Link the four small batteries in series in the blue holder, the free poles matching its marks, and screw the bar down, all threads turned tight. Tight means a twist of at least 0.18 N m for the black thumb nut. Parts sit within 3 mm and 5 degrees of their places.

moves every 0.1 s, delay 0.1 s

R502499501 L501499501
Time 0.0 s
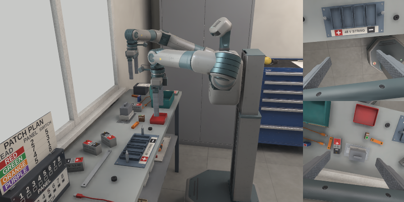C521 R464612661500600500481500402128e517559727 L503625543500600500518500598128e567557487

R501497501 L502497501
R501492501e499494498 L502492501e498492501
R501485501e499487498 L502485500e498485501
R502477500e499479498 L501477500e498477501
R502471501e499475497 L502471501e499473501
R502467501e500473496 L501466501e499470502
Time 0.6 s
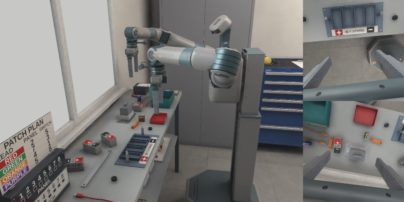C521 R464608661500600500481500402128e517554727 L503621543500600500518500598128e567553487

R502470501e499475497 L501470501e499472502
R502473501e499477497 L501473501e498474501
R501475501e499477498 L502475501e498475501
R501475501e499477498 L502474501e498475501
R502476501e499477498 L502475501e498475500
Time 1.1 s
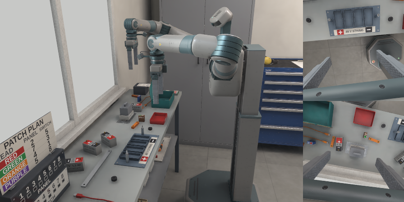C521 R464595661500600500481500402128e518543727 L503608543500600500518500598128e568541487

R502475501e499477498 L502474501e498475501
R502475501e499477498 L501475501e498475501
R501476501e498478498 L501476501e498476501
R502476501e498478498 L501476501e498476501
R502476501e498478498 L502476501e498476500
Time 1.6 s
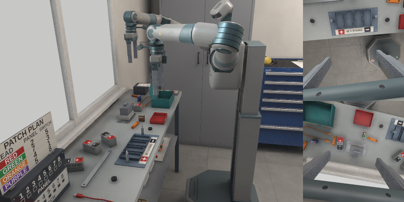C521 R464584661500600500481500402128e518530727 L503596543500600500518500598128e568528487

R502477501e498478499 L502477501e498476500
R502482501e498481499 L502482501e497479499
R501489501e498489499 L502489501
Re498496498
L501498500
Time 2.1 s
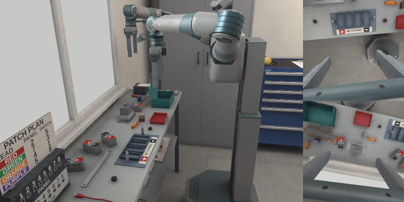C521 R465576661500600500481500402128e517523727 L503589543500600500518500598128e567521487

hold
hold
hold
hold
R502499501 B500505500
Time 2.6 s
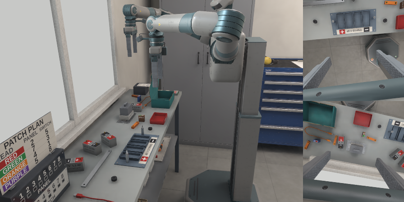C521 R464576661500600500481500402128e517522727 L503589543500600500518500598128e567521487

B501514500
B502526500
B502536501
B503545501
B503551501
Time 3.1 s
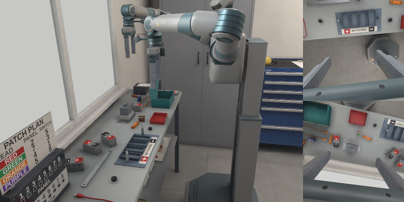C521 R461576650500600500482500402128e515522717 L500588531500600500518500598128e565521477

B503554501
B503555501
B504553501
B503548501
B503541501
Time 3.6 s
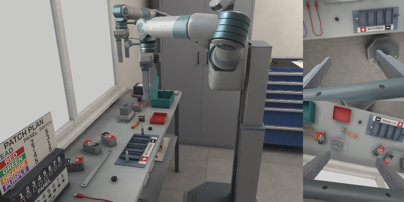C521 R454576619500600500482500402128e507522688 L493589501500600500518500598128e559521449

B502533500
B501522500
B500511500
hold
hold
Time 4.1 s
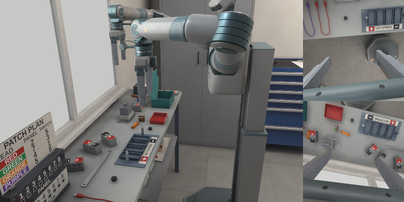C521 R451576607500600500482500402128e504522674 L491589488500600501518499598128e555520434

hold
hold
hold
hold
hold
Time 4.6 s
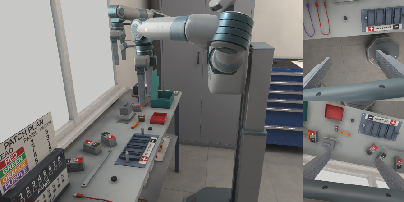C521 R451576607500600500482500402128e504522673 L491589489500600500518500598128e555521433

hold
hold
hold
hold
hold
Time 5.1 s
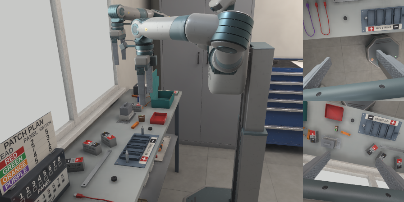C521 R451576608500600500482500402128e504522673 L491589489500600500518500598128e555521433

hold
hold
L502500500
L501501498501499500500
L501502495e502506497
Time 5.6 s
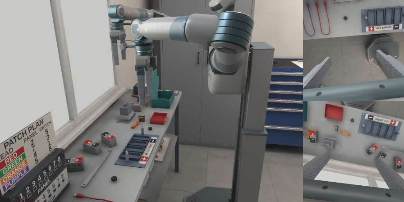C521 R451576607500600500482500402128e504522673 L491589489500600500518500598128e555521433

L500503493502498501500e504507496
L500505492502497501500e505509495
L500507491502497501500e505512494
L500509489502497501500e506514493
L499510489503497501500e505517493
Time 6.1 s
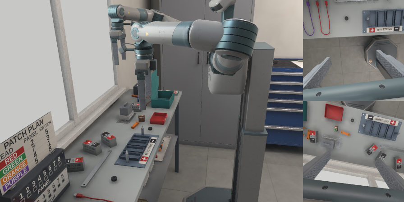C521 R451576607500600500482500402128e504522673 L490591485499600504514497599128e558525431

L498512489504497500500e505519492
L498514489504497500500e504522492
L497516489504497500500e503524492
L496518490504498500500e500526493
L496521492504498500500e499529493
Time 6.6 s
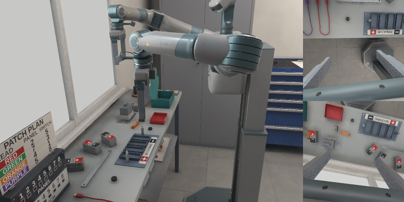C521 R451576607500600500482500402128e504522673 L488598480499599510510490599128e561535427

L495522495504499500500e496531494
L494524497504499500500e493535495
L493525500504500500500e491536496
L491526503504501500500e489535497
L490526506504502500500e485535499
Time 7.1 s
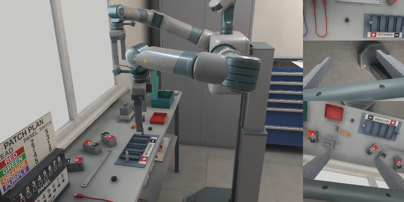C521 R451576607500600500482500402128e504523673 L485609478499599517508483598128e560547425

L488526509503503500500e481535500
L487525512502504499500
L485524514502505500500
L485523516501505500500e473527506
Re499500498 L484522517501506500500e473523508
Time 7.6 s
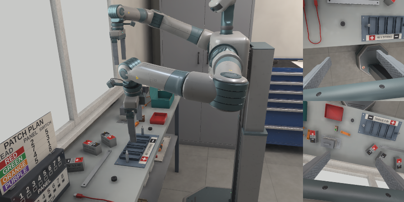C521 R451576607500600500482500402128e504522673 L479620482501598522514478597128e553561425

L484520519500506500500e469521510
L482518520499507501500e469517511
L481515521498508501500e468513512
L482512520497508501500e467509514
L482510519496507501500e468504514
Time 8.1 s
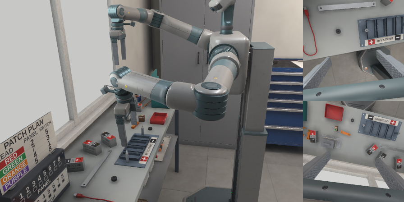C521 R451576607500600500482500402128e504522673 L470629490503598521524479595128e541569429

L483508517496507501500e470501514
L484506516495507502500e472501514
L484504514495507502500e473497514
L485503513495507502500e473496515
L485501510495506502500e476494514
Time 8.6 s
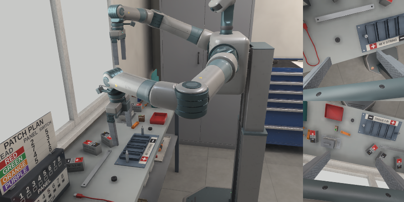C521 R451576607500600500482500402128e504522673 L461633497503599513535487593128e526569436

L486499509494506502500e478493513
L487498507494505502500e479491513
L489498506495505502500e483492511
L490497505495504502500e485493510
L492497504496504502500e486492509
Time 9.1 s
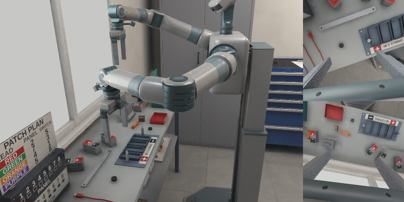C521 R451576607500600500482500402128e504522673 L455633500502600505543495590128e518566440

L493496503496503502500e489493508
L495497502497502501500e491495506
L496497502498501501500e492497505
hold
hold
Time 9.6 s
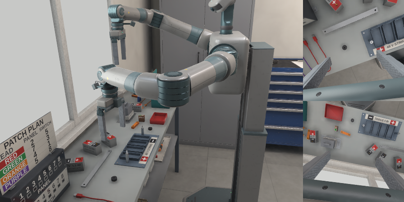C521 R451576607500600500482500402128e504522673 L452632500500600500546500589128e515563442

L501498501
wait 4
L503498502
hold
hold
hold
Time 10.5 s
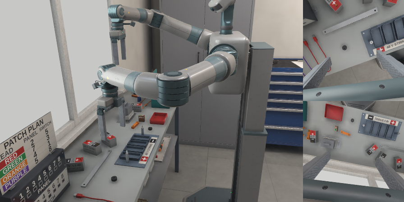C521 R451576607500600500482500402128e504522673 L453632501500600500546500589128e515563442

R503509511500507500500 L491503503499499500500
R505521522500516500500 L479509505499496500500
R506535536500527500500 L464516508500492500500
R506544546500535500496 L454521510500489500495
R507550550500542500500 L448524511500486501500e464508534
R509551551500548500494e513521543 L446525511500483501485
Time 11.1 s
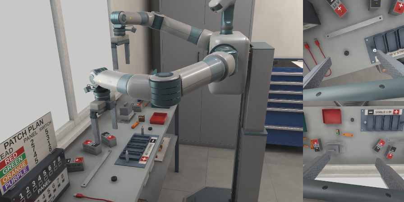C521 R452589620500600500450500413124e507529688 L439638503501600500537499593128e504566452

R509550550500552500500e515518541 L445524510499481501500
R510548548500554500493 L445525509499480501474
R509547547500555500500 L445526509499479501500
R508546545500556500493 L445527510500478502488
R507543543500555500500 L447527510500481502500
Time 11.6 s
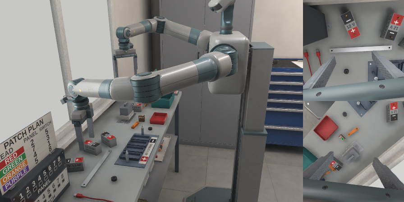C521 R455609639500600500405500468111e512535702 L417649506502600500511500599102e491570467

R507540541500553500494 L452528509499484502475
R507540540500553500500e513516522 L465528507499488502500
R507540541500554501494 L481529504499491501500
R508541541500555501500 L493521501
R508542541500556500494 L499511500
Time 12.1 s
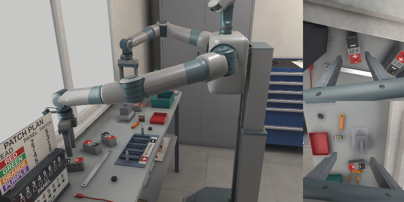C521 R457628658500600500412500548092e518542714 L398662510501600500488500599065e480578489

R508544543500554500500
R507546545500552500494e512524517
R508549546500548500500e512525516 L501499500500500501500
R507551545500544500485e510526513
R506549536501536500500
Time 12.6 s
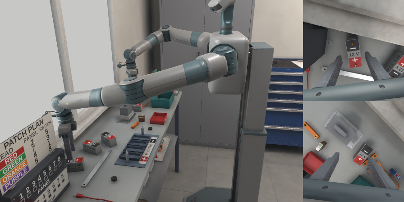C521 R460651679501600499482501598067e526554725 L397665510500600500487500599065e479580491

R505543523501529501500
R503528511501518501500
hold
R501503500
hold
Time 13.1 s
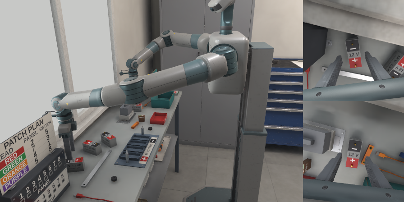C521 R461665687500600500515500599065e527560727 L397665510500600500487500599065e479580491

hold
R501499500
hold
hold
R502498500
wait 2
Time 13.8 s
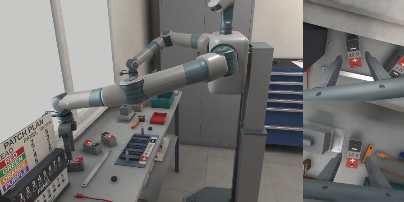C521 R461665687500600500515500599065e527560726 L397665510500600500487500599065e479580491

hold
L503509501
L504519501
L504528502
L503528501
L503524501
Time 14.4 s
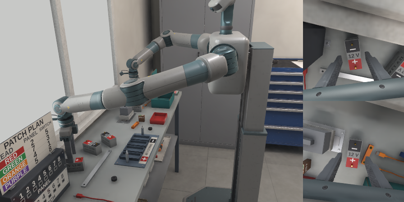C521 R461665687500600500515500599065e527560727 L398670510500600500486500599065e480583492

L502516501
L502508500
hold
hold
hold
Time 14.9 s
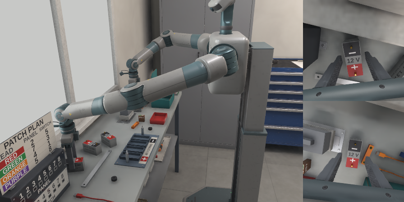C521 R461665687500600500515500599065e527560727 L398678510500600500486500599065e479588495

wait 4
L502498499500500500460
L502498499500500500460
L502499500500500500460
L502499500500500500490
L504492501500501500490
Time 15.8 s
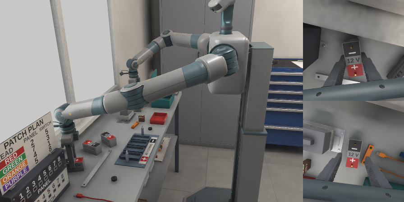C521 R461665687500600500515500599065e527560727 L398678510500600500486500599043e479588495

R501499500 L508481502500502500490
L516471505e506481475
L529467508500503501500
L541467512501504500500
L551470515501506500500
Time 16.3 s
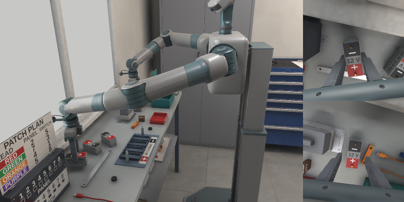C521 R461665687500600500515500599065e527560727 L404670512500600499490501599043e482582486

L558471517501507499500
L562473519500508499500e520485464
L564473520500508499500e518487470
L564473521501508499500e517488474
L564473521501509499500e515488478
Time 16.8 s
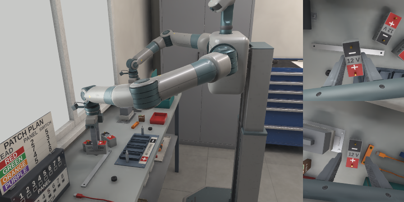C521 R461665687500600500515500599065e527560727 L429659520499600499501501600043e492575466

L564474520501509499500e513489482
L564475520500509499500e512491484
L561488519500510499500e509497489
L556505518500511499500e505505495
L542529513500510499500e502516500
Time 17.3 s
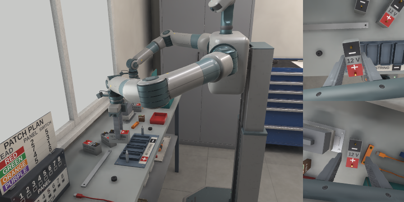C521 R461665687500600500515500599065e527560727 L456651529500600500515500599043e499571457

L527546509500508500500e500522503
L514548504e498522506
L506540502500503500500
L502523500
hold
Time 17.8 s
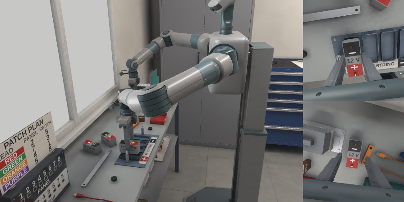C521 R461665687500600500515500599065e527560726 L465669532500600500524500597043e500579457

hold
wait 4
L501497501
hold
hold
hold
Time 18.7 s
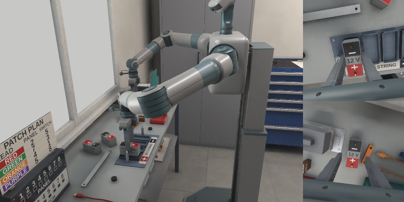C521 R461665687500600500515500599065e527560727 L465671532500600500524500597043e500580458

L500498500
L500500500501500500500
L500502500
L501503500
L502504500
L502504500
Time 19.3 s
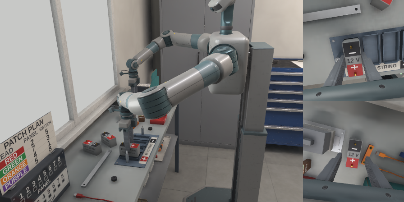C521 R461665687500600500515500599065e527560727 L465672532500600501524499597043e500581458

L502504501
L501503501
L501504501
L501504501500500500500
L501504500
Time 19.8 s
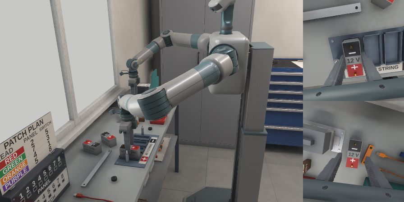C521 R461665687500600500515500599065e527560727 L465675532500600500524500597043e500583458

L501504500
L501503500
hold
hold
hold
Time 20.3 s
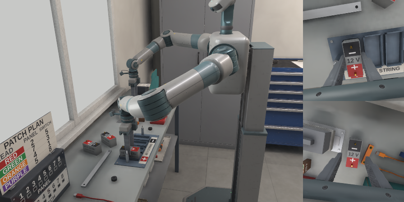C521 R461665687500600500515500599065e527560726 L465677532500600500524500597043e500583459

L501498500
L501498500500500500500
hold
hold
L501497500
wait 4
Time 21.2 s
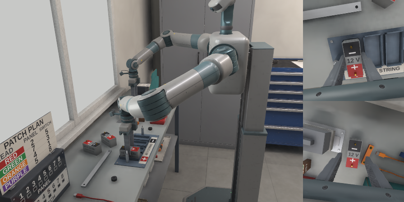C521 R461665687500600500515500599065e527560727 L465677532500600500524500597043e500583459

L501499500500500500510
L501499500500500500506
hold
hold
L502494500
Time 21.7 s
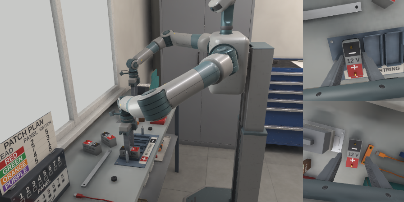C521 R461665687500600500515500599065e527560727 L465677532500600500524500597049e500583459

L501483500
L494472503500501500500
L480464507500504500500
L464467513500506500500
L451476517500508500500
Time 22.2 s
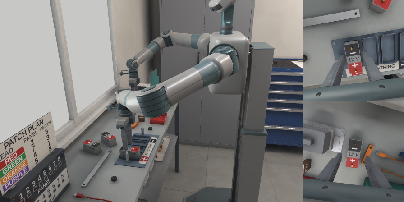C521 R461665687500600500515500599065e527560726 L461667533500600500527500596049e499580459

L443485520500509500503e471493538
L439489521500510500500
L438490522500510501506
L438490521500510501500
L439491521500510501500
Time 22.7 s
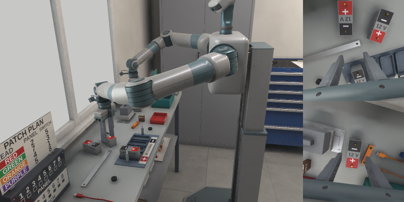C521 R461665687500600500515500599065e527560726 L435661542501600500540499592056e487577474

L439494520500509501500
L449503517500507501509e480503553
L466514512500505502500
L483518506
L495513501499502502500
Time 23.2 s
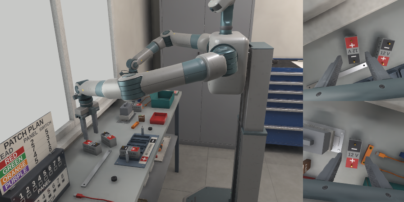C521 R461665687500600500515500599065e527560727 L412663549501600501551499586065e477579496

L499506499
hold
hold
hold
hold
hold
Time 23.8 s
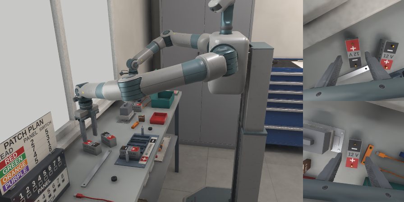C521 R461665687500600500515500599065e527560727 L411665549500600500551500586065e477580497

L502498498
hold
hold
hold
L502510500
L503520501
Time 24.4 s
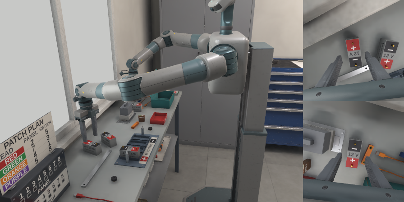C521 R461665687500600500515500599065e527560727 L411665549500600500551500586065e477579497

L503528501
L502528500
L502523500
L502517500
hold
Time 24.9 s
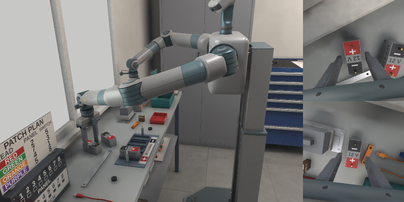C521 R461665687500600500515500599065e527560727 L412676549500600500551500586065e478586499

L501503499
hold
hold
hold
L501499500500500500460
L501499500500500500460
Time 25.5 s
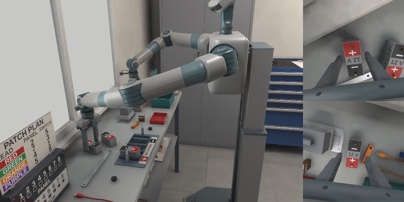C521 R461665687500600500515500599065e527560727 L412678549500600500551500586065e478587499

L502499500500500500460
L502499500500500500490
L502497500500500500490
L502486500500500500490
L505473499500499500500
L515458499501497500500e501476482
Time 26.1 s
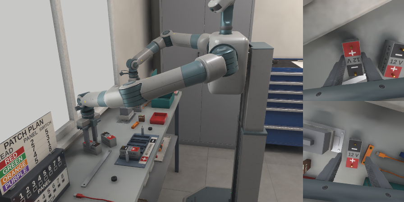C521 R461665687500600500515500599065e527560727 L412675549500600500551500586043e478586498

L530451498501495500500
L547458497500493500500
L558469497500492500500
L565479497500492499500
L567482497501492499500e515493467
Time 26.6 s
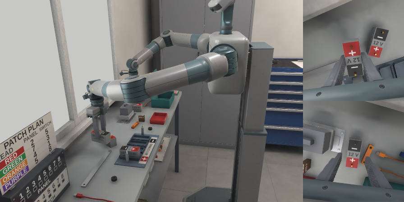C521 R461665687500600500515500599065e527560727 L431660548499600500542501591043e483577482

L568483497501492499500e516492468
L568483496500492499500e515493472
L567487496500492499500e514498477
L564496497500491499500e513502480
L551517498500492499500e509512489
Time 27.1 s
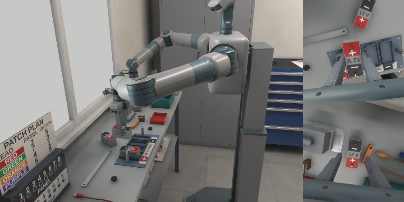C521 R461665687500600500515500599065e527560727 L460655547499600500531500595043e490574468

L534536499500493499500e506522496
L518542499e503525502
L508536500e501519504
L503520500500499500500e500511503
L502508500e499504502
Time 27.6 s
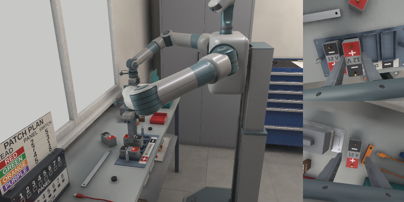C521 R461665687500600500515500599065e527560726 L468670547501600500524500597043e492583468

Le499502502
hold
hold
hold
L501499500
L501501500
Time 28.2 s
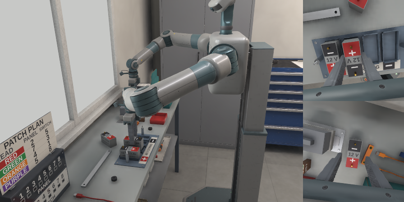C521 R461665687500600500515500599065e527560727 L469671547500600500524500597043e492583468

L502503500
L502504500
L501504500
L501503500
L501503500
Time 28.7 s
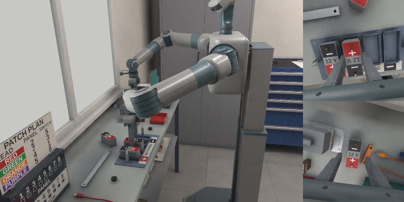C521 R461665687500600500515500599065e527560727 L469674547500600500524500597043e493584468

L501504500
L501504500
L501504500501500500500
L501504500
L501503501
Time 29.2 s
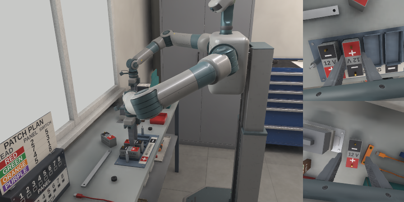C521 R461665687500600500515500599065e527560727 L469676547501600500524500597043e493586468

L501501501
hold
hold
L501497500500500500500
hold
hold
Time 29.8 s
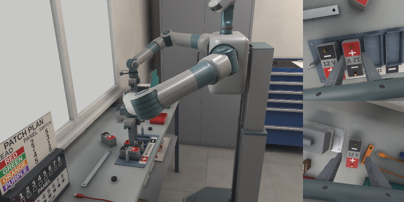C521 R461665687500600500515500599065e527560726 L469677547500600500524500597043e493586469

hold
L501499500500500500510
L501499500500500500506
hold
hold
L501496500
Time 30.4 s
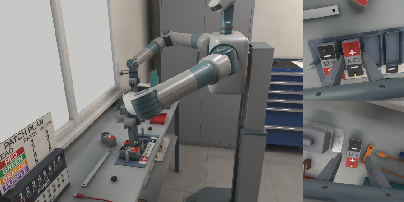C521 R461665687500600500515500599065e527560727 L469677547500600500524500597049e493586469

L501485500
L497473503501502500500
L486464509501508500500
L472465518500515500500
L458472527500520500500
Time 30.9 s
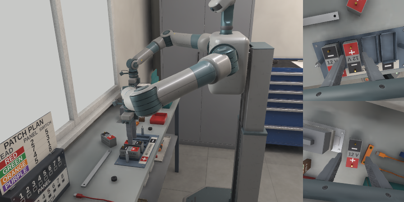C521 R461665687500600500515500599065e527560727 L466668549500600501529499596049e492583468

L449481532500523500504e474488542
L445487534500524500500e474489547
L444488535500524501504e476493550
L445490534500523501500e478496553
L452497530500520501508
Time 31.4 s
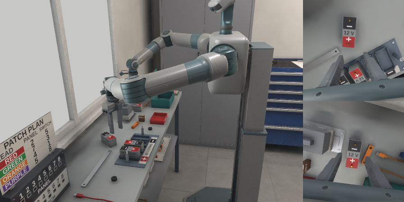C521 R461665687500600500515500599065e527560726 L442660563501600500560499580057e481577485

L466510521500515501500
L482518512500510502500
L493515504
hold
hold
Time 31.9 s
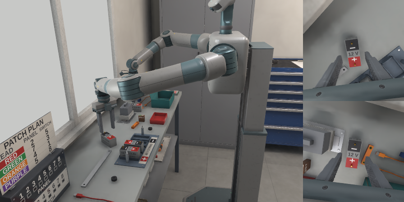C521 R461665687500600500515500599065e527560727 L430665570500600500574500567065e476580500

hold
hold
L502510499
L502520499
L503529499
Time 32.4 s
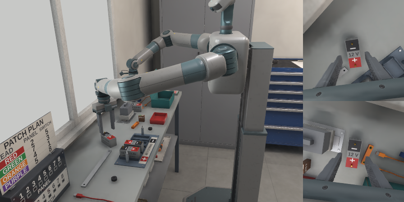C521 R461665687500600500515500599065e527560727 L430666570500600500574500567065e477580500

L502529499
L502524499
L502517499
L501509499
hold
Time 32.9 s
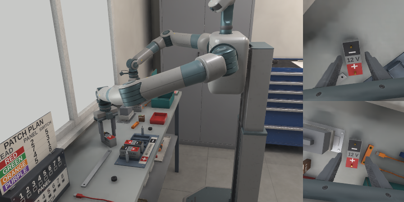C521 R461665687500600500515500599065e527560727 L431677570500600500574500567065e477587501

hold
hold
L501499500500500500460
L501499500500500500460
L501499499500500500460
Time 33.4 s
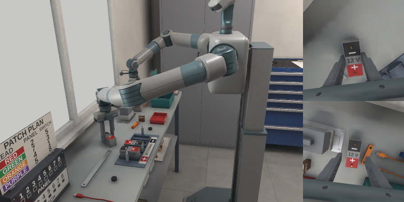C521 R461665687500600500515500599065e527560727 L431678570500600500574500567043e478588501

L501499499500500500490
L501497499500500500490
L502487499500499500490e498491500
L502473499500498500500
L505454499500494500500
L513443498500489500500
L530451494500484500500
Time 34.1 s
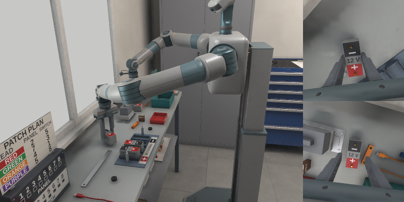C521 R461665687500600500515500599065e527560727 L431671569500600500572500569043e477583500

L546467491500480500500e507485472
L558484487500479500500e510494469
L563493487500479499500e511499471
L565497486500480499500e512503472
L564500487500481499500e512506475
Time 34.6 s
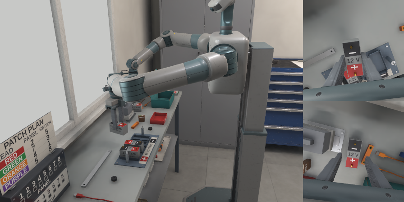C521 R461665687500600500515500599065e527560727 L450658566499600500550500587043e480577487

L556513489500483499500e511514481
L544526492501484499500e509519489
L527533495500489499500e506522496
L514531498500493499500e503519502
L505519500e501512503
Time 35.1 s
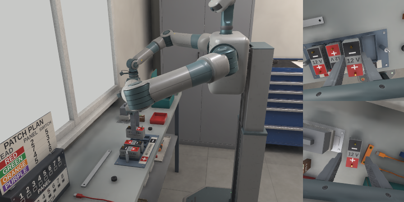C521 R461665687500600500515500599065e527560727 L472666562500600500526500596043e485583479

Le500505502
hold
hold
L501498499
L501500499
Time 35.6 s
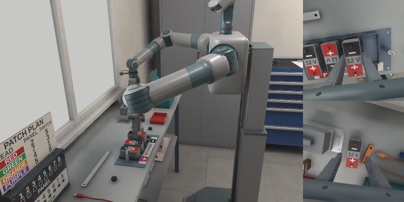C521 R461665687500600500515500599065e527560727 L473671562501600500524500597043e486586480

L501502499
L501503499
L501503500
L501503500
L502503500
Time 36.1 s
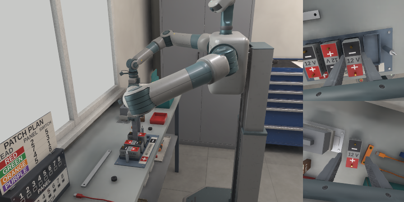C521 R461665687500600500515500599065e527560727 L472673562501600500524500597043e486587480

L502504500
L501504500
L501504499
L501504499
L501503499
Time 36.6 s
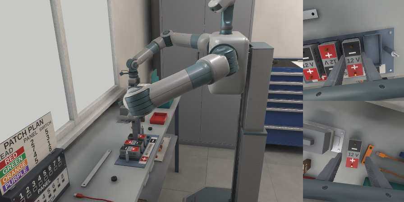C521 R461665687500600500515500599065e527560727 L473676562501600500524500597043e486588480

L501503500
hold
L502500500
hold
hold
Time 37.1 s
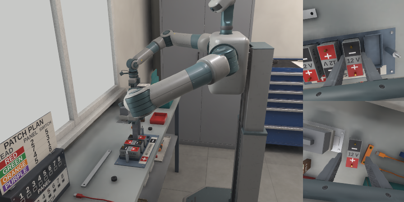C521 R461665687500600500515500599065e527560727 L473677562500600500524500597043e486589480

L501498500
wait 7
L501499500500500500510
L501499500500500500506
hold
hold
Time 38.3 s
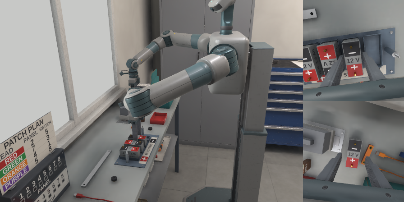C521 R461665687500600500515500599065e527560727 L473677562500600500524500597049e486589480

R501501500 L501497499
R501510500 L501487499
R500520499500501500500 L500476496
R500527499 L493467484
R501528499 L486466469
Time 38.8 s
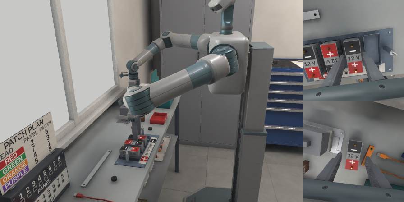C521 R461671687500600500516500599065e526564725 L472670560500600500524500597049e487586478

R501522500 L478473453
R501515499 L475483444
R501507499 L472490440e524484461
L472493439
L471494439
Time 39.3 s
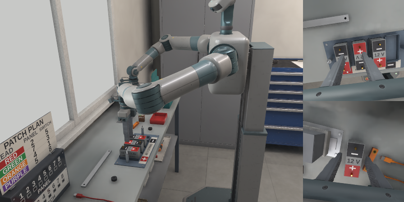C521 R461678687500600500516500599065e525568724 L462663540500600501524499597049e494579464

L471493440
L471493440
L471493440
L472493440e515491484
L473493442
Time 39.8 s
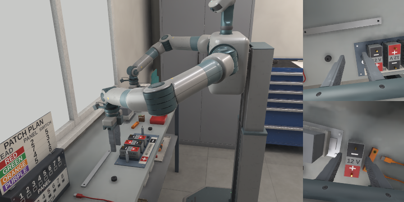C521 R461678687500600500516500599065e525568724 L449660513501600501524499597049e505575452

L477494450
L482495461
L490496478
hold
hold
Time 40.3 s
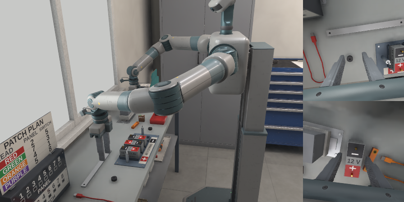C521 R461678687500600500516500599065e525568724 L441659495501600501524499597049e510573447

hold
hold
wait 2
L501499501
L501499502
hold
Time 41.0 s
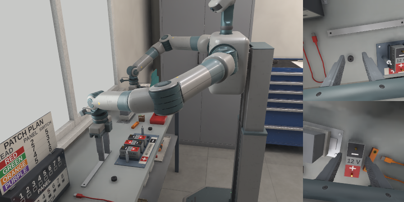C521 R461678687500600500516500599065e525568724 L441659495500600500524500597049e510573447

hold
hold
R501500500500500500460
R501500500500500500460
R501500500500500500460
R501499500500500500460
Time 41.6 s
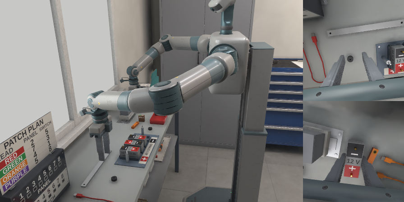C521 R461678687500600500516500599043e525568724 L441659495500600500524500597049e509573447

R501496500500499500490
R501485501500497500490
R501469501500493500490
R501449500500486501500
R502435498500478501500e509466507
R503428493500471500500e507463504
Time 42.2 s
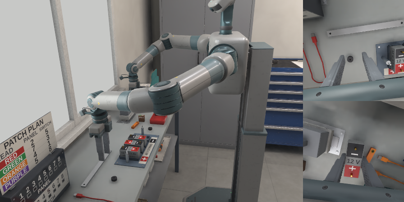C521 R461670687500600500508500600043e527564726 L440659495500600500524500597049e510573447

R503430485500466500500e504465500
R505441470500459499500e496472493
R507455455500453500500e488479486
R508473442500452500500e478488478
R509487435500454500500e473494473
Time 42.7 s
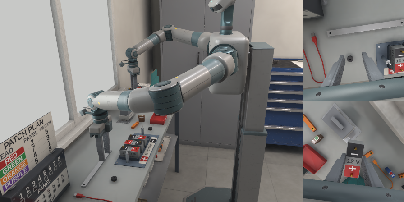C521 R462642675500600500448500585043e526548724 L441659495500600500524500597049e509573447

R510497431500456500500e469499468
R510501431499457500500e468501465
R510501431499457500500e467502461
R510500431499457500500e468502459
R510501431500457500500
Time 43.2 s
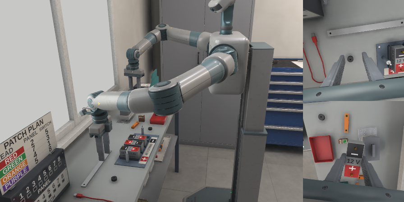C521 R466641645500600500406500533043e513547709 L441659495500600500524500597049e510573447

R511501432500458500500
R511501432500458500500
R510501432499458500500
R510501432499459500500e474507445
R510501431499460500500e476507442
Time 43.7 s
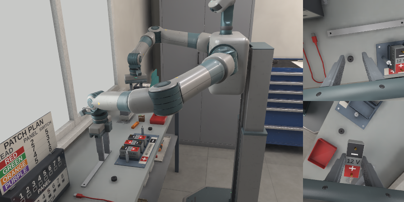C521 R470643617500600500403500475043e503550692 L441659495500600500524500597049e510573447

R510502432500460500500e479509442
R510507433500459500500e482513442
R509519439499458501500e485520444
R508533448499458500500e489529451
R506547464499463500500e492537461 Le498501502
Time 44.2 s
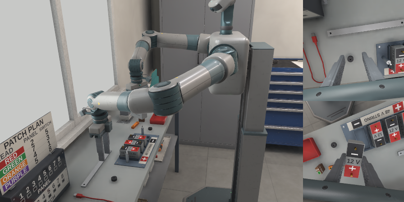C521 R474647587500600500437500422043e494554666 L441659495500600500524500597049e509573447

R504554478500470500500e496541473
R502548491500480501500e498535482
R503538498500489501500e500528490 Le498499502
R502520501e500514494
hold
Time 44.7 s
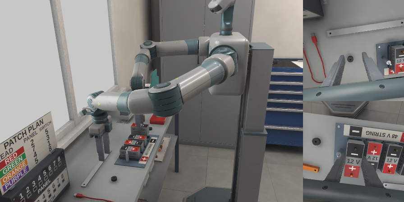C521 R476669577500600500475500403043e492570654 L440659495500600500524500597049e509573447

hold
hold
hold
R501498502
hold
R501498502
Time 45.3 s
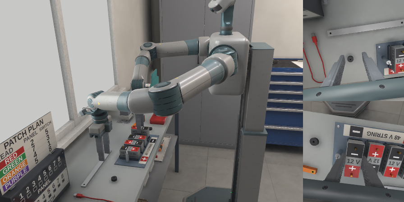C521 R476670577500600500475500403043e492570654 L441659495500600500524500597049e509573447

R501498502
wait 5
R502498500
R501501500499499500500
R501503500
R501504501
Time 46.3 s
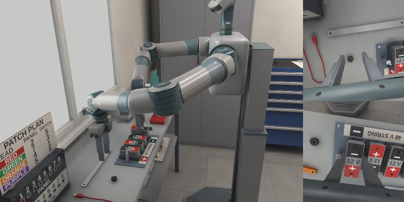C521 R476671577500600500475500403043e492571654 L441659495500600500524500597049e509573447

R501504501
R502504501
R502504500
R502504500
R501504501
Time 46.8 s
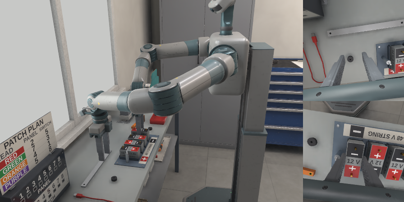C521 R476674577500600499476499403043e493573654 L441659495500600500524500597049e509573447

R501504501
R501504501
hold
hold
R501499501500500500510
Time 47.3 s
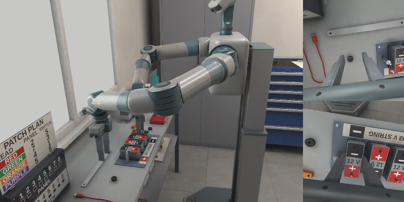C521 R476677577500600500476500403043e493575653 L441659495500600500524500597049e509573447

R501500501500500500506
hold
R502492501
R502478501
R501462509500505500500
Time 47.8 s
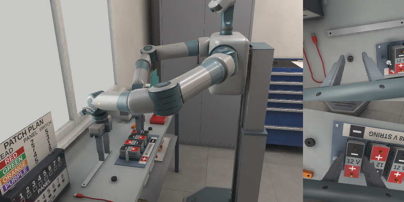C521 R476677577500600500476500403049e493575653 L441659495500600500524500597049e509573447

R500451521500513500500
R498453539500518500500
R497464555500520500508
R497479566500521499500
R496488571500522499506e517487560
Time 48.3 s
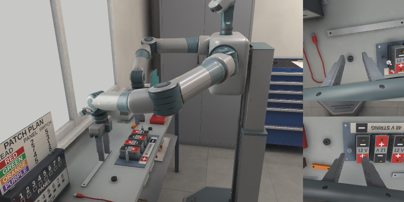C521 R475659588499600500459499409055e494562666 L441659495500600500524500597049e509573447

R496493572500523499500e520491559
R496494572500523500505e522492555
R496495572501524500500e525493554
R496494572501525500505
R496494572500526500500
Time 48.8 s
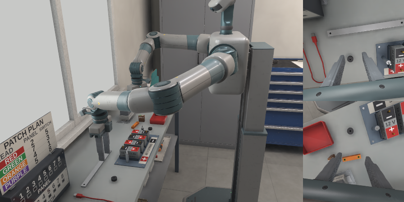C521 R472655619500600499430499429066e503558693 L441659495500600500524500597049e509573447

R496494572500526499505
R496494573500527500500
R496494572501527500506e533497541
R496494572501526500500e532496536
R496494572501526500505e532497533
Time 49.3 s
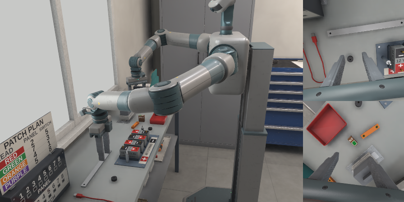C521 R469653651500600499407500462082e517556716 L441659495500600500524500597049e509573447

R496495572500526500500e531500530
R496496572500525500505e530501527
R496503571500526500500e527504523
R496514568501527500505
R497531557501527500500
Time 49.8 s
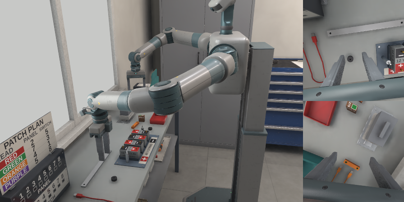C521 R466652683500600499400500501092e532555730 L441659495500600500524500597049e509573447

R498548542501524500506
R499554525500519500500
R500550512500512500500
R501535504501506501500
R502518500
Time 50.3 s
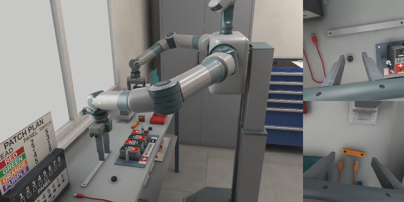C521 R464671700501600499406501534103e534566733 L441659495500600500524500597049e509573447

hold
hold
R501499500
hold
hold
hold
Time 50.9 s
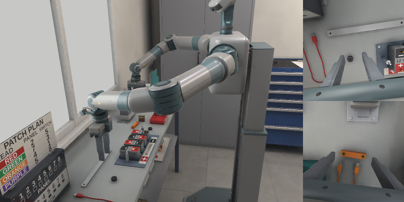C521 R465675700500600500407500536103e534569732 L441659495500600500524500597049e509573447

R501499498
hold
hold
R501499500
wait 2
R501507501
R502515501
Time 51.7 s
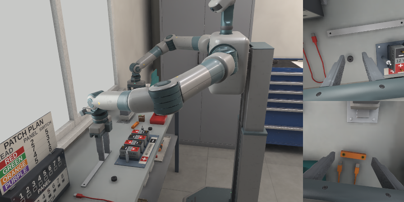C521 R464675700500600500407500536103e534569732 L441659495500600500524500597049e509573447

R502521501e493512494
R502521501e492510493
R501516500e495509495
R501512500e495508495
hold
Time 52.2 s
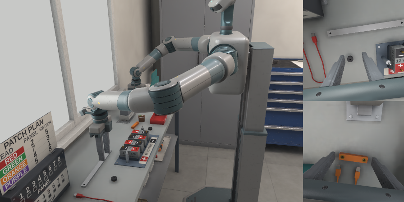C521 R465683700500600500407500536103e532572730 L441658495500600500524500597049e509572447

R501503500
hold
hold
hold
R501498501500501500460
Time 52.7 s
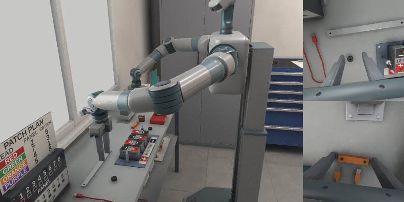C521 R465685700500600500407500536103e532574730 L441659495500600500524500597049e509572447

R501498501499501500460
R501499500499500500460
R501499500500500500490
R501497500500500500490
R501485500500498500490
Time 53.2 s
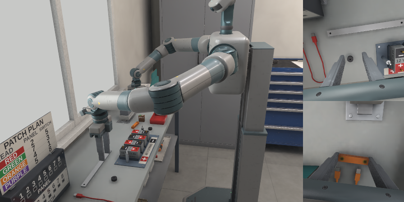C521 R465685700500600500407500537082e532574730 L441659495500600500524500597049e509572447

R501471500500496500500
R501452500500492500500
R502439498500488500500
R502432492500483500500e506465505 Le498501502
R501434483500479500500
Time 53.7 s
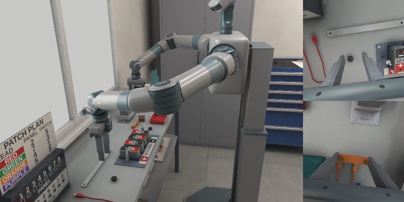C521 R465665699500600500403500523082e536563734 L441658495500600500524500597049e509572447

R501445466500475499500
R500460451500473499500
R500479438500473499500
R500493432500474500500e467495472
R500502430500475500500e464500468
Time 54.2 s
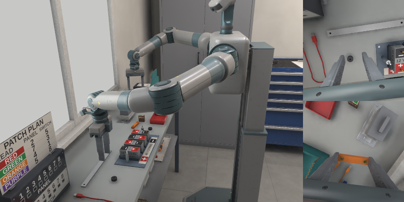C521 R465649681500600500401500488082e531555730 L441659495500600500524500597049e509573447

R500505430499475500500e464500465
R501507430499476500500
R501507430499476500500
R501507430499476501500
R501507430499476501500
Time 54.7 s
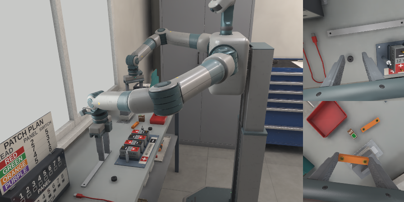C521 R465652650501600500412501452082e516555714 L441659495500600500524500597049e510573447

R501507430499476500500
R500506430500476500500e468508447
R500507430500477500500e470508444
R500506430499477501500e473507442
R501507430499478501500
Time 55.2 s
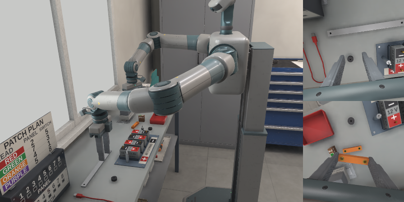C521 R465655618501600500435501424082e502558692 L441659495500600500524500597049e509573447

R501507430499479501500
R501506430500482500500
R501507431500484500500
R500510433499485501500
R500513437499485501500
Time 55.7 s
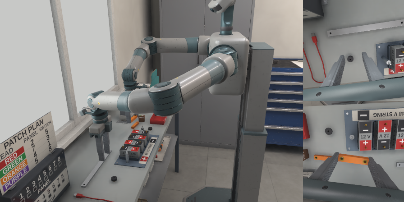C521 R465659587501600500460501408082e494563665 L441659495500600500524500597049e509573447

R501519454499487501500
R501521473499490501500
R501517490
hold
R501502501500499500500
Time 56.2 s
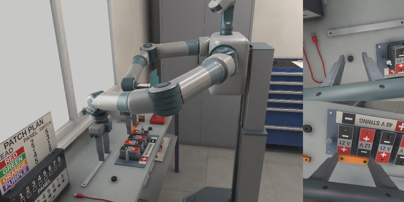C521 R465667571500600500475500403082e492571648 L441659495500600500524500597049e509573447

hold
hold
hold
hold
R501498501
hold
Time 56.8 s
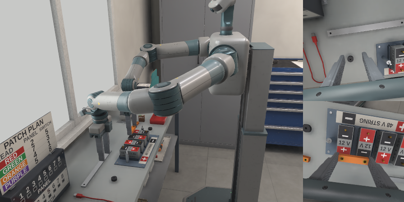C521 R465667571500600500476500403082e492571647 L441659495500600500524500597049e509573447

R502497502
hold
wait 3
R502500500
R503500500
R503502500
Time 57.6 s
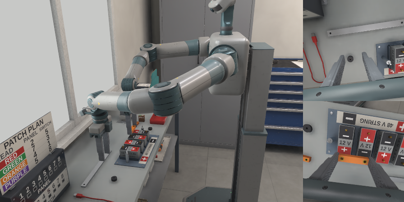C521 R465667572500600500476500403082e492571648 L441659495500600500524500597049e509573447

R502504501
R501506501
R501506501
R501506501
R502506501
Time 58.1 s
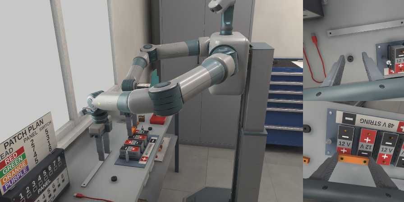C521 R465669572500600500476500403082e492573647 L441659495500600500524500597049e509573447

R502506501
R502504501
hold
R501501501500499500500
hold
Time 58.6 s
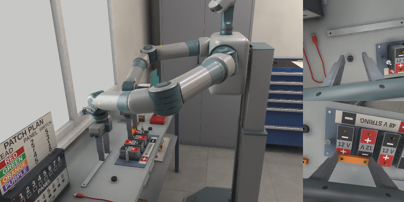C521 R465671572500600500476500403082e492574647 L441658495500600500524500597049e509573447

hold
R501499501
hold
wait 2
R501499501500500500510
R501499501500500500508
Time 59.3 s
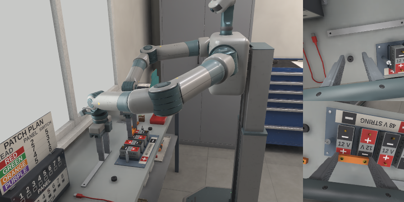C521 R465671571500600500477500403086e492574647 L441659495500600500524500597049e509573447

hold
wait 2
R502491501500502501500
R502479502500504501500
R501464510500511501500
R501453522501521502500
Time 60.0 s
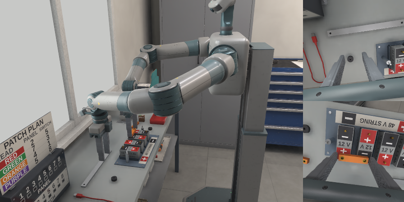C521 R465669572500600500475500403090e492572647 L441659495500600500524500597049e509573447

R500453538501528502500
R500464554501532502495
R500479565501532502500
R500490570500532502497
R500497571500532502500e515492557
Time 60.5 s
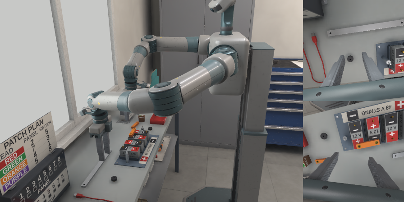C521 R464652589497600502439499420085e494559665 L441659495500600500524500597049e509573447

R500500571500532503496e517493554
R501501571500533503500e519494551
R501501571500534503497
R500501572500536503500
R500501572499536503497
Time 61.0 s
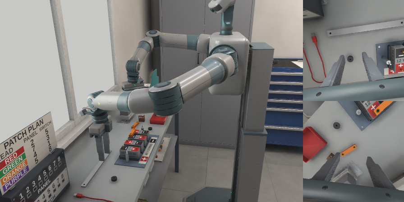C521 R463652620494600504409496460075e502555690 L441659495500600500524500597049e510573447

R500501572499537503500
R501501571499537503497
R501501571499538504500e532501543
R500501571498538504497e532501539
R500501571498538505500e534502538
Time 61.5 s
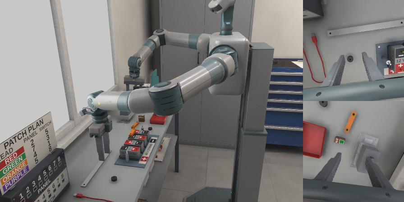C521 R463653651492599506402491516069e515556713 L441659495500600500524500597049e510573447

R500502572498538504497e534504535
R500502572498538505500e535505533
R500501572498538505497e533506529
R500501571497538505500e533507527
R500501571497537505497e532506524
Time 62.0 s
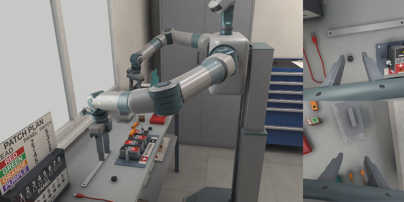C521 R461654686488599508432486572060e534557732 L441659495500600500524500597049e510573447

R501501571497536505500e530506521
R500501571497535505497e528505518
R500501571497535506500
R500501571497534506497
R500501571497533505500
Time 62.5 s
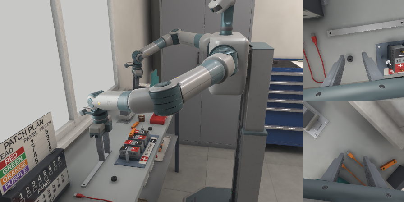C521 R460654714486599509476488596054e544559739 L441659495500600500524500597049e510573447

R500501571497531505496
R500505570497530505500
R500510569498530506500e505510503
R500521562497531506500e498514499
R500536553497531507493
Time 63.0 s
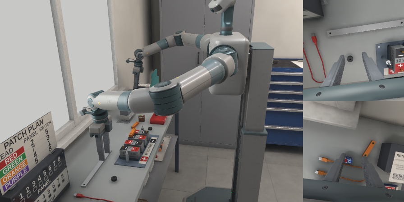C521 R460657745484598511525493597047e552564743 L441658495500600500524500597049e510573447

R500544536498526506500
R500545520499518505500
R500532507500510503500
R501517501
hold
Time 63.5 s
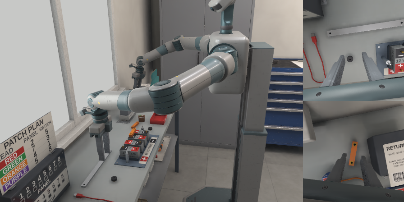C521 R459673761481597513557500582040e550573742 L441659495500600500524500597049e509573447

hold
hold
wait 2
R500499499
R500500497
hold
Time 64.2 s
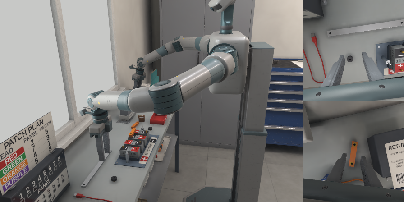C521 R459675761481597514558500581040e549573742 L441658495500600500524500597049e509572447

hold
hold
R501500500
R500506502
R498513503
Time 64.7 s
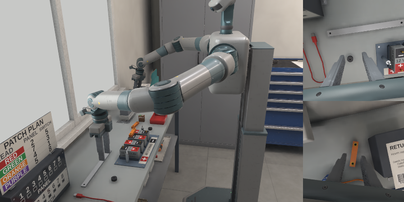C521 R459675760481597514558500582040e549574741 L441658495500600500524500597049e509572447

R497518503
R497519503
R497515503
R499511502
R500506501
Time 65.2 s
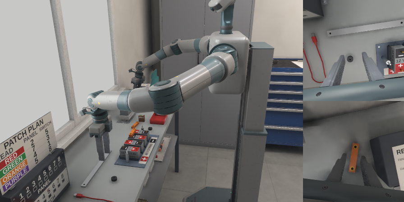C521 R457683762481597514558500581040e546578739 L441659495500600500524500597049e509572447

hold
hold
hold
R501499500500501500461
hold
hold
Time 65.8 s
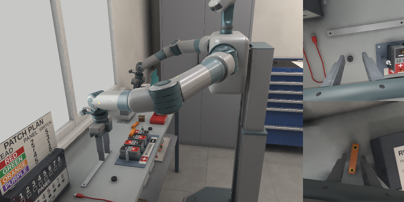C521 R457684762481597514558500581017e545580738 L441658495500600500524500597049e509572447

hold
R502498498
R506494493
R509487488500499500500
R511474485500497500500
R510461486500495500500
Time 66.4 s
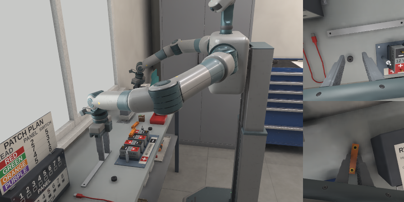C521 R458683760481597514558500581017e547578739 L441659495500600500524500597049e509572447

R507447486500491500500
R504439482499488500500
R503440470499484500500e515472508 Le498501502
R504449456500482500500e511476506
R505465441500481500500e505483502
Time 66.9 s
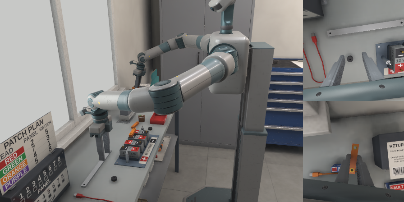C521 R461661753478597511546500589017e556567745 L441658495500600500524500597049e509572447

R505479433500481500500e498488499
R505491428499482500500
R505497426499482499500
R506499426499482499500
R506500426499481500500
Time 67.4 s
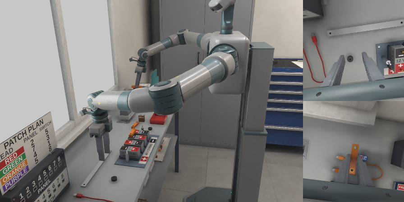C521 R463652724476597505520500598017e557561746 L441659495500600500524500597049e509573447

R506500426499481500500e477498489
R506500426499481500500
R506499426500481500500
R507500427500480500500
R507500426500480500500e464500479
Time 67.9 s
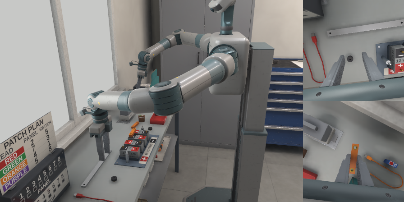C521 R465652692476597498491500600017e547561741 L441659495500600500524500597049e509573447

R507500427499480500500e463500476
R506499426499480500500e461500473
R507501427499480500500e460503469
R506499427499480500500e459501466 L501498500e499501501
R507499427500480500500 Le498499502
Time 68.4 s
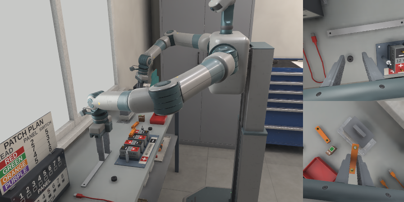C521 R468653659478597491461500592017e531561730 L441659495500600500524500597049e509573447

R507498427500480500500
R508500427500480500500
R507500428499481500500
R507500428499481500500e463504450
R507499428499482500500e465503448
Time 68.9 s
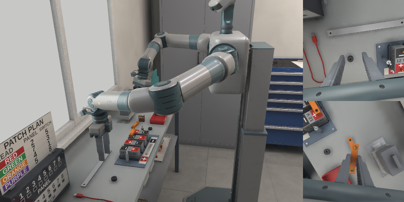C521 R471653626482597485435500576017e514561712 L441659495500600500524500597049e509573447

R508499428499482500500e467504444
R508499428499483500500e470505443
R508499428499483501500e473505441
R507499428499484501500e476505439
R507500428499484501500
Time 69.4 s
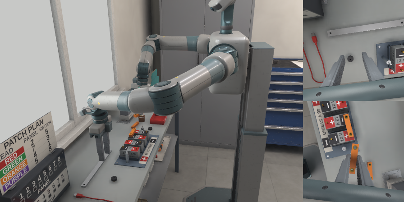C521 R474653594487597480417500556017e500562687 L441659495500600500524500597049e509573447

R507501428500485500500
R507504430500486500500
R507514434499486500500
R507524442499486501500
R505530461499489501500
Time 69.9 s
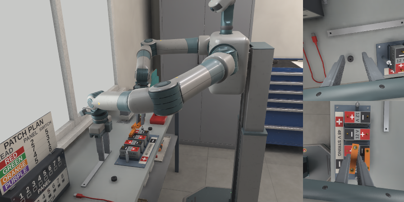C521 R478657560493597478406501533017e492569654 L441659495500600500524500597049e509573447

R503530480499493501500e501522478
R502521495
hold
R501502501500499500500
hold
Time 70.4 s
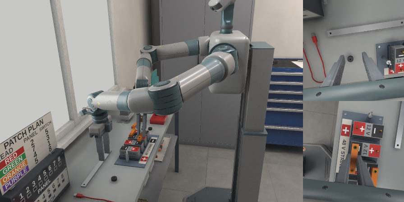C521 R478666552494597476403500525017e493575649 L441659495500600500524500597049e509572448

hold
hold
hold
hold
R502499503
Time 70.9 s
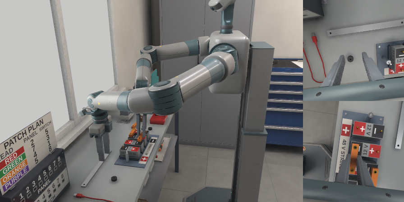C521 R478667552495597477403500524017e493575648 L441659495500600500524500597049e509572448

R502499503
hold
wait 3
R502499501
R502500501500501501500
R502503501
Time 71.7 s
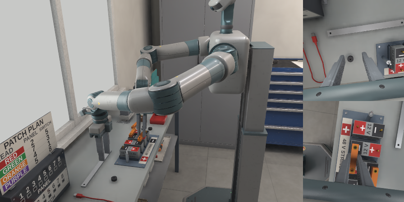C521 R479667553494597477403500524017e493575649 L441659495500600500524500597049e509572448

R502505500
R502506500
R501506501
R501506501
R501505501
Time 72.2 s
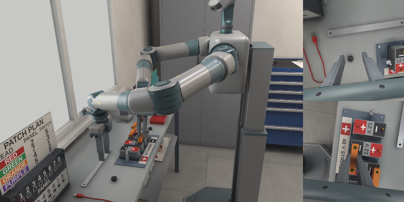C521 R479670552494597477403500525017e493577648 L441659495500600500524500597049e509572448

R502504501
hold
hold
R501499501
hold
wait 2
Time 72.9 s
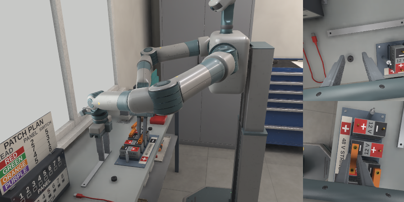C521 R479670552494597477403500525017e493577648 L441659495500600500524500597049e509572448

R501499501500500500511
hold
hold
hold
R502496501 L502498504500501500500
R503487504 L504499515500503500500
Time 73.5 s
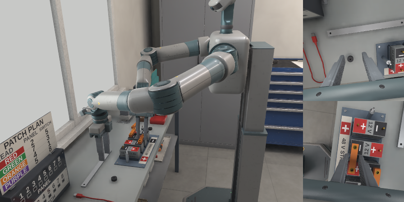C521 R479670553494597477403500525028e493577648 L441659495500600500524500597049e509572448

R505478511501500500500 L507499530500507500500
R510476530502500499500 L511500548500512500500
R516480549503500499500 L513500561500517501500
R520487562503500499500 L515501568500520501500e473506529
R521492566503500499500 L515500571500522500500e470504534
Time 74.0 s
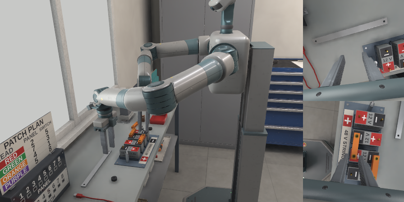C521 R483662567494598480403500525028e493570661 L444659515500600500542500591049e502574455

R522496567504500499500 L515500570500523500500e470504536
R522497567504500498500 L515501569500525500497e470505539
R522498566504500498500 L515501569500526500500e470506543
R522497567504500498503 L516500570500528500500e471507546
R522498567504500499500 L516500570500528500500e472506549
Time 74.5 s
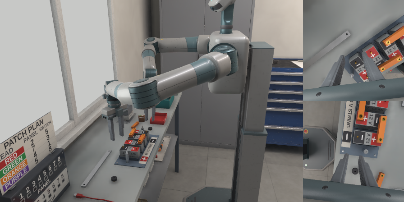C521 R491661593496599484403500525028e498566681 L449660543500600500570500571049e491575468

R522498567504500499500 L516501570500529500500e473505553
R522498567504500499500 L515501570501530500500
R522497567504500498500e531486549 L515501569501530500500
R522497567504500498500 L515501569501530500500
R522497566504500498500 L516501569500529500497
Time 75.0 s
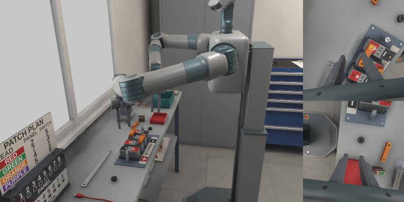C521 R499660623497599489403500525031e509561705 L455661573500600500594500533046e479577490

R522497566504500499500 L515501569500529500500
R522498566504500499500e545491546 L515501570500528501500e489504565
R522497566504500499500 L515502569501526501500e492501566
R522497565504500499503 L515505568501524501500e497505565
R522497564504500499500 L514514563501524500500e501510565
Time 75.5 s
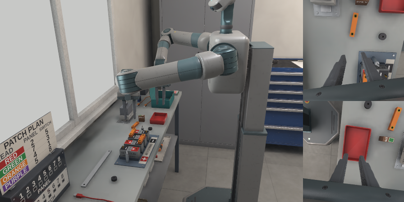C521 R508659653498600494403500525031e529557728 L461662604500600500600500491043e473579519

R520497562504500499500e557500536 L513524556500523500496
R518498553504500498500e551504530 L509532537500519500500
R514498541e541509521 L505532519501513501500
R508498523e525508512 L502523505
hold
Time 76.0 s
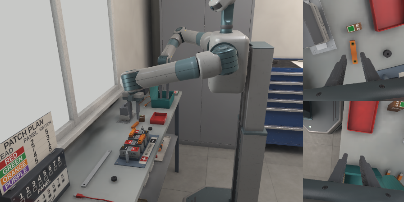C521 R515659677500600499403500525034e553556744 L465673624500600499593499463039e474585541

L500502498
R501499499501500500500
hold
hold
hold
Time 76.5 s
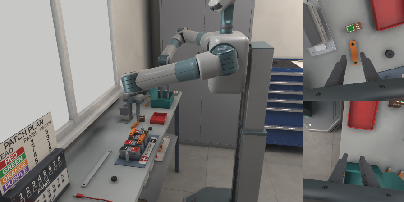C521 R515659678500600500403500525034e556558745 L464675623500600500593500462039e474587541

hold
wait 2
R501499498
R500499497 L500499498
R500499496 L500499497
hold
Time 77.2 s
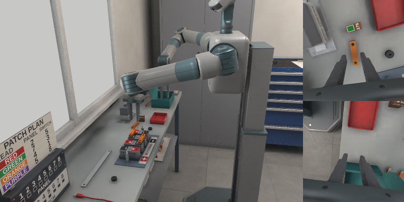C521 R515659678500600500403500525034e555558745 L464675623500600500593500462039e474587541

hold
hold
L501500499
L502507499500501500500
L503515500
L503521500
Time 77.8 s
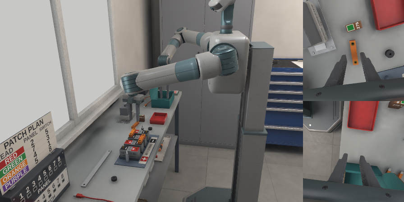C521 R515659677500600500403500525034e555558745 L464676623500600500592500462039e475588541

L503521499
L502517499
L502513499
hold
L501503499
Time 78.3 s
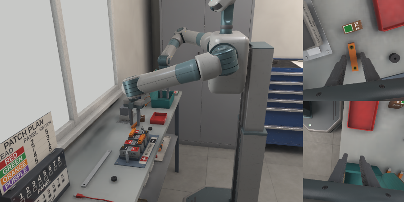C521 R515659677500600500403500525034e555558745 L465684623500600500592500461039e476593542

hold
hold
hold
L501499499500500500461
hold
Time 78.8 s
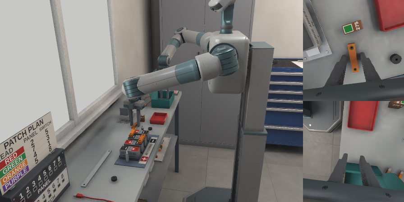C521 R515659677500600500403500525034e555558745 L465685623500600500592500461039e476593542

hold
hold
L501497499
L501486499
L501472498
L500455495500499500500
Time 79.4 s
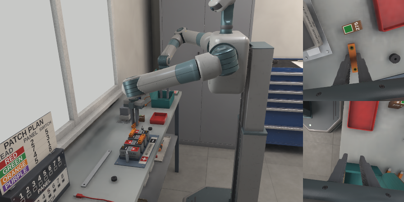C521 R515659677500600500403500525034e555558745 L465683623500600500592500461017e476593542

L499445489500498500500e491467487
L498444476500497500500e491466474
L497451462500497499500e492469462
L496469448500497499500e495479451
L494485438500496499500
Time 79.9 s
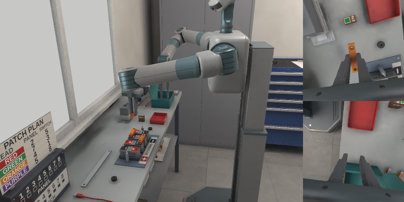C521 R515659677500600500403500525034e555557745 L464661614500600501594501465017e472580532

L494496433
L494500432499497500500
L495501432499497500500
L495501432499496500500
L494501432e517496440
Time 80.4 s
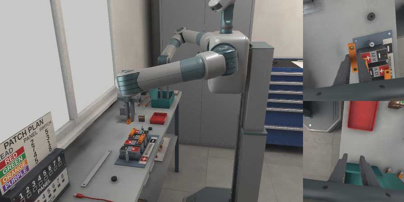C521 R515659677500600500403500525034e555558745 L462660585500600500595500469017e475577505

L494501432500497500500e520494441
L494501432500497500500
L494501433500497500500
L495504435
L495508440499498500500
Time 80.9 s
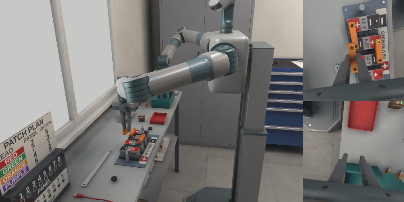C521 R515659677500600500403500525034e555558745 L459661556500600501596500474017e484575479

L497515456
L499520475
L500517490
L500508497500499500500
hold
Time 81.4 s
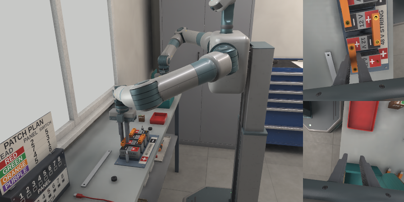C521 R515658677500600500403500525034e555558745 L458667541500600500597500475017e492577467

hold
hold
L501499500
hold
L501500502
hold
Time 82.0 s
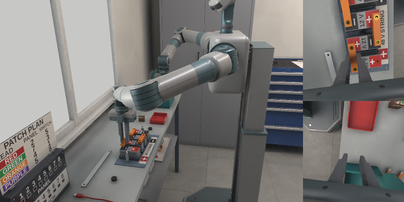C521 R515658677500600500403500525034e555558745 L458668541500600500597500476017e492577467

hold
hold
hold
L501499499500501500500
L501499499500502500500
L501501499e498497502
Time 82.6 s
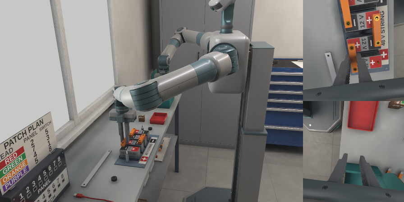C521 R515658677500600500403500525034e555558745 L458668542500600500597500475017e492577467

L501503499
L501505500
L501506500
L501506500
L501506499
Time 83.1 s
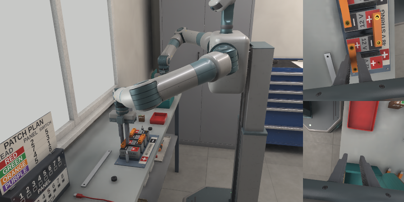C521 R515659677500600500403500525034e555558745 L458670542500600500597500474017e492577467

L501505499
hold
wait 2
L501499500
hold
hold
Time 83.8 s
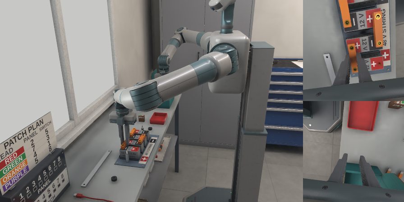C521 R515659677500600500403500525034e555558745 L458671541500600500597500474017e492578467

hold
L501499499500500500511
hold
hold
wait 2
L500490500
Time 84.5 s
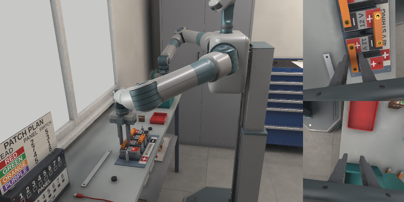C521 R515658677500600500403500525034e555558745 L458671541500600500597500474028e492578467

L500478499
L492467490
L484464478
L471475465
L464492456500500500504
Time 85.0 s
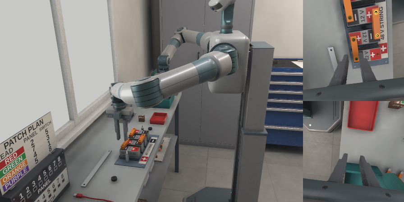C521 R515659677500600500403500525034e555558745 L454661537500600500597500474028e493574465

L460506451e507499491
L458511449500499500504e505501494
L458511448e503503497
L458512448499499501500e500506501
L459513449e498507504
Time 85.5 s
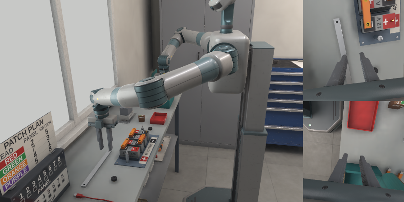C521 R515659677500600500403500525034e555557745 L436663515501600501597499475036e497572460

L460515451499500501508e494508509
L469520463
L481526477
L492522490
hold
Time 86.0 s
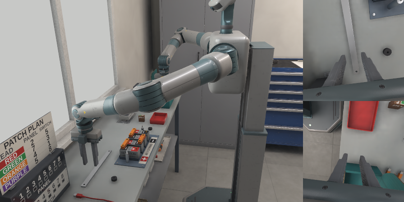C521 R515658677500600500403500525034e555558745 L422672498501600500597499475044e495576463

hold
hold
hold
hold
L504502510
L507506521500499501500
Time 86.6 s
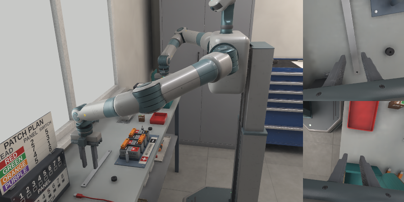C521 R515658677500600500403500525034e555558745 L422674498500600500597499475044e495578463

L510510532
L511512534
L510517531
L508520524
L506520514
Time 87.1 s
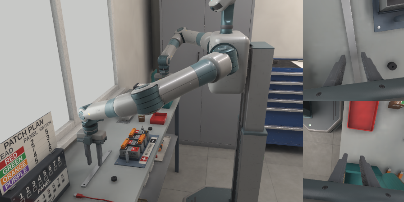C521 R515658677500600500403500525034e555558745 L425679509500600500597500476044e493581467

L503516506
L502509501
L501503500
hold
hold
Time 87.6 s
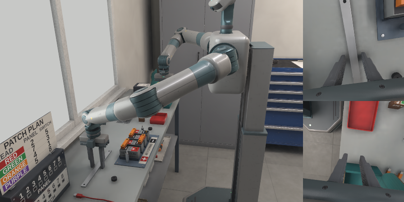C521 R515658677500600500403500525034e555558745 L426685513500600500597500476044e492585469

L501499500500500500460
L501499500500500500460
L501499500500500500468
hold
L501497500e498497503
L501487500e497491501
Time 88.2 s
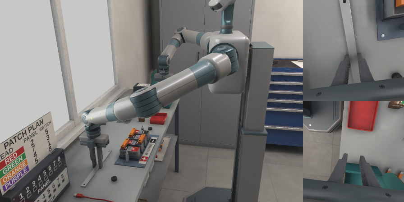C521 R515658677500600500403500525034e555558745 L426685513500600500597500476022e492585469

L502473501
L506456504
L513447510
L524451521
L535464531
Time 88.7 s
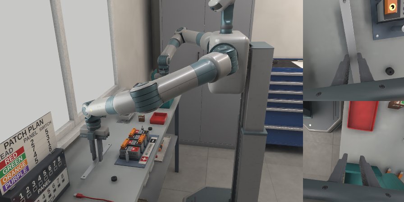C521 R515658677500600500403500525034e555558745 L428673514499600500597501476022e493578466

L544478539e501490497
L548486543e498495502
L550490544e496497505
L550492545e493498509
L550492544
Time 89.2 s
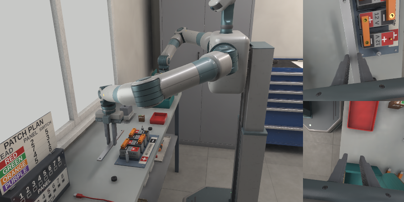C521 R515658677500600500403500525034e555557745 L447662533499600499597501476022e493573465

L550493544
L549495543
L545500540
L532509529
L519517516
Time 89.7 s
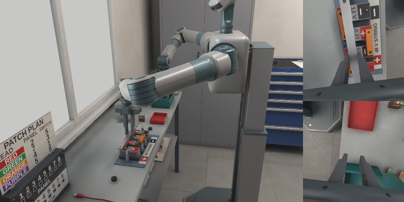C521 R515659677500600500403500525034e555558745 L468661552499600499597500476022e488575473

L508515506
hold
L501501499
hold
hold
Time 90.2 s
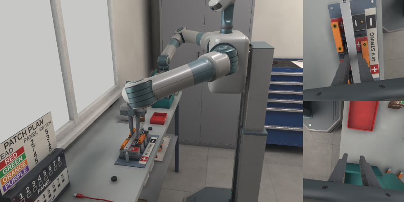C521 R515658677500600500403500525034e555558745 L470666555500600500597500476022e487578474

hold
L501500499
L500500498
L501502498
L501504498
L501505499
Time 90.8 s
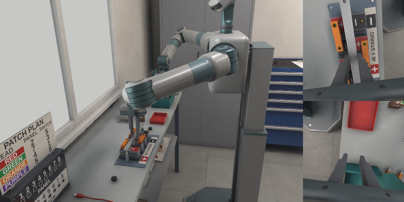C521 R515659677500600500403500525034e555558745 L470666554500600500597500476022e488578474

L501506500
L501506500
L501506500
L501505499
L501505499e499501502
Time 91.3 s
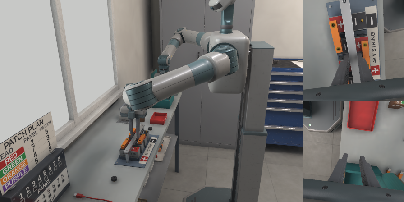C521 R515659677500600500403500525034e555558745 L470669554500600500597500476022e488580474

L501505499e499501502
L501505500e499502502
Le499502502
L501501500
hold
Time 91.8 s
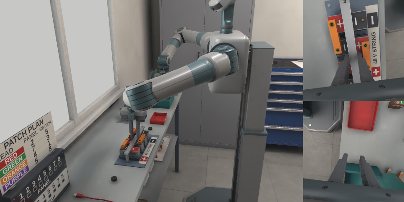C521 R515659677500600500403500525034e555558745 L470671554500600500597500476022e488580474

hold
L501499500
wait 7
L501499499500500500510
L501499499500500500504
L501496499500499500500
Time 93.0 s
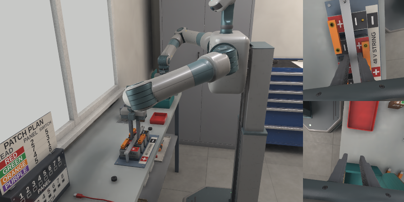C521 R515659677500600500403500525034e555558745 L470671554500600500597500476032e488580474

L501485499501496500500
L499473497501489500500
L497465488500473500500
L494465476500458500500
L490475463500448500500
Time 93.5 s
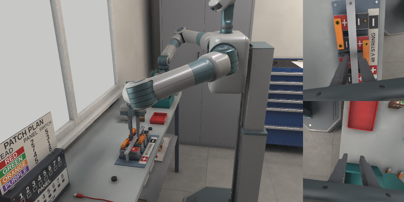C521 R515659677500600500403500525034e555558745 L470664553500600500599500489026e489577472

L486488454500445500504e523493466
L485499449500445499500e524496468
L484502448500445500503e526498468
L485504449500445500500e525500472
L485503450500444500500e524501475
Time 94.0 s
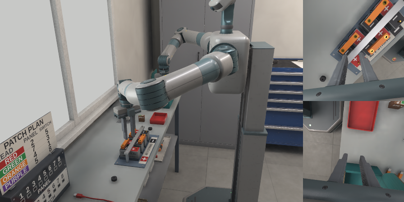C521 R515658677500600500403500525034e555558745 L463659532500600500570500572033e501574455

L486503451500444500500e523500477
L486503451500444500505e521499480
L485504451500445500500
L485504450500445500500
L484504448499445500500
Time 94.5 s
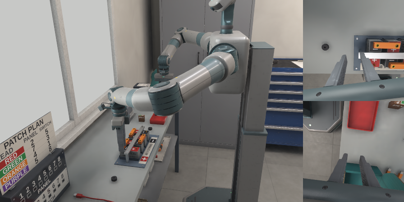C521 R515658677500600500403500525034e555558745 L458660512500600501500499600038e510574447

L484507448499444500505
L486516452499444500500e511502492
L488526460500447501504
L493533474500459501500
L497534487500473501500
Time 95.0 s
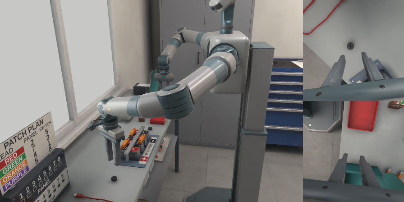C521 R515658677500600500403500525034e555558745 L451666490501600501425500566047e517575442

L500523496
L501511499499495501500
hold
L501499501
hold
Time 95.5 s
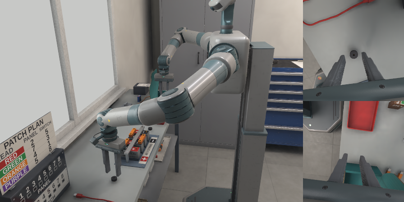C521 R515658677500600500403500525034e555558745 L450676487500600500411500546047e517578443

hold
L501500500
L501507501
L501515502
L501519502500500499500
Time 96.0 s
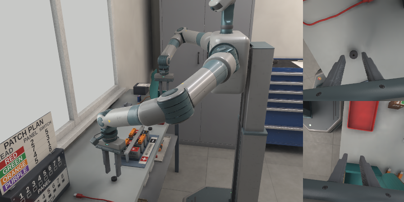C521 R515658677500600500403500525034e555558745 L450677487500600500411500546047e517578443

L501520501
L501516501
L501512501
hold
L502502500
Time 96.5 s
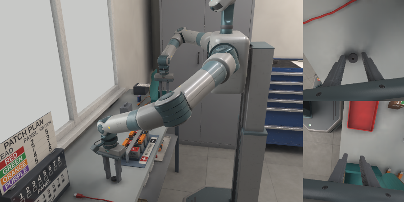C521 R515658677500600500403500525034e555558745 L450685488501600500411501546047e515582445

hold
hold
L501499500500500500460
L501499500500500500460
L501499500500500500461
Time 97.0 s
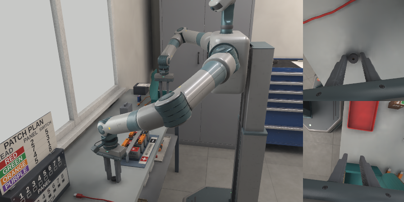C521 R515658677500600500403500525034e555558745 L450685487501600500411501546026e515582445

hold
L501493501
L501482501500499501500
L502468505500495501500
L506457512500489500500e502482495
L510455526500484500500
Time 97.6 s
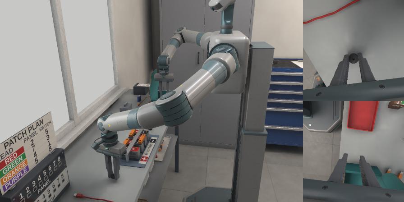C521 R515658677500600500403500525034e555558745 L450680488500600500410500544025e516580444

L516462539500481499500
L520471549500480499500
L521476554500480499500
L521479554501481500500
L521483552501482500500
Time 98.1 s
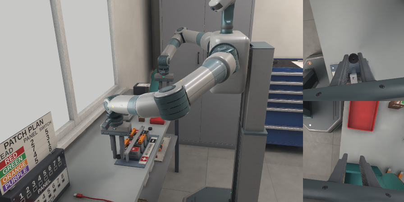C521 R515658677500600500403500525034e555558745 L456665505500600500402500518025e513576445

L518494542501485500500e482504517
L511508526500490500500e486504513
L506515511e492507509
Le497506504
hold
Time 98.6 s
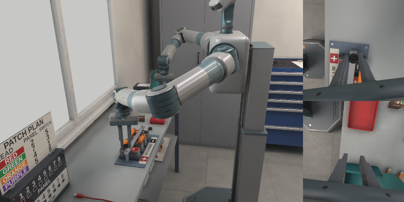C521 R515659677500600500403500525034e555558745 L462664521500600500400500499025e507578451

hold
L501499500
hold
hold
L501500501500500499500
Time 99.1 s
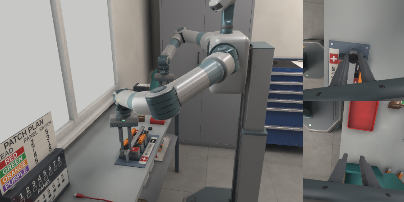C521 R515658677500600500403500525034e555558745 L462665521500600500400500498025e507579451

L502502501
L502504500
L502505500
L501506500
L501506500
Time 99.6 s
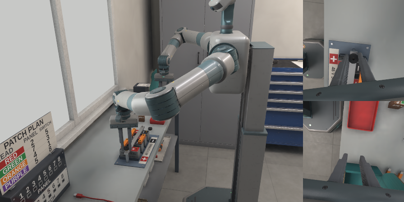C521 R515658677500600500403500525034e555558745 L462667521501600500400501498025e506579451

L501505500
L501503500
hold
hold
R496501488500494500500
R490503474500487500500
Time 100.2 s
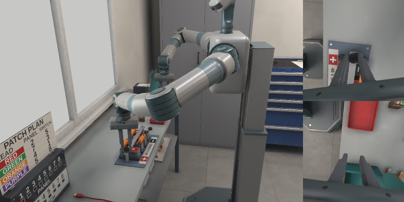C521 R515658677500600500403500525034e555558745 L462668521501600500400501498025e506580451

R484505457500477500500
R479507446500468500503e436500461
R477508439500459501500e432499453
R476508438500453501500e434499447
R477508439500450500500e440499446
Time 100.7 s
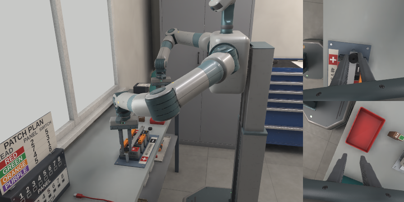C521 R508661659500600500401500488037e533558732 L462668521501600500400501498025e506580451

R478507442500448500500e448500447
R479507444499448500500e455499448
R481507446499447500504e460500447
R480506448499447500500e465499448
R480507448499448501500e468501445
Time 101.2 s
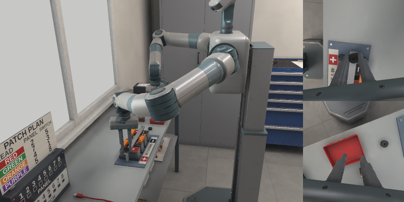C521 R498665631500600500445500416041e507557702 L462668521501600500400501498025e506580451

R479509446500451501500
R480513446500456501506
R485520458499465500500
R491524475499474500500
R496519490499485501500
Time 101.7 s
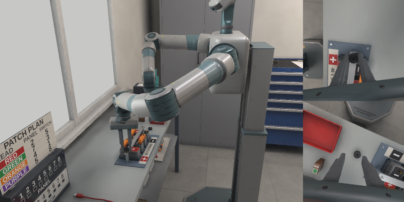C521 R490670610500600500505500400047e498560683 L462668521501600500400501498025e506580451

hold
R501502500
R501500501500500500500
hold
R501499501
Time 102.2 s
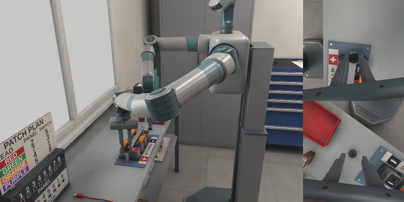C521 R489675607500600500518500402047e497564680 L462668521501600500400501498025e506580451

R501500500
R502507501
R503515503
R503520504
R502521503
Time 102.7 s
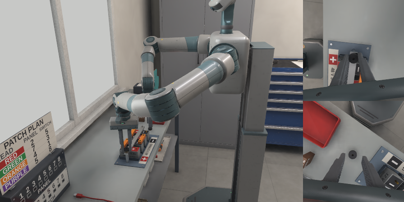C521 R489678608500600500518500402047e497566680 L462668521501600500400501498025e506580451

R501518502
R502513501
R501507501
hold
hold
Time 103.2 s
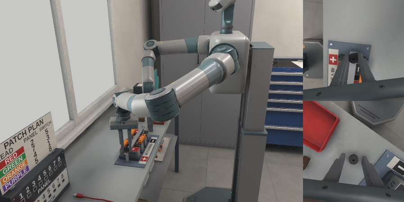C521 R489685608500600500518500402047e497571679 L462668521501600500400501498025e506580451

R501499500
hold
hold
hold
R501499501
R501499502
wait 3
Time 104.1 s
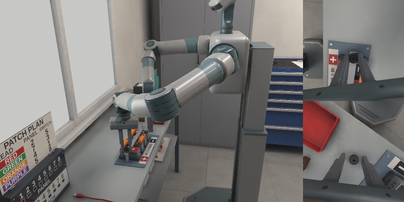C521 R489685609500600500518500402047e497571679 L462668521501600500400501498025e506580451

R501500501500500500460
R501500501500500500460
R501500501500500500460
R501499501500500500490
R501497500500500500490
R501487500500498500490
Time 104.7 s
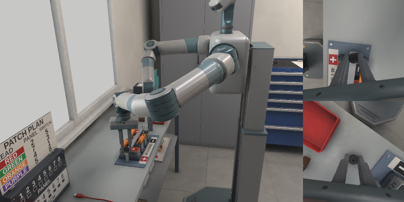C521 R489685609500600500518500402025e497571680 L462668521501600500400501498025e506580451

R500475499500494500500e499479501
R498462495500483500500e497468497
R494454488500471500500
R487456475500462500500
R481462463500458500500
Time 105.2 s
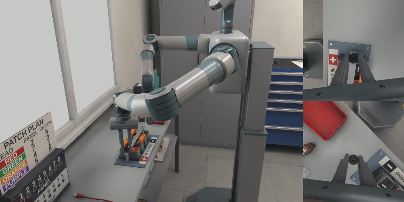C521 R488672606500600500541500409025e497561679 L462668521501600500400501498025e506580451

R477469456500458500500
R477476456500461500500
R484494469500471500500
R492509483500482501500
R498514495500491501500
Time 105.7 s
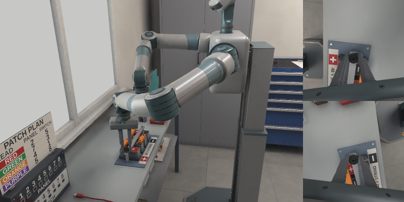C521 R479663589501600501584500446025e493556663 L462668521501600500400501498025e506580452

hold
hold
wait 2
R500500500499500500500
R500501499
R500503499
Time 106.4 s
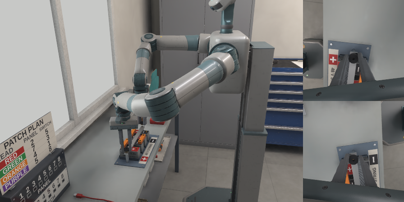C521 R479665588500600500586500449025e493558662 L462668521501600500400501498025e506580452

R501504500
R501505501
R501506501
R501506500
R501504500
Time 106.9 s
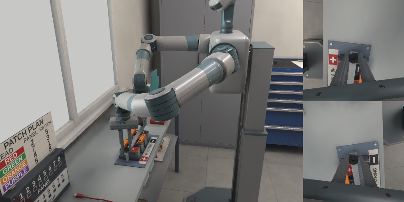C521 R478667588500600500586500449025e493560662 L462668521501600500400501498025e506580452

hold
hold
R500501501500523500500e500499498 L501501500500523501500
R500501501500547500500 L501501500500546501500e498497501
R500501501500564500500 L501501500500563500500
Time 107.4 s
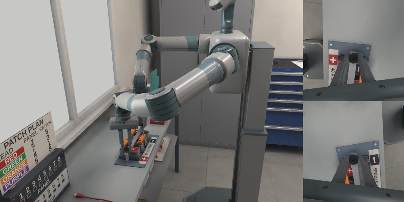C521 R478668588500600499582500443025e493560662 L462668521501600500400501505025e506580451

R500501501500568500500 L501501500500568500500
R500501501500569500500 L501501500500569500500
R500501501500569500500 L501501500500569500500e497495502
R500501501500569500500 L501501500500569500500
R500501501500569499500 L501501500501569500500
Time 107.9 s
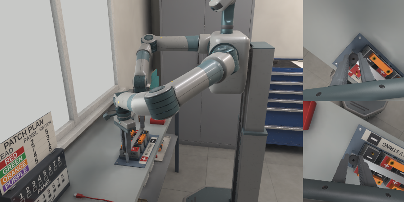C521 R478668588500600500497500400025e493559661 L462668521500600500449500586025e506578452

R500501501500569499500e500503500 L501501500501569500500
R500501502500569500500 L501501501500569500500e497496502
R500501502500569500500 L501501501500569500500
R500501502500569500500 L501501501500569500500
R500501502500569500500 L501501501500569500500e497496502
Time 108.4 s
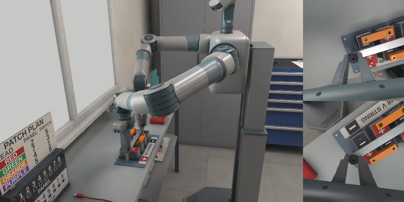C521 R478668588500600499408500462025e493560661 L462668521501600500558499581025e505576452

R501501502500569500500e500501499 L501501501500570500500
R501501502500569499500 L501500501501570500500e497494502
R501501502500569499500 L501500501501569500500
R501500502500569499500 L501500501501569500500
R501500502500570500500 L501500501500569501500e496496504
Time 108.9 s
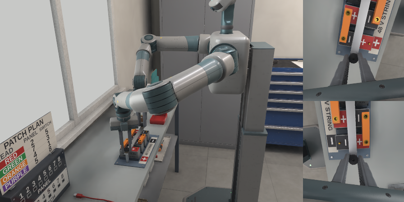C521 R478668588500600499415500552025e493559661 L462668521501600501600499500025e504574452

R501500502500570500500 L501500501500569501500
R501500502500569500500e500501499 L501500501500569501500
R501500502500568499500 L502500501501569500500e497497503
R501500501500568499500 L502500501501569500500
R501500501500569499500 L502500501501569500500
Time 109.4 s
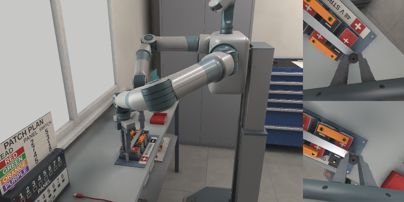C521 R478668588500600499503501600025e493559661 L462668521501600500550500413025e504572453

R501500501501569500500 L502500501500568500500e497494502
R501500501501566500500 L502500501500566500500
R501500501501560500510 L502500501500561500510
R501500501500541500500e500499499 L502500501500543500500
R501500501500521500500
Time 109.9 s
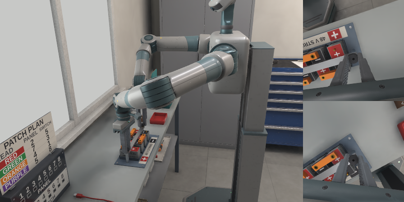C521 R478669588500600500590500543035e493560661 L462669521501600500446501416035e503570453

hold
R502499501500497500500 L501498500500497500500
R502499501500477500500 L501498501500477500500
R501499501500454500500 L501499501500455500500e500502500
R501499500500439500500 L501499501500439500500
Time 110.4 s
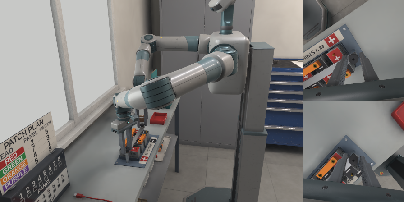C521 R478669588500600500591500541035e493559661 L462669521501600500443501418035e503570453

R501499500500433500500 L501499501500433500500
R502499500500432500500 L501499501499432500500e500503500
R502499501499431500500 L502499500499431500500
R501499501499431500500 L501499501499431500500
R501500501499432500500e500502500 L501499501500431500500
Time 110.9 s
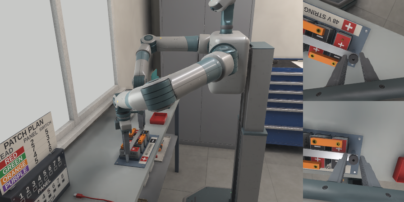C521 R478668588501600500516500599035e493560661 L462669521501600500537500407035e503571453

R501499501500432501500 L501499501500432500500e499504502
R501499500500431501500 L501499500499432500500
R502499500500431501500 L501499500499432500500
R502500501499431500500 L501499501499431500500
R501499502499432500500e500501500 L501499501500431500500e500506501
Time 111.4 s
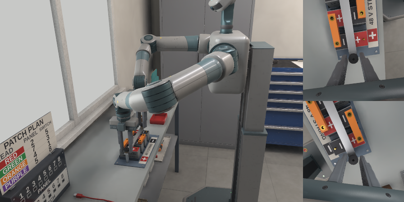C521 R478669588500600500423500563035e493560661 L462669521501600500599499485035e504573452

R501499501500432500500 L502499501500431500500
R501499501500432500500 L502498501500432500500
R502499500500431500500 L502499500500432500500e500504501
R501499501500431500500 L501499500500431500500
R501499501499431500500 L500499501499431500500
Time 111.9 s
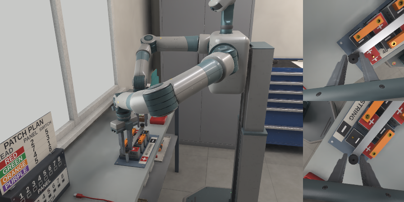C521 R478669588500600500406500465035e493560661 L462669521501600501562499578035e505576452

R501499501499432500500e500502500 L501499501499431500500
R501499501500432501500 L502499501500432499500e500505501
R501499500500431501500 L501498501500432500500
R502499500500431501500 L501498500500431500500
R501499501500431500500 L501499500500431500500e500505501
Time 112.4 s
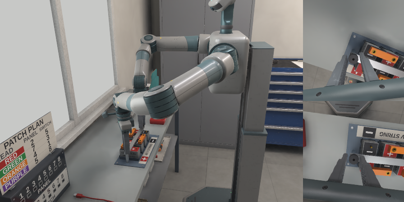C521 R478669588500600500484500401035e493560661 L462669521501600500463500593035e506578452

R501499501500432500500 L502499501500431500500
R501499501500432500500e500499499 L501499501500432500500
R501499501500435500500 L501499501499436500500
R501499501500454500500 L501499501499455500500
L502499501500477500500
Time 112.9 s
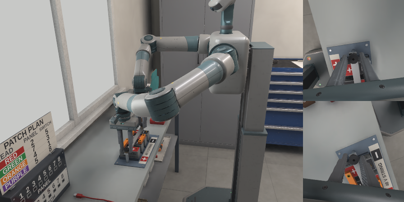C521 R478669588500600500582500442035e493560661 L462669521501600500400501507035e506580451

hold
R502499501500499501465 L502499501500498500466
L501499501
hold
hold
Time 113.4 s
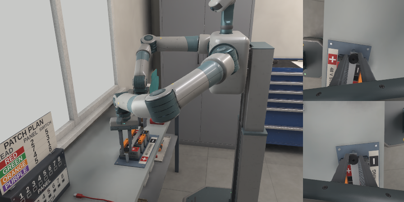C521 R478669588500600500588500453026e493560661 L462669521501600500400501495026e507581451

R501499501500500500500
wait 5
R501499502 L502499501
hold
L502499502
hold
hold
R501499502500523500500 L502499502500524500500e497496502
R501499502500547500500 L502499502500547500500
R501499502500564500500 L502499502500564500500
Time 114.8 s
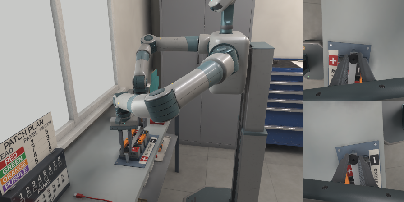C521 R478669588500600500581500441026e493560661 L462669521501600500400501509026e506580451

R501499502500568500500e500500500 L502499502501568500500
R501499502500569500500 L502499502501569500500
R501499502500569500500 L502499502501569500500e497495502
R501499502500569500500 L502499502501569500500
R501499502500569500500 L502499502501569500500
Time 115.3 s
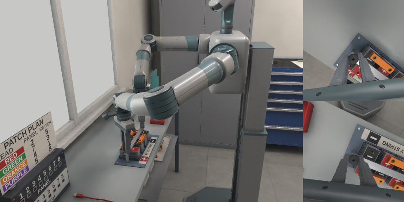C521 R478669588500600499491499400026e493560661 L462669521501600500455500590026e505578452

R501499502500569500500e500501499 L502498502501570500500e498495501
R501499502500570499500 L502498502501570500500
R501499502500570499500 L502498501501570500500
R501499502500570500500e500501499 L502498501501569500500e498494501
R501499502501569500500 L502498501501569500500
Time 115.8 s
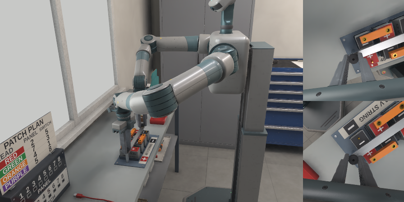C521 R478669588500600499409500458026e493560662 L462669521501600500556500583026e505576452

R501499502501569500500 L502498501501569500500
R501499502500569499500e500499499 L502498501501569500500
R501499502500570499500 L502498501501569500500e497496503
R501499502500570499500 L502498501500569500500
R501499502501569500500 L502498501500568500500
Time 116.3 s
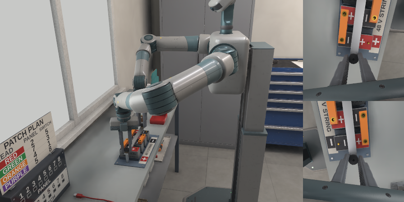C521 R478669588500600499425501566026e493559661 L462669521500600500598500482026e504573452

R501499502500569500500 L502498501500568500500e496493503
R501499502500569500500 L502498501500568500500
R501499502500569499500 L502498501500569500500
R501499502500569499500 L501498501500569500500
R501499502500569499500 L501498501501569500500
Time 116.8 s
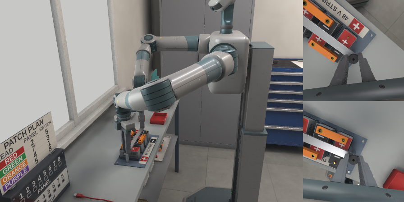C521 R478669588500600499509501600026e493560661 L462669521501600500544500410026e503571453

R501499502501569500500e500500498 L501498501501569500500e497496503
R501499502501569500500 L501498501501569500500
R501498502501566500510 L501498501501565500510
R501498502501546500508 L501498502501545500508
L501498502501523500500
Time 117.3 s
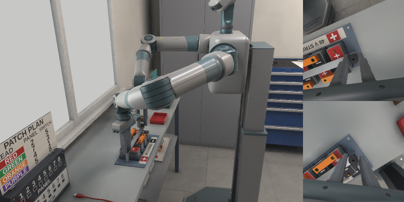C521 R478669588500600499590500545036e493560662 L462669521501600500447500416036e503570453

R502499500500507500500
R501499500500498500500 L502499500500498500500
R501500500500477500500 L502499500500477500500e498498502
R501499501500455500500 L502499500499454500500
R502499501500439500500e500499499 L501498501499438500500
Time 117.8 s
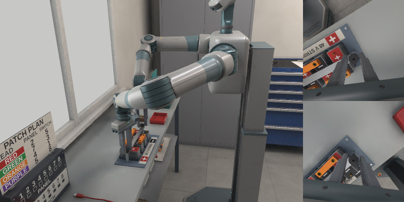C521 R478669588500600500588500547034e493560662 L462669521501600501449501414034e503570453

R502499501500433500500 L501499501499433500500
R501499501500431500500 L501499501500432500500
R501499501500431500500 L501499501500432500500e500505501
R501499501499432500500 L502499500500431500500
R502499501499432500500 L501498501499431500500
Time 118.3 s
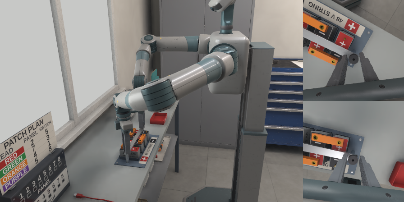C521 R478669588500600500496500600034e493560661 L462669521501600501556500417034e504572453

R502500501499431500500e500501499 L502499501499431500500e500503500
R501499500499431501500 L501499501499432500500
R501499500500431501500 L501499501500432500500
R501499501500432501500 L501499500500432500500
R501499501500432500500 L501499500500431500500e500505501
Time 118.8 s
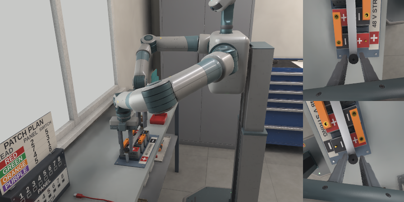C521 R478669588500600500417500555034e493560662 L462669521501600500600499496034e504573452

R501499501500432500500 L502499501499431500500
R501499501500431500500e500499499 L501498501499431500500
R501499501500431500500 L501498501500432500500
R501499500500431500500 L501499500500432500500e500505501
R502499500500432500500 L502499500500432500500
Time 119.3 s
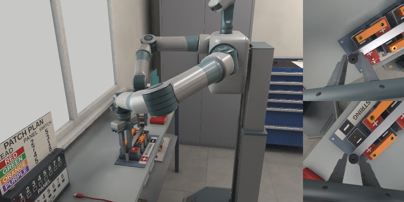C521 R478669588500600500411500455034e493560661 L462669521500600500553500585034e505576452

R502499501499432500500 L501499501500431500500
R502499501499431500500 L501499501500431500500e500505501
R501499501500431500500 L501499501500431500500
R501499500500431501500e500498498 L501498501500432500500
R501499500500432501500 L502499500500432500500e500504501
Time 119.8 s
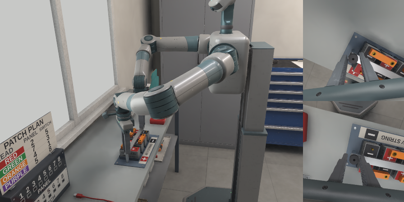C521 R478669588500600500494500400034e493560662 L462669521500600500453500588034e506578452

R501499501500432500500 L502499500500431499500
R501499501500432500500 L501499501500431499500
R502500502500435500500 L501499501500435500500
R501499501500454500500 L501499501499455500500
L502499501499477500500
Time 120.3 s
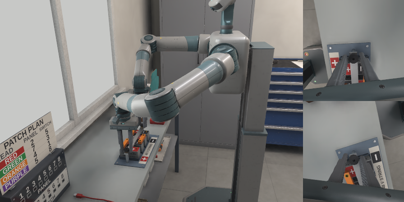C521 R478669588500600500582499442034e493560661 L462669521501600501400501507034e506580451

R501499500
R502499500500499501466 L501499501500499500466
hold
R501499501
hold
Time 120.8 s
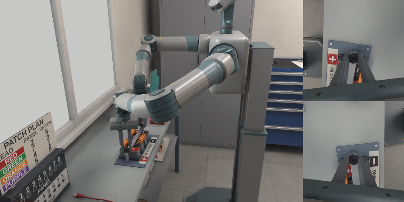C521 R478669588500600500588500452025e493560661 L462669521501600500400501495026e506581452

R501499501500500500500
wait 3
R501499501500523500500 L502498501500523500500e498496501
R501499501500546500500 L502498501501546501500
R500499501500563500500 L502498501501563500500
R500499502500568500500e500500499 L502498501501568500500e497495502
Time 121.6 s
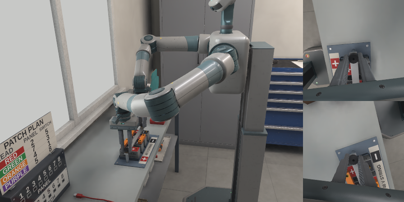C521 R478669588500600500568500426025e493560661 L462669521501600500404501528026e506580452

R500499502500569500500 L501498501500568500500
R500499502500569500500 L501498501500568501500
R500499502500569500500 L501498501500569501500e497495502
R500499502500569500500 L501498501500569501500
R500499502500569500500e500501500 L501498501501569500500
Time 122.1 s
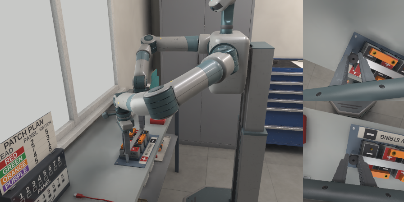C521 R478669588501600499470500404025e493560661 L462669521501600500476500597026e505578452

R500499502500569500500 L501498501501569500500
R500499502501569500500 L501498501501569500500e497494502
R500499503501569500500 L501498502501568501500
R501499503501569500500e500498499 L501498502501568500500
R501499502500569500500 L501498502501568500500
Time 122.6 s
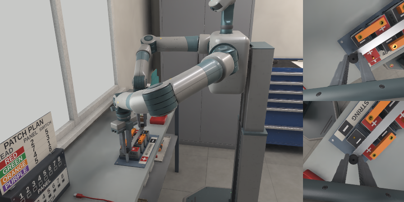C521 R478669588500600499401500488025e493560662 L462669521501600500579499562026e505575452

R501499502501568500500 L501498502501569500500e498495501
R501498502501568500500 L501498502501569500500
R501498502501569500500 L502498502501569500500
R501498502500569500500 L502498502501569500500e497496503
R501498502500569500500 L502498502501569500500
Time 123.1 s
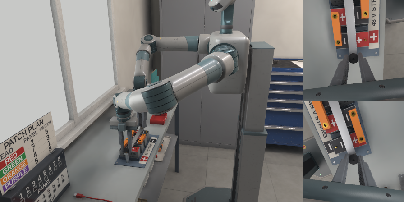C521 R478669588500600499440500580025e493560662 L462669521501600500593499462026e504573452

R501498502500569499500e500499498 L502498502501569500500
R501498502500569499500 L502498502501568500500e498495501
R501498502500569499500 L502498502501568500500
R500498502500569500500 L502498502500569500500
R500498502500569500500 L502498502500569501500e496494504
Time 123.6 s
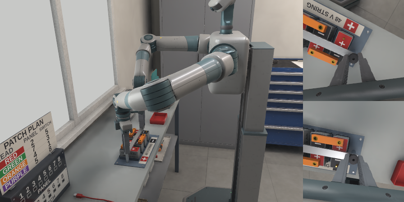C521 R478669588500600499530501595025e493559661 L462669521501600500524500403026e503571453

R501498502500568500500 L502498502501569500500
R501498502500564500510 L502498501501565500510
R501498502500545499500 L502498501501545500509
R501498502500523500500 L502498501500523500500
hold
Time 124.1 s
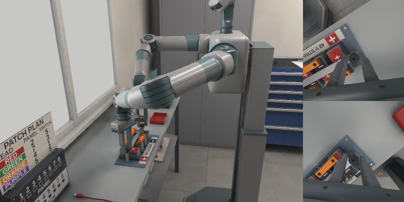C521 R478669588500600499594500535035e493559662 L462669521501600500438501422035e503569453

R501500500500498500500 L501499500500498500500
R501499500500477500500 L501499500500477500500
R501499501500455500500 L501499500500454500500e500502500
R502499501500439500500 L502499501500439500500
R502499501500433500500 L501498501499433500500
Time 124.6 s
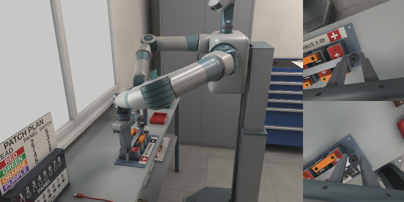C521 R478669588500600500578500563035e493560661 L462669521501600501466501406035e503570453

R501499501500431500500e500502500 L502498501499432500500
R501499501499431501500 L501499501499431500500
R501499501499431501500 L501499501500431500500e499504502
R502499500500432500500 L501499501500431500500
R501499500500432500500e500498498 L501499501500432500500
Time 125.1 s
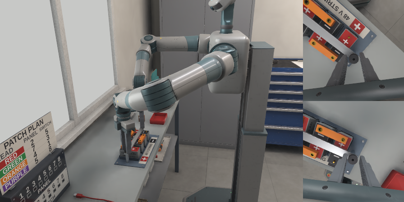C521 R478669588500600499485501599035e493560662 L462669521501600500564500423035e504572453

R501499500500432500500 L502499500499432500500e500504500
R501499501499431500500 L501499500499432500500
R501499501500431500500 L501498501499431500500
R501499502499431501500 L501499501500431500500
R501499501499432501500 L502499501500431500500e500504501
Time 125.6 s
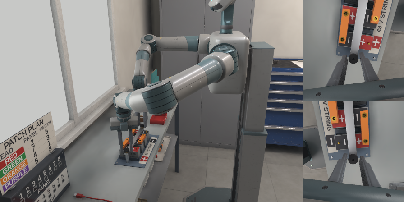C521 R478669588500600500407500536035e493560661 L462669521501600500599499517035e504574452

R502499501500432500500 L502499500500432500500
R502499500500431500500 L501498501500432500500
R501499500500431500500e500499498 L501499501500431500500
R501499500500431500500 L501499500500431499500e499505502
R501499501500432501500 L501499501500431499500
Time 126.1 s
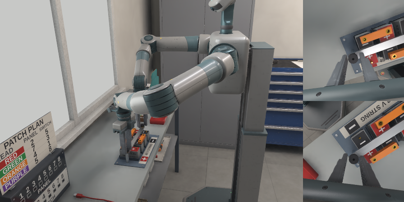C521 R478669588500600500422500437035e493560662 L462669521500600501534499594035e505576452

R501499501500432500500 L501498500499432500500
R502500502500432500500 L502499501499432500500
R501499501500431500500 L502499501499432500500e500505501
R501499501499431500500 L501499501500431500500
R501499500499431500500 L501499501500431500500
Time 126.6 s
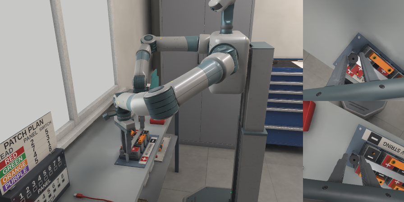C521 R478669588500600500515500401035e493560661 L462669521501600500436500577035e506578452

R502499501500432501500e500501499 L501499501500431500500e501505500
R502499501500435501500 L501498501500435500500
R501499501500455501500 L502499500500455500500
R501499500500477500500 L502499500500477500500
hold
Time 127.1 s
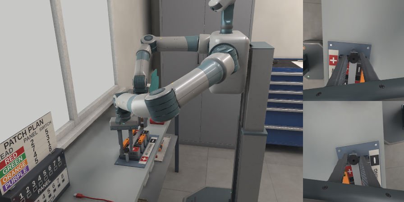C521 R478669588500600500587500450035e493560662 L462669521501600501400501498035e506580451

R501499500500498500466 L501498501500499500466
R501499501
hold
hold
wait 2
R501499502500524500500 L502499501500523500500
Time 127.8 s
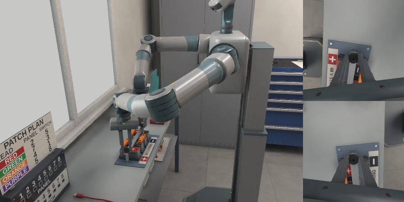C521 R478669588500600500588499453026e493560662 L462669521501600501400501495025e507580451

R501499501500547500500e500500498 L502499501500546500500e496496503
R501499502500564500500 L502499501500563500500
R500499502500568500500 L502499501500568500500
R500499502500569500500 L502499501500569501500
R500499502500569500500e500501498 L502498501501569501500e497493502
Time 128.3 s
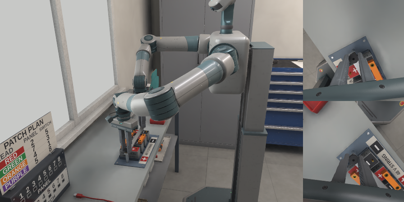C521 R478669588500600499523499403026e493560662 L462669521501600500430500572025e506579452

R500499502500569500500 L501498501501569500500
R500499502500570500500 L501498501500569500500
R500499502500570500500 L501498501500569500500
R500499502500570499500e500499499 L501498501500568500500
R500499502500569499500 L501498501501568500500e498495501
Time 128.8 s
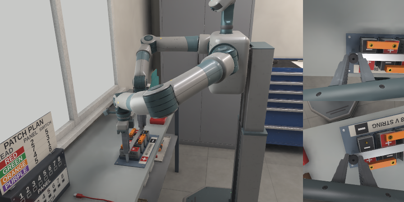C521 R478669588500600499435499424026e493560662 L462669521501600500518500598025e505577452

R500499503501569499500 L501498501501569500500
R501499503501569500500 L501498502501569500500
R501499503501570500500 L502498502500569500500e497495502
R501499503501570500500 L502498502500568500500
R501499503501570499500 L502498502500568500500
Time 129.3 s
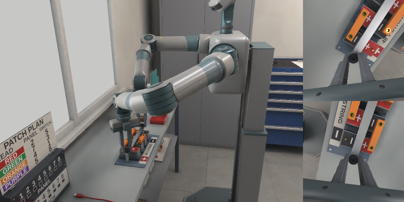C521 R478669588500600499402500519026e493559661 L462669521501600500594499534025e505575452

R501499503501569499500 L502498502501569500500e497493502
R501499503500569500500 L502498502501569500500
R501499502500569500500 L502498502501569500500
R501498502500569500500e500501500 L502498502501569501500
R501498502500569500500 L502498502501569501500
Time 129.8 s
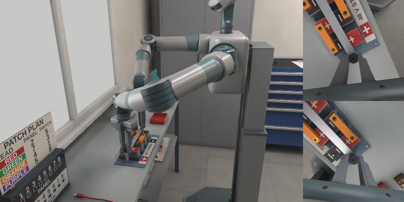C521 R478669588500600499467501594026e493560661 L462669521501600500577499436025e504572453

R501498502500570500500 L502498502501569500500
R501498502500570499500e500501498 L502498502500569500500e497494502
R501498502500569499500 L502498502501569500500
R501498502500568499500 L502498502501568500500
R501498502501565500510 L502498502501565500510
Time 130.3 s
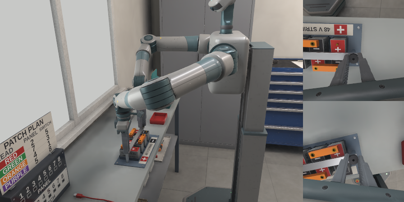C521 R478669588500600499566501575026e493560662 L462669521501600500482500402025e503570453

R501498502501546500508 L502498502501545500500
L502498502500523500500
L501498500500507500500
R502500500500497500500 L501499500500498500500e497497503
R502500500500477500500 L501499500500477500500
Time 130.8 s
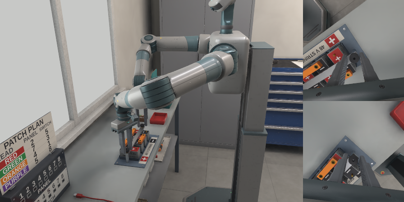C521 R478669588500600500594500534034e493560662 L462669521501600500437501422035e503570453

R502499500500455500500e500499499 L501499500500455500500
R501499501500439500500 L501499501500439500500
R501499501500433500500 L502499501500433500500
R501499501500432500500 L501498501499431500500e500503500
R501499501499431500500 L501499501499431500500
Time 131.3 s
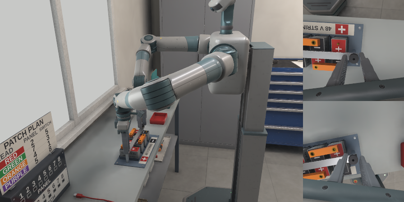C521 R478669588500600500546500589034e493560661 L462669521501600501506501400035e503571453

R501499501499431500500 L501499501499431500500
R502499501499431501500e500500500 L501499501500432500500
R502499500500432501500 L501499500500432500500e500505501
R501498500500432501500 L501498500500432500500
R501499501500431500500 L502498500499431500500
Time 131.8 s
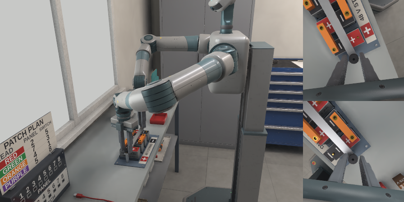C521 R478669588500600500438500578034e493559661 L462669521501600501594500465035e504573452

R501499502500431500500 L502499501499431500500e500504500
R501500501500431500500 L502499502500431500500
R501499501499432500500e500502500 L501499501500432500500
R501499500499432500500 L501499500500432500500
R501499501500432500500 L501499500500431500500e499504502
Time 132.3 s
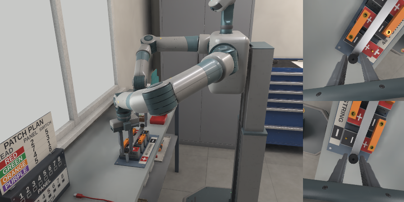C521 R478669588500600500400500495034e493560661 L462669521500600500583499555035e505575452

R502499500500431500500 L501499500500431499500
R502499501500431500500e500499499 L501498501500431500500
R502499501499431500500 L501499501500432500500
R501499501499432501500 L502499501499432500500e500505501
R501499501500432501500 L501499501499432499500
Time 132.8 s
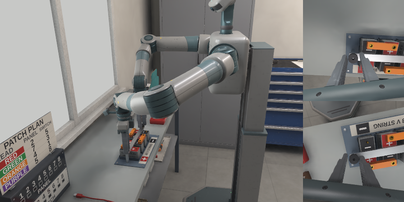C521 R478669588500600499464500407034e493560662 L462669521500600500483500599035e506577452

R501499501500432501500 L501498501500431500500
R501500501500431500500 L501499501500431500500e500505501
R501499500500431500500 L502499500500431500500
R501499500500431500500e500499498 L501499501500432500500
R501499500500435501500 L501499501500435500500e500504501
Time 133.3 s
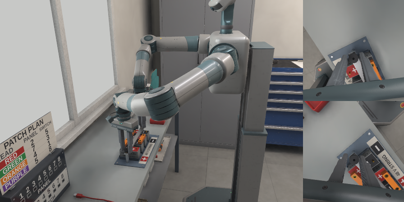C521 R478669588501600500554499416034e493560662 L462669521501600500410501544035e506579452

R501499501500455501500 L501499501500455500500
R502498501500477500500 L501498500500477500500
L502499501
R501499501500499500466 L502499501500499500466
hold
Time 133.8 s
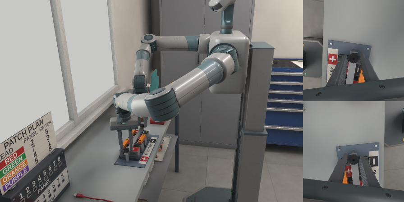C521 R478669588501600500588499453026e493559661 L462669521501600501400501495026e506580451

hold
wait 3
R500499501500523500500 L502499501500523500500
R500499501500547500500 L502499501500546500500
R500499501500563500500 L502499501500563500500
R500499501500568500500 L502499501500568500500e497496502
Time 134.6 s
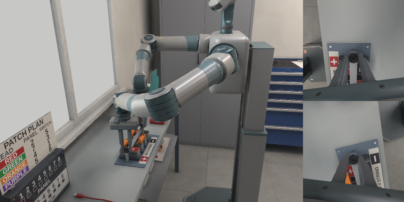C521 R478669588501600500575499434026e493559661 L462669521501600501402501518026e506580451

R500499501500569500500 L501499501500569500500
R500499502501570500500 L501499501500569500500
R500499502501570500500 L501498501501568500500e497495502
R500499502501570500500e500499499 L501498501501568500500
R500499502501570500500 L501498501501569500500
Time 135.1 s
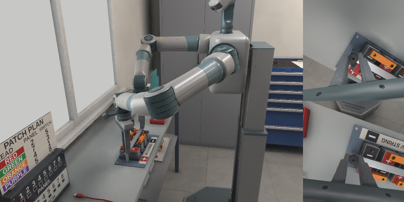C521 R479669588501600499482499402026e493560662 L462669521501600500466500594026e505578452

R500499502501570500500 L501498501501569501500e498494501
R500499503501570500500 L501498501501569501500
R500499503501569500500 L501498502501568500500
R500499503501569500500 L501498502501568500500
R501499503501570500500e500500498 L501498502501569500500e497494502
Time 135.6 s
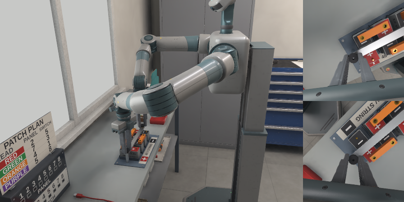C521 R478669588500600499406500467026e493560662 L462669521501600500564500577026e505575452

R501499503501570500500 L501498502501569500500
R501499503501570500500 L501498502501569500500
R501499503501568499500e500499499 L502498502501566500500
R501499503500565499500 L502498502501562500500
R502499503500552500500 L502498502500550500500e497494502
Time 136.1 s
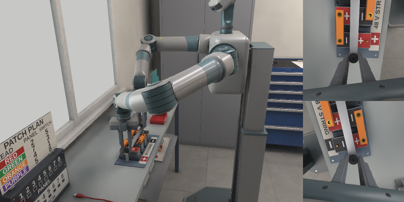C521 R478669588500600499424500565026e493560662 L462669521501600500599499483026e504573452

R502499503501539500500 L502498502500537500500
R502499503501529500500 L502498502500527500500
R502499502501525500500 L502498502500524500500
R502499502500524500500 L502498502500523500500
R502499502500523500500 L502498502501523500500
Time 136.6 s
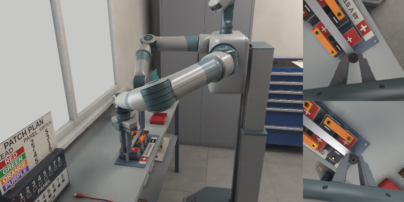C521 R478669588500600499474501597026e493560661 L462669521501600500573499432026e503572453

R502499502500523500500 L502498502501523500500
R502499501500496500500 L501498501500496500500
hold
hold
hold
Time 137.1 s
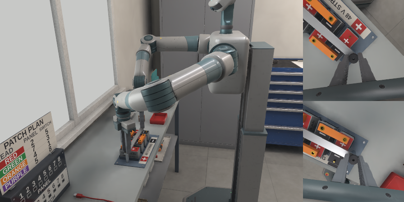C521 R478669588500600499487501599026e493560662 L462669521501600501563500422026e504572453

hold
L501499501499508500500
L501499501499515500500
L501499501499514500500
hold
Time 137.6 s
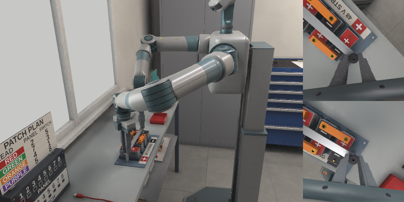C521 R478669588500600499485501599026e493560662 L462669521501600500559500419026e504572453

hold
hold
L501498500500511500500
L501498500500519500500
L501498500500517500500e497497503
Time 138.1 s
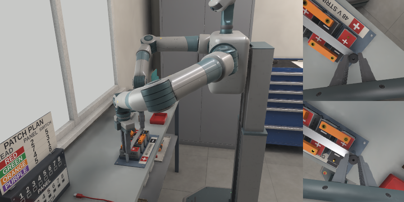C521 R478669588500600499485501599026e493560662 L462669521501600500552500414026e504572453

hold
hold
hold
L501498501500509501500
L501498501500515501500
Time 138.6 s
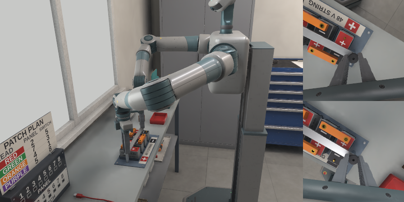C521 R478669588500600499485501599026e493560662 L462669521501600500539500408026e503571453

L502498501500514500500
hold
hold
hold
hold
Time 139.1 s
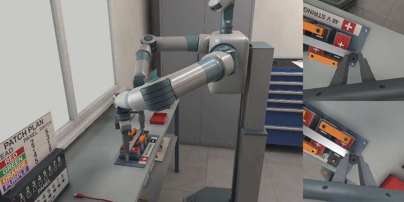C521 R478669588500600499485501599026e493560662 L462669521501600500526500403026e503571453

hold
L502499501500510500500
L502499501500518500500
L501499501500517500500
hold
hold
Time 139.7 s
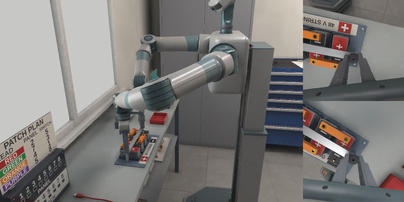C521 R478669588500600499485501599026e493560662 L462669521501600500509500400025e503571453

hold
hold
R502499501500508500500 L501499500500508501500
R502499501500516500500 L501499500500516501500
R502499501500521500500 L502499501500521500500
R502499501500522500500 L502499501500522500500
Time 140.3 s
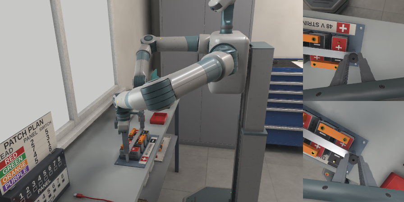C521 R478669588500600499493501600026e493560662 L462669521501600500501500400025e503571453

R501499501500493500500 L501499501500493500500
hold
hold
hold
hold
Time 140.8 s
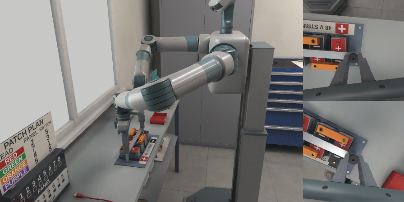C521 R478669588500600499493501600026e493561662 L462669521501600500499500400024e503572453

L501499501500509500500
L501499501500517500500
L501499501500517500500
hold
hold
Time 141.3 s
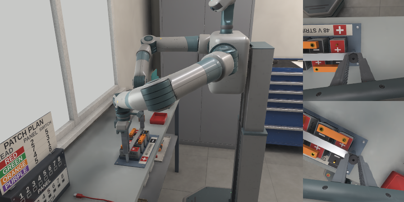C521 R478669588500600499493501600026e493561662 L462669521501600500487500401024e503571453

hold
hold
R501499501500508500500
R501499501500516500500
R501499501500521500500
R501499501500522500500
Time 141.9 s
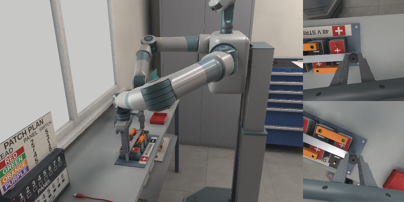C521 R478669588500600499504501600026e493561662 L462669521501600500484500401024e503571453

R501499501500523500500e500498499
R501499501500522500500
R502499501500518500500
R502499500500513500500 L501499501500501501500
R502499500500509500500 Le498498502
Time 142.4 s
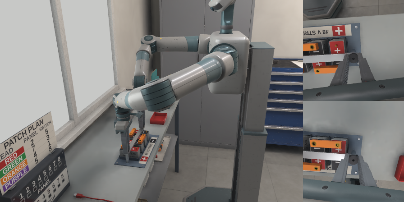C521 R478669588500600499533501594025e493560662 L462669521501600500484500401024e503572453

R502499500500508500500
R502499500500508500500
R501499501500499500500 L501499501500500500500
hold
hold
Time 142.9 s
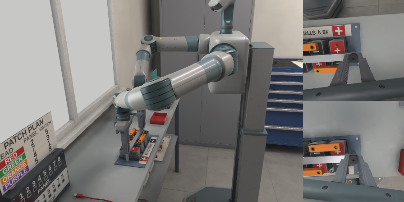C521 R478669588500600499543501590025e493560662 L462669521501600500484500401024e503571453

hold
hold
R501499501500508500500
R501499501500516500500
R501499501500516500500
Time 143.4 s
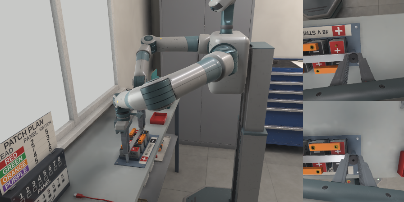C521 R478669588500600500544501590025e493561662 L462669521501600500484500401024e503571453

hold
hold
hold
hold
R501499500500501500510 L501499501500500500510
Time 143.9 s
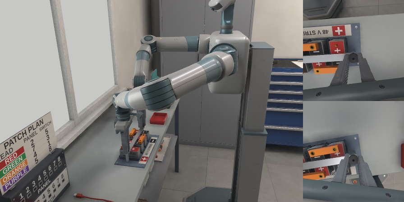C521 R478669588500600500554500584025e493561662 L462669521501600500484500401024e503571453

hold
hold
hold
R502492501 L502492500
R503480501 L502480500
R507465503 L506464497
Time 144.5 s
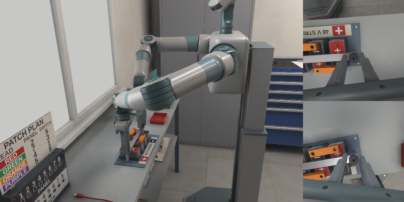C521 R478668588500600500554500584035e493560662 L462669521501600500484500401034e503571453

R516453506 L513451491
R525445510500500500503e507460515 L519444485500500501503
R530442512e510456518 L525442481
R531447512500500500523 L525447481500500500523
R526456511 L521456483
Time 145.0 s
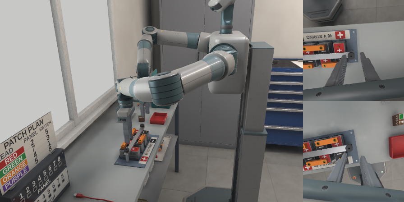C521 R485649590499600499554501584038e495545667 L467649516500600501484501401037e511563445

R519470508 L514469489
R510484505 L508483494
hold
hold
L501499501
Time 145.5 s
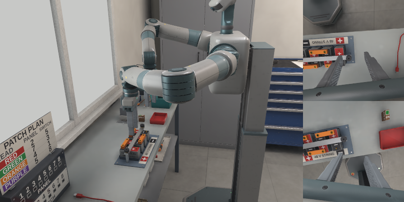C521 R492636593499600499554501584061e499536672 L473636511500600501484501401060e519560440

hold
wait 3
R502499500
hold
hold
hold
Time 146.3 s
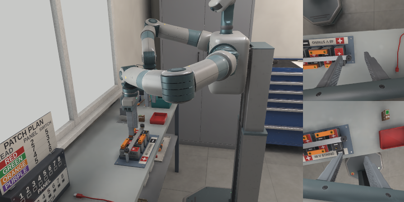C521 R492636593500600500554501584061e498536672 L473636511500600500484501401060e519560440

hold
hold
hold
hold
hold
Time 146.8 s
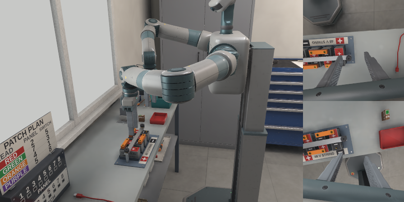C521 R492636593500600500554501584061e498536672 L473636511500600500484501401060e519560440

hold
hold
hold
hold
hold
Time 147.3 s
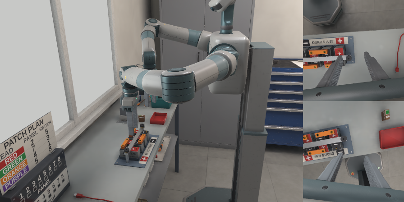C521 R492636593500600500554501584061e498536672 L473636511500600500484501401060e519560440

done
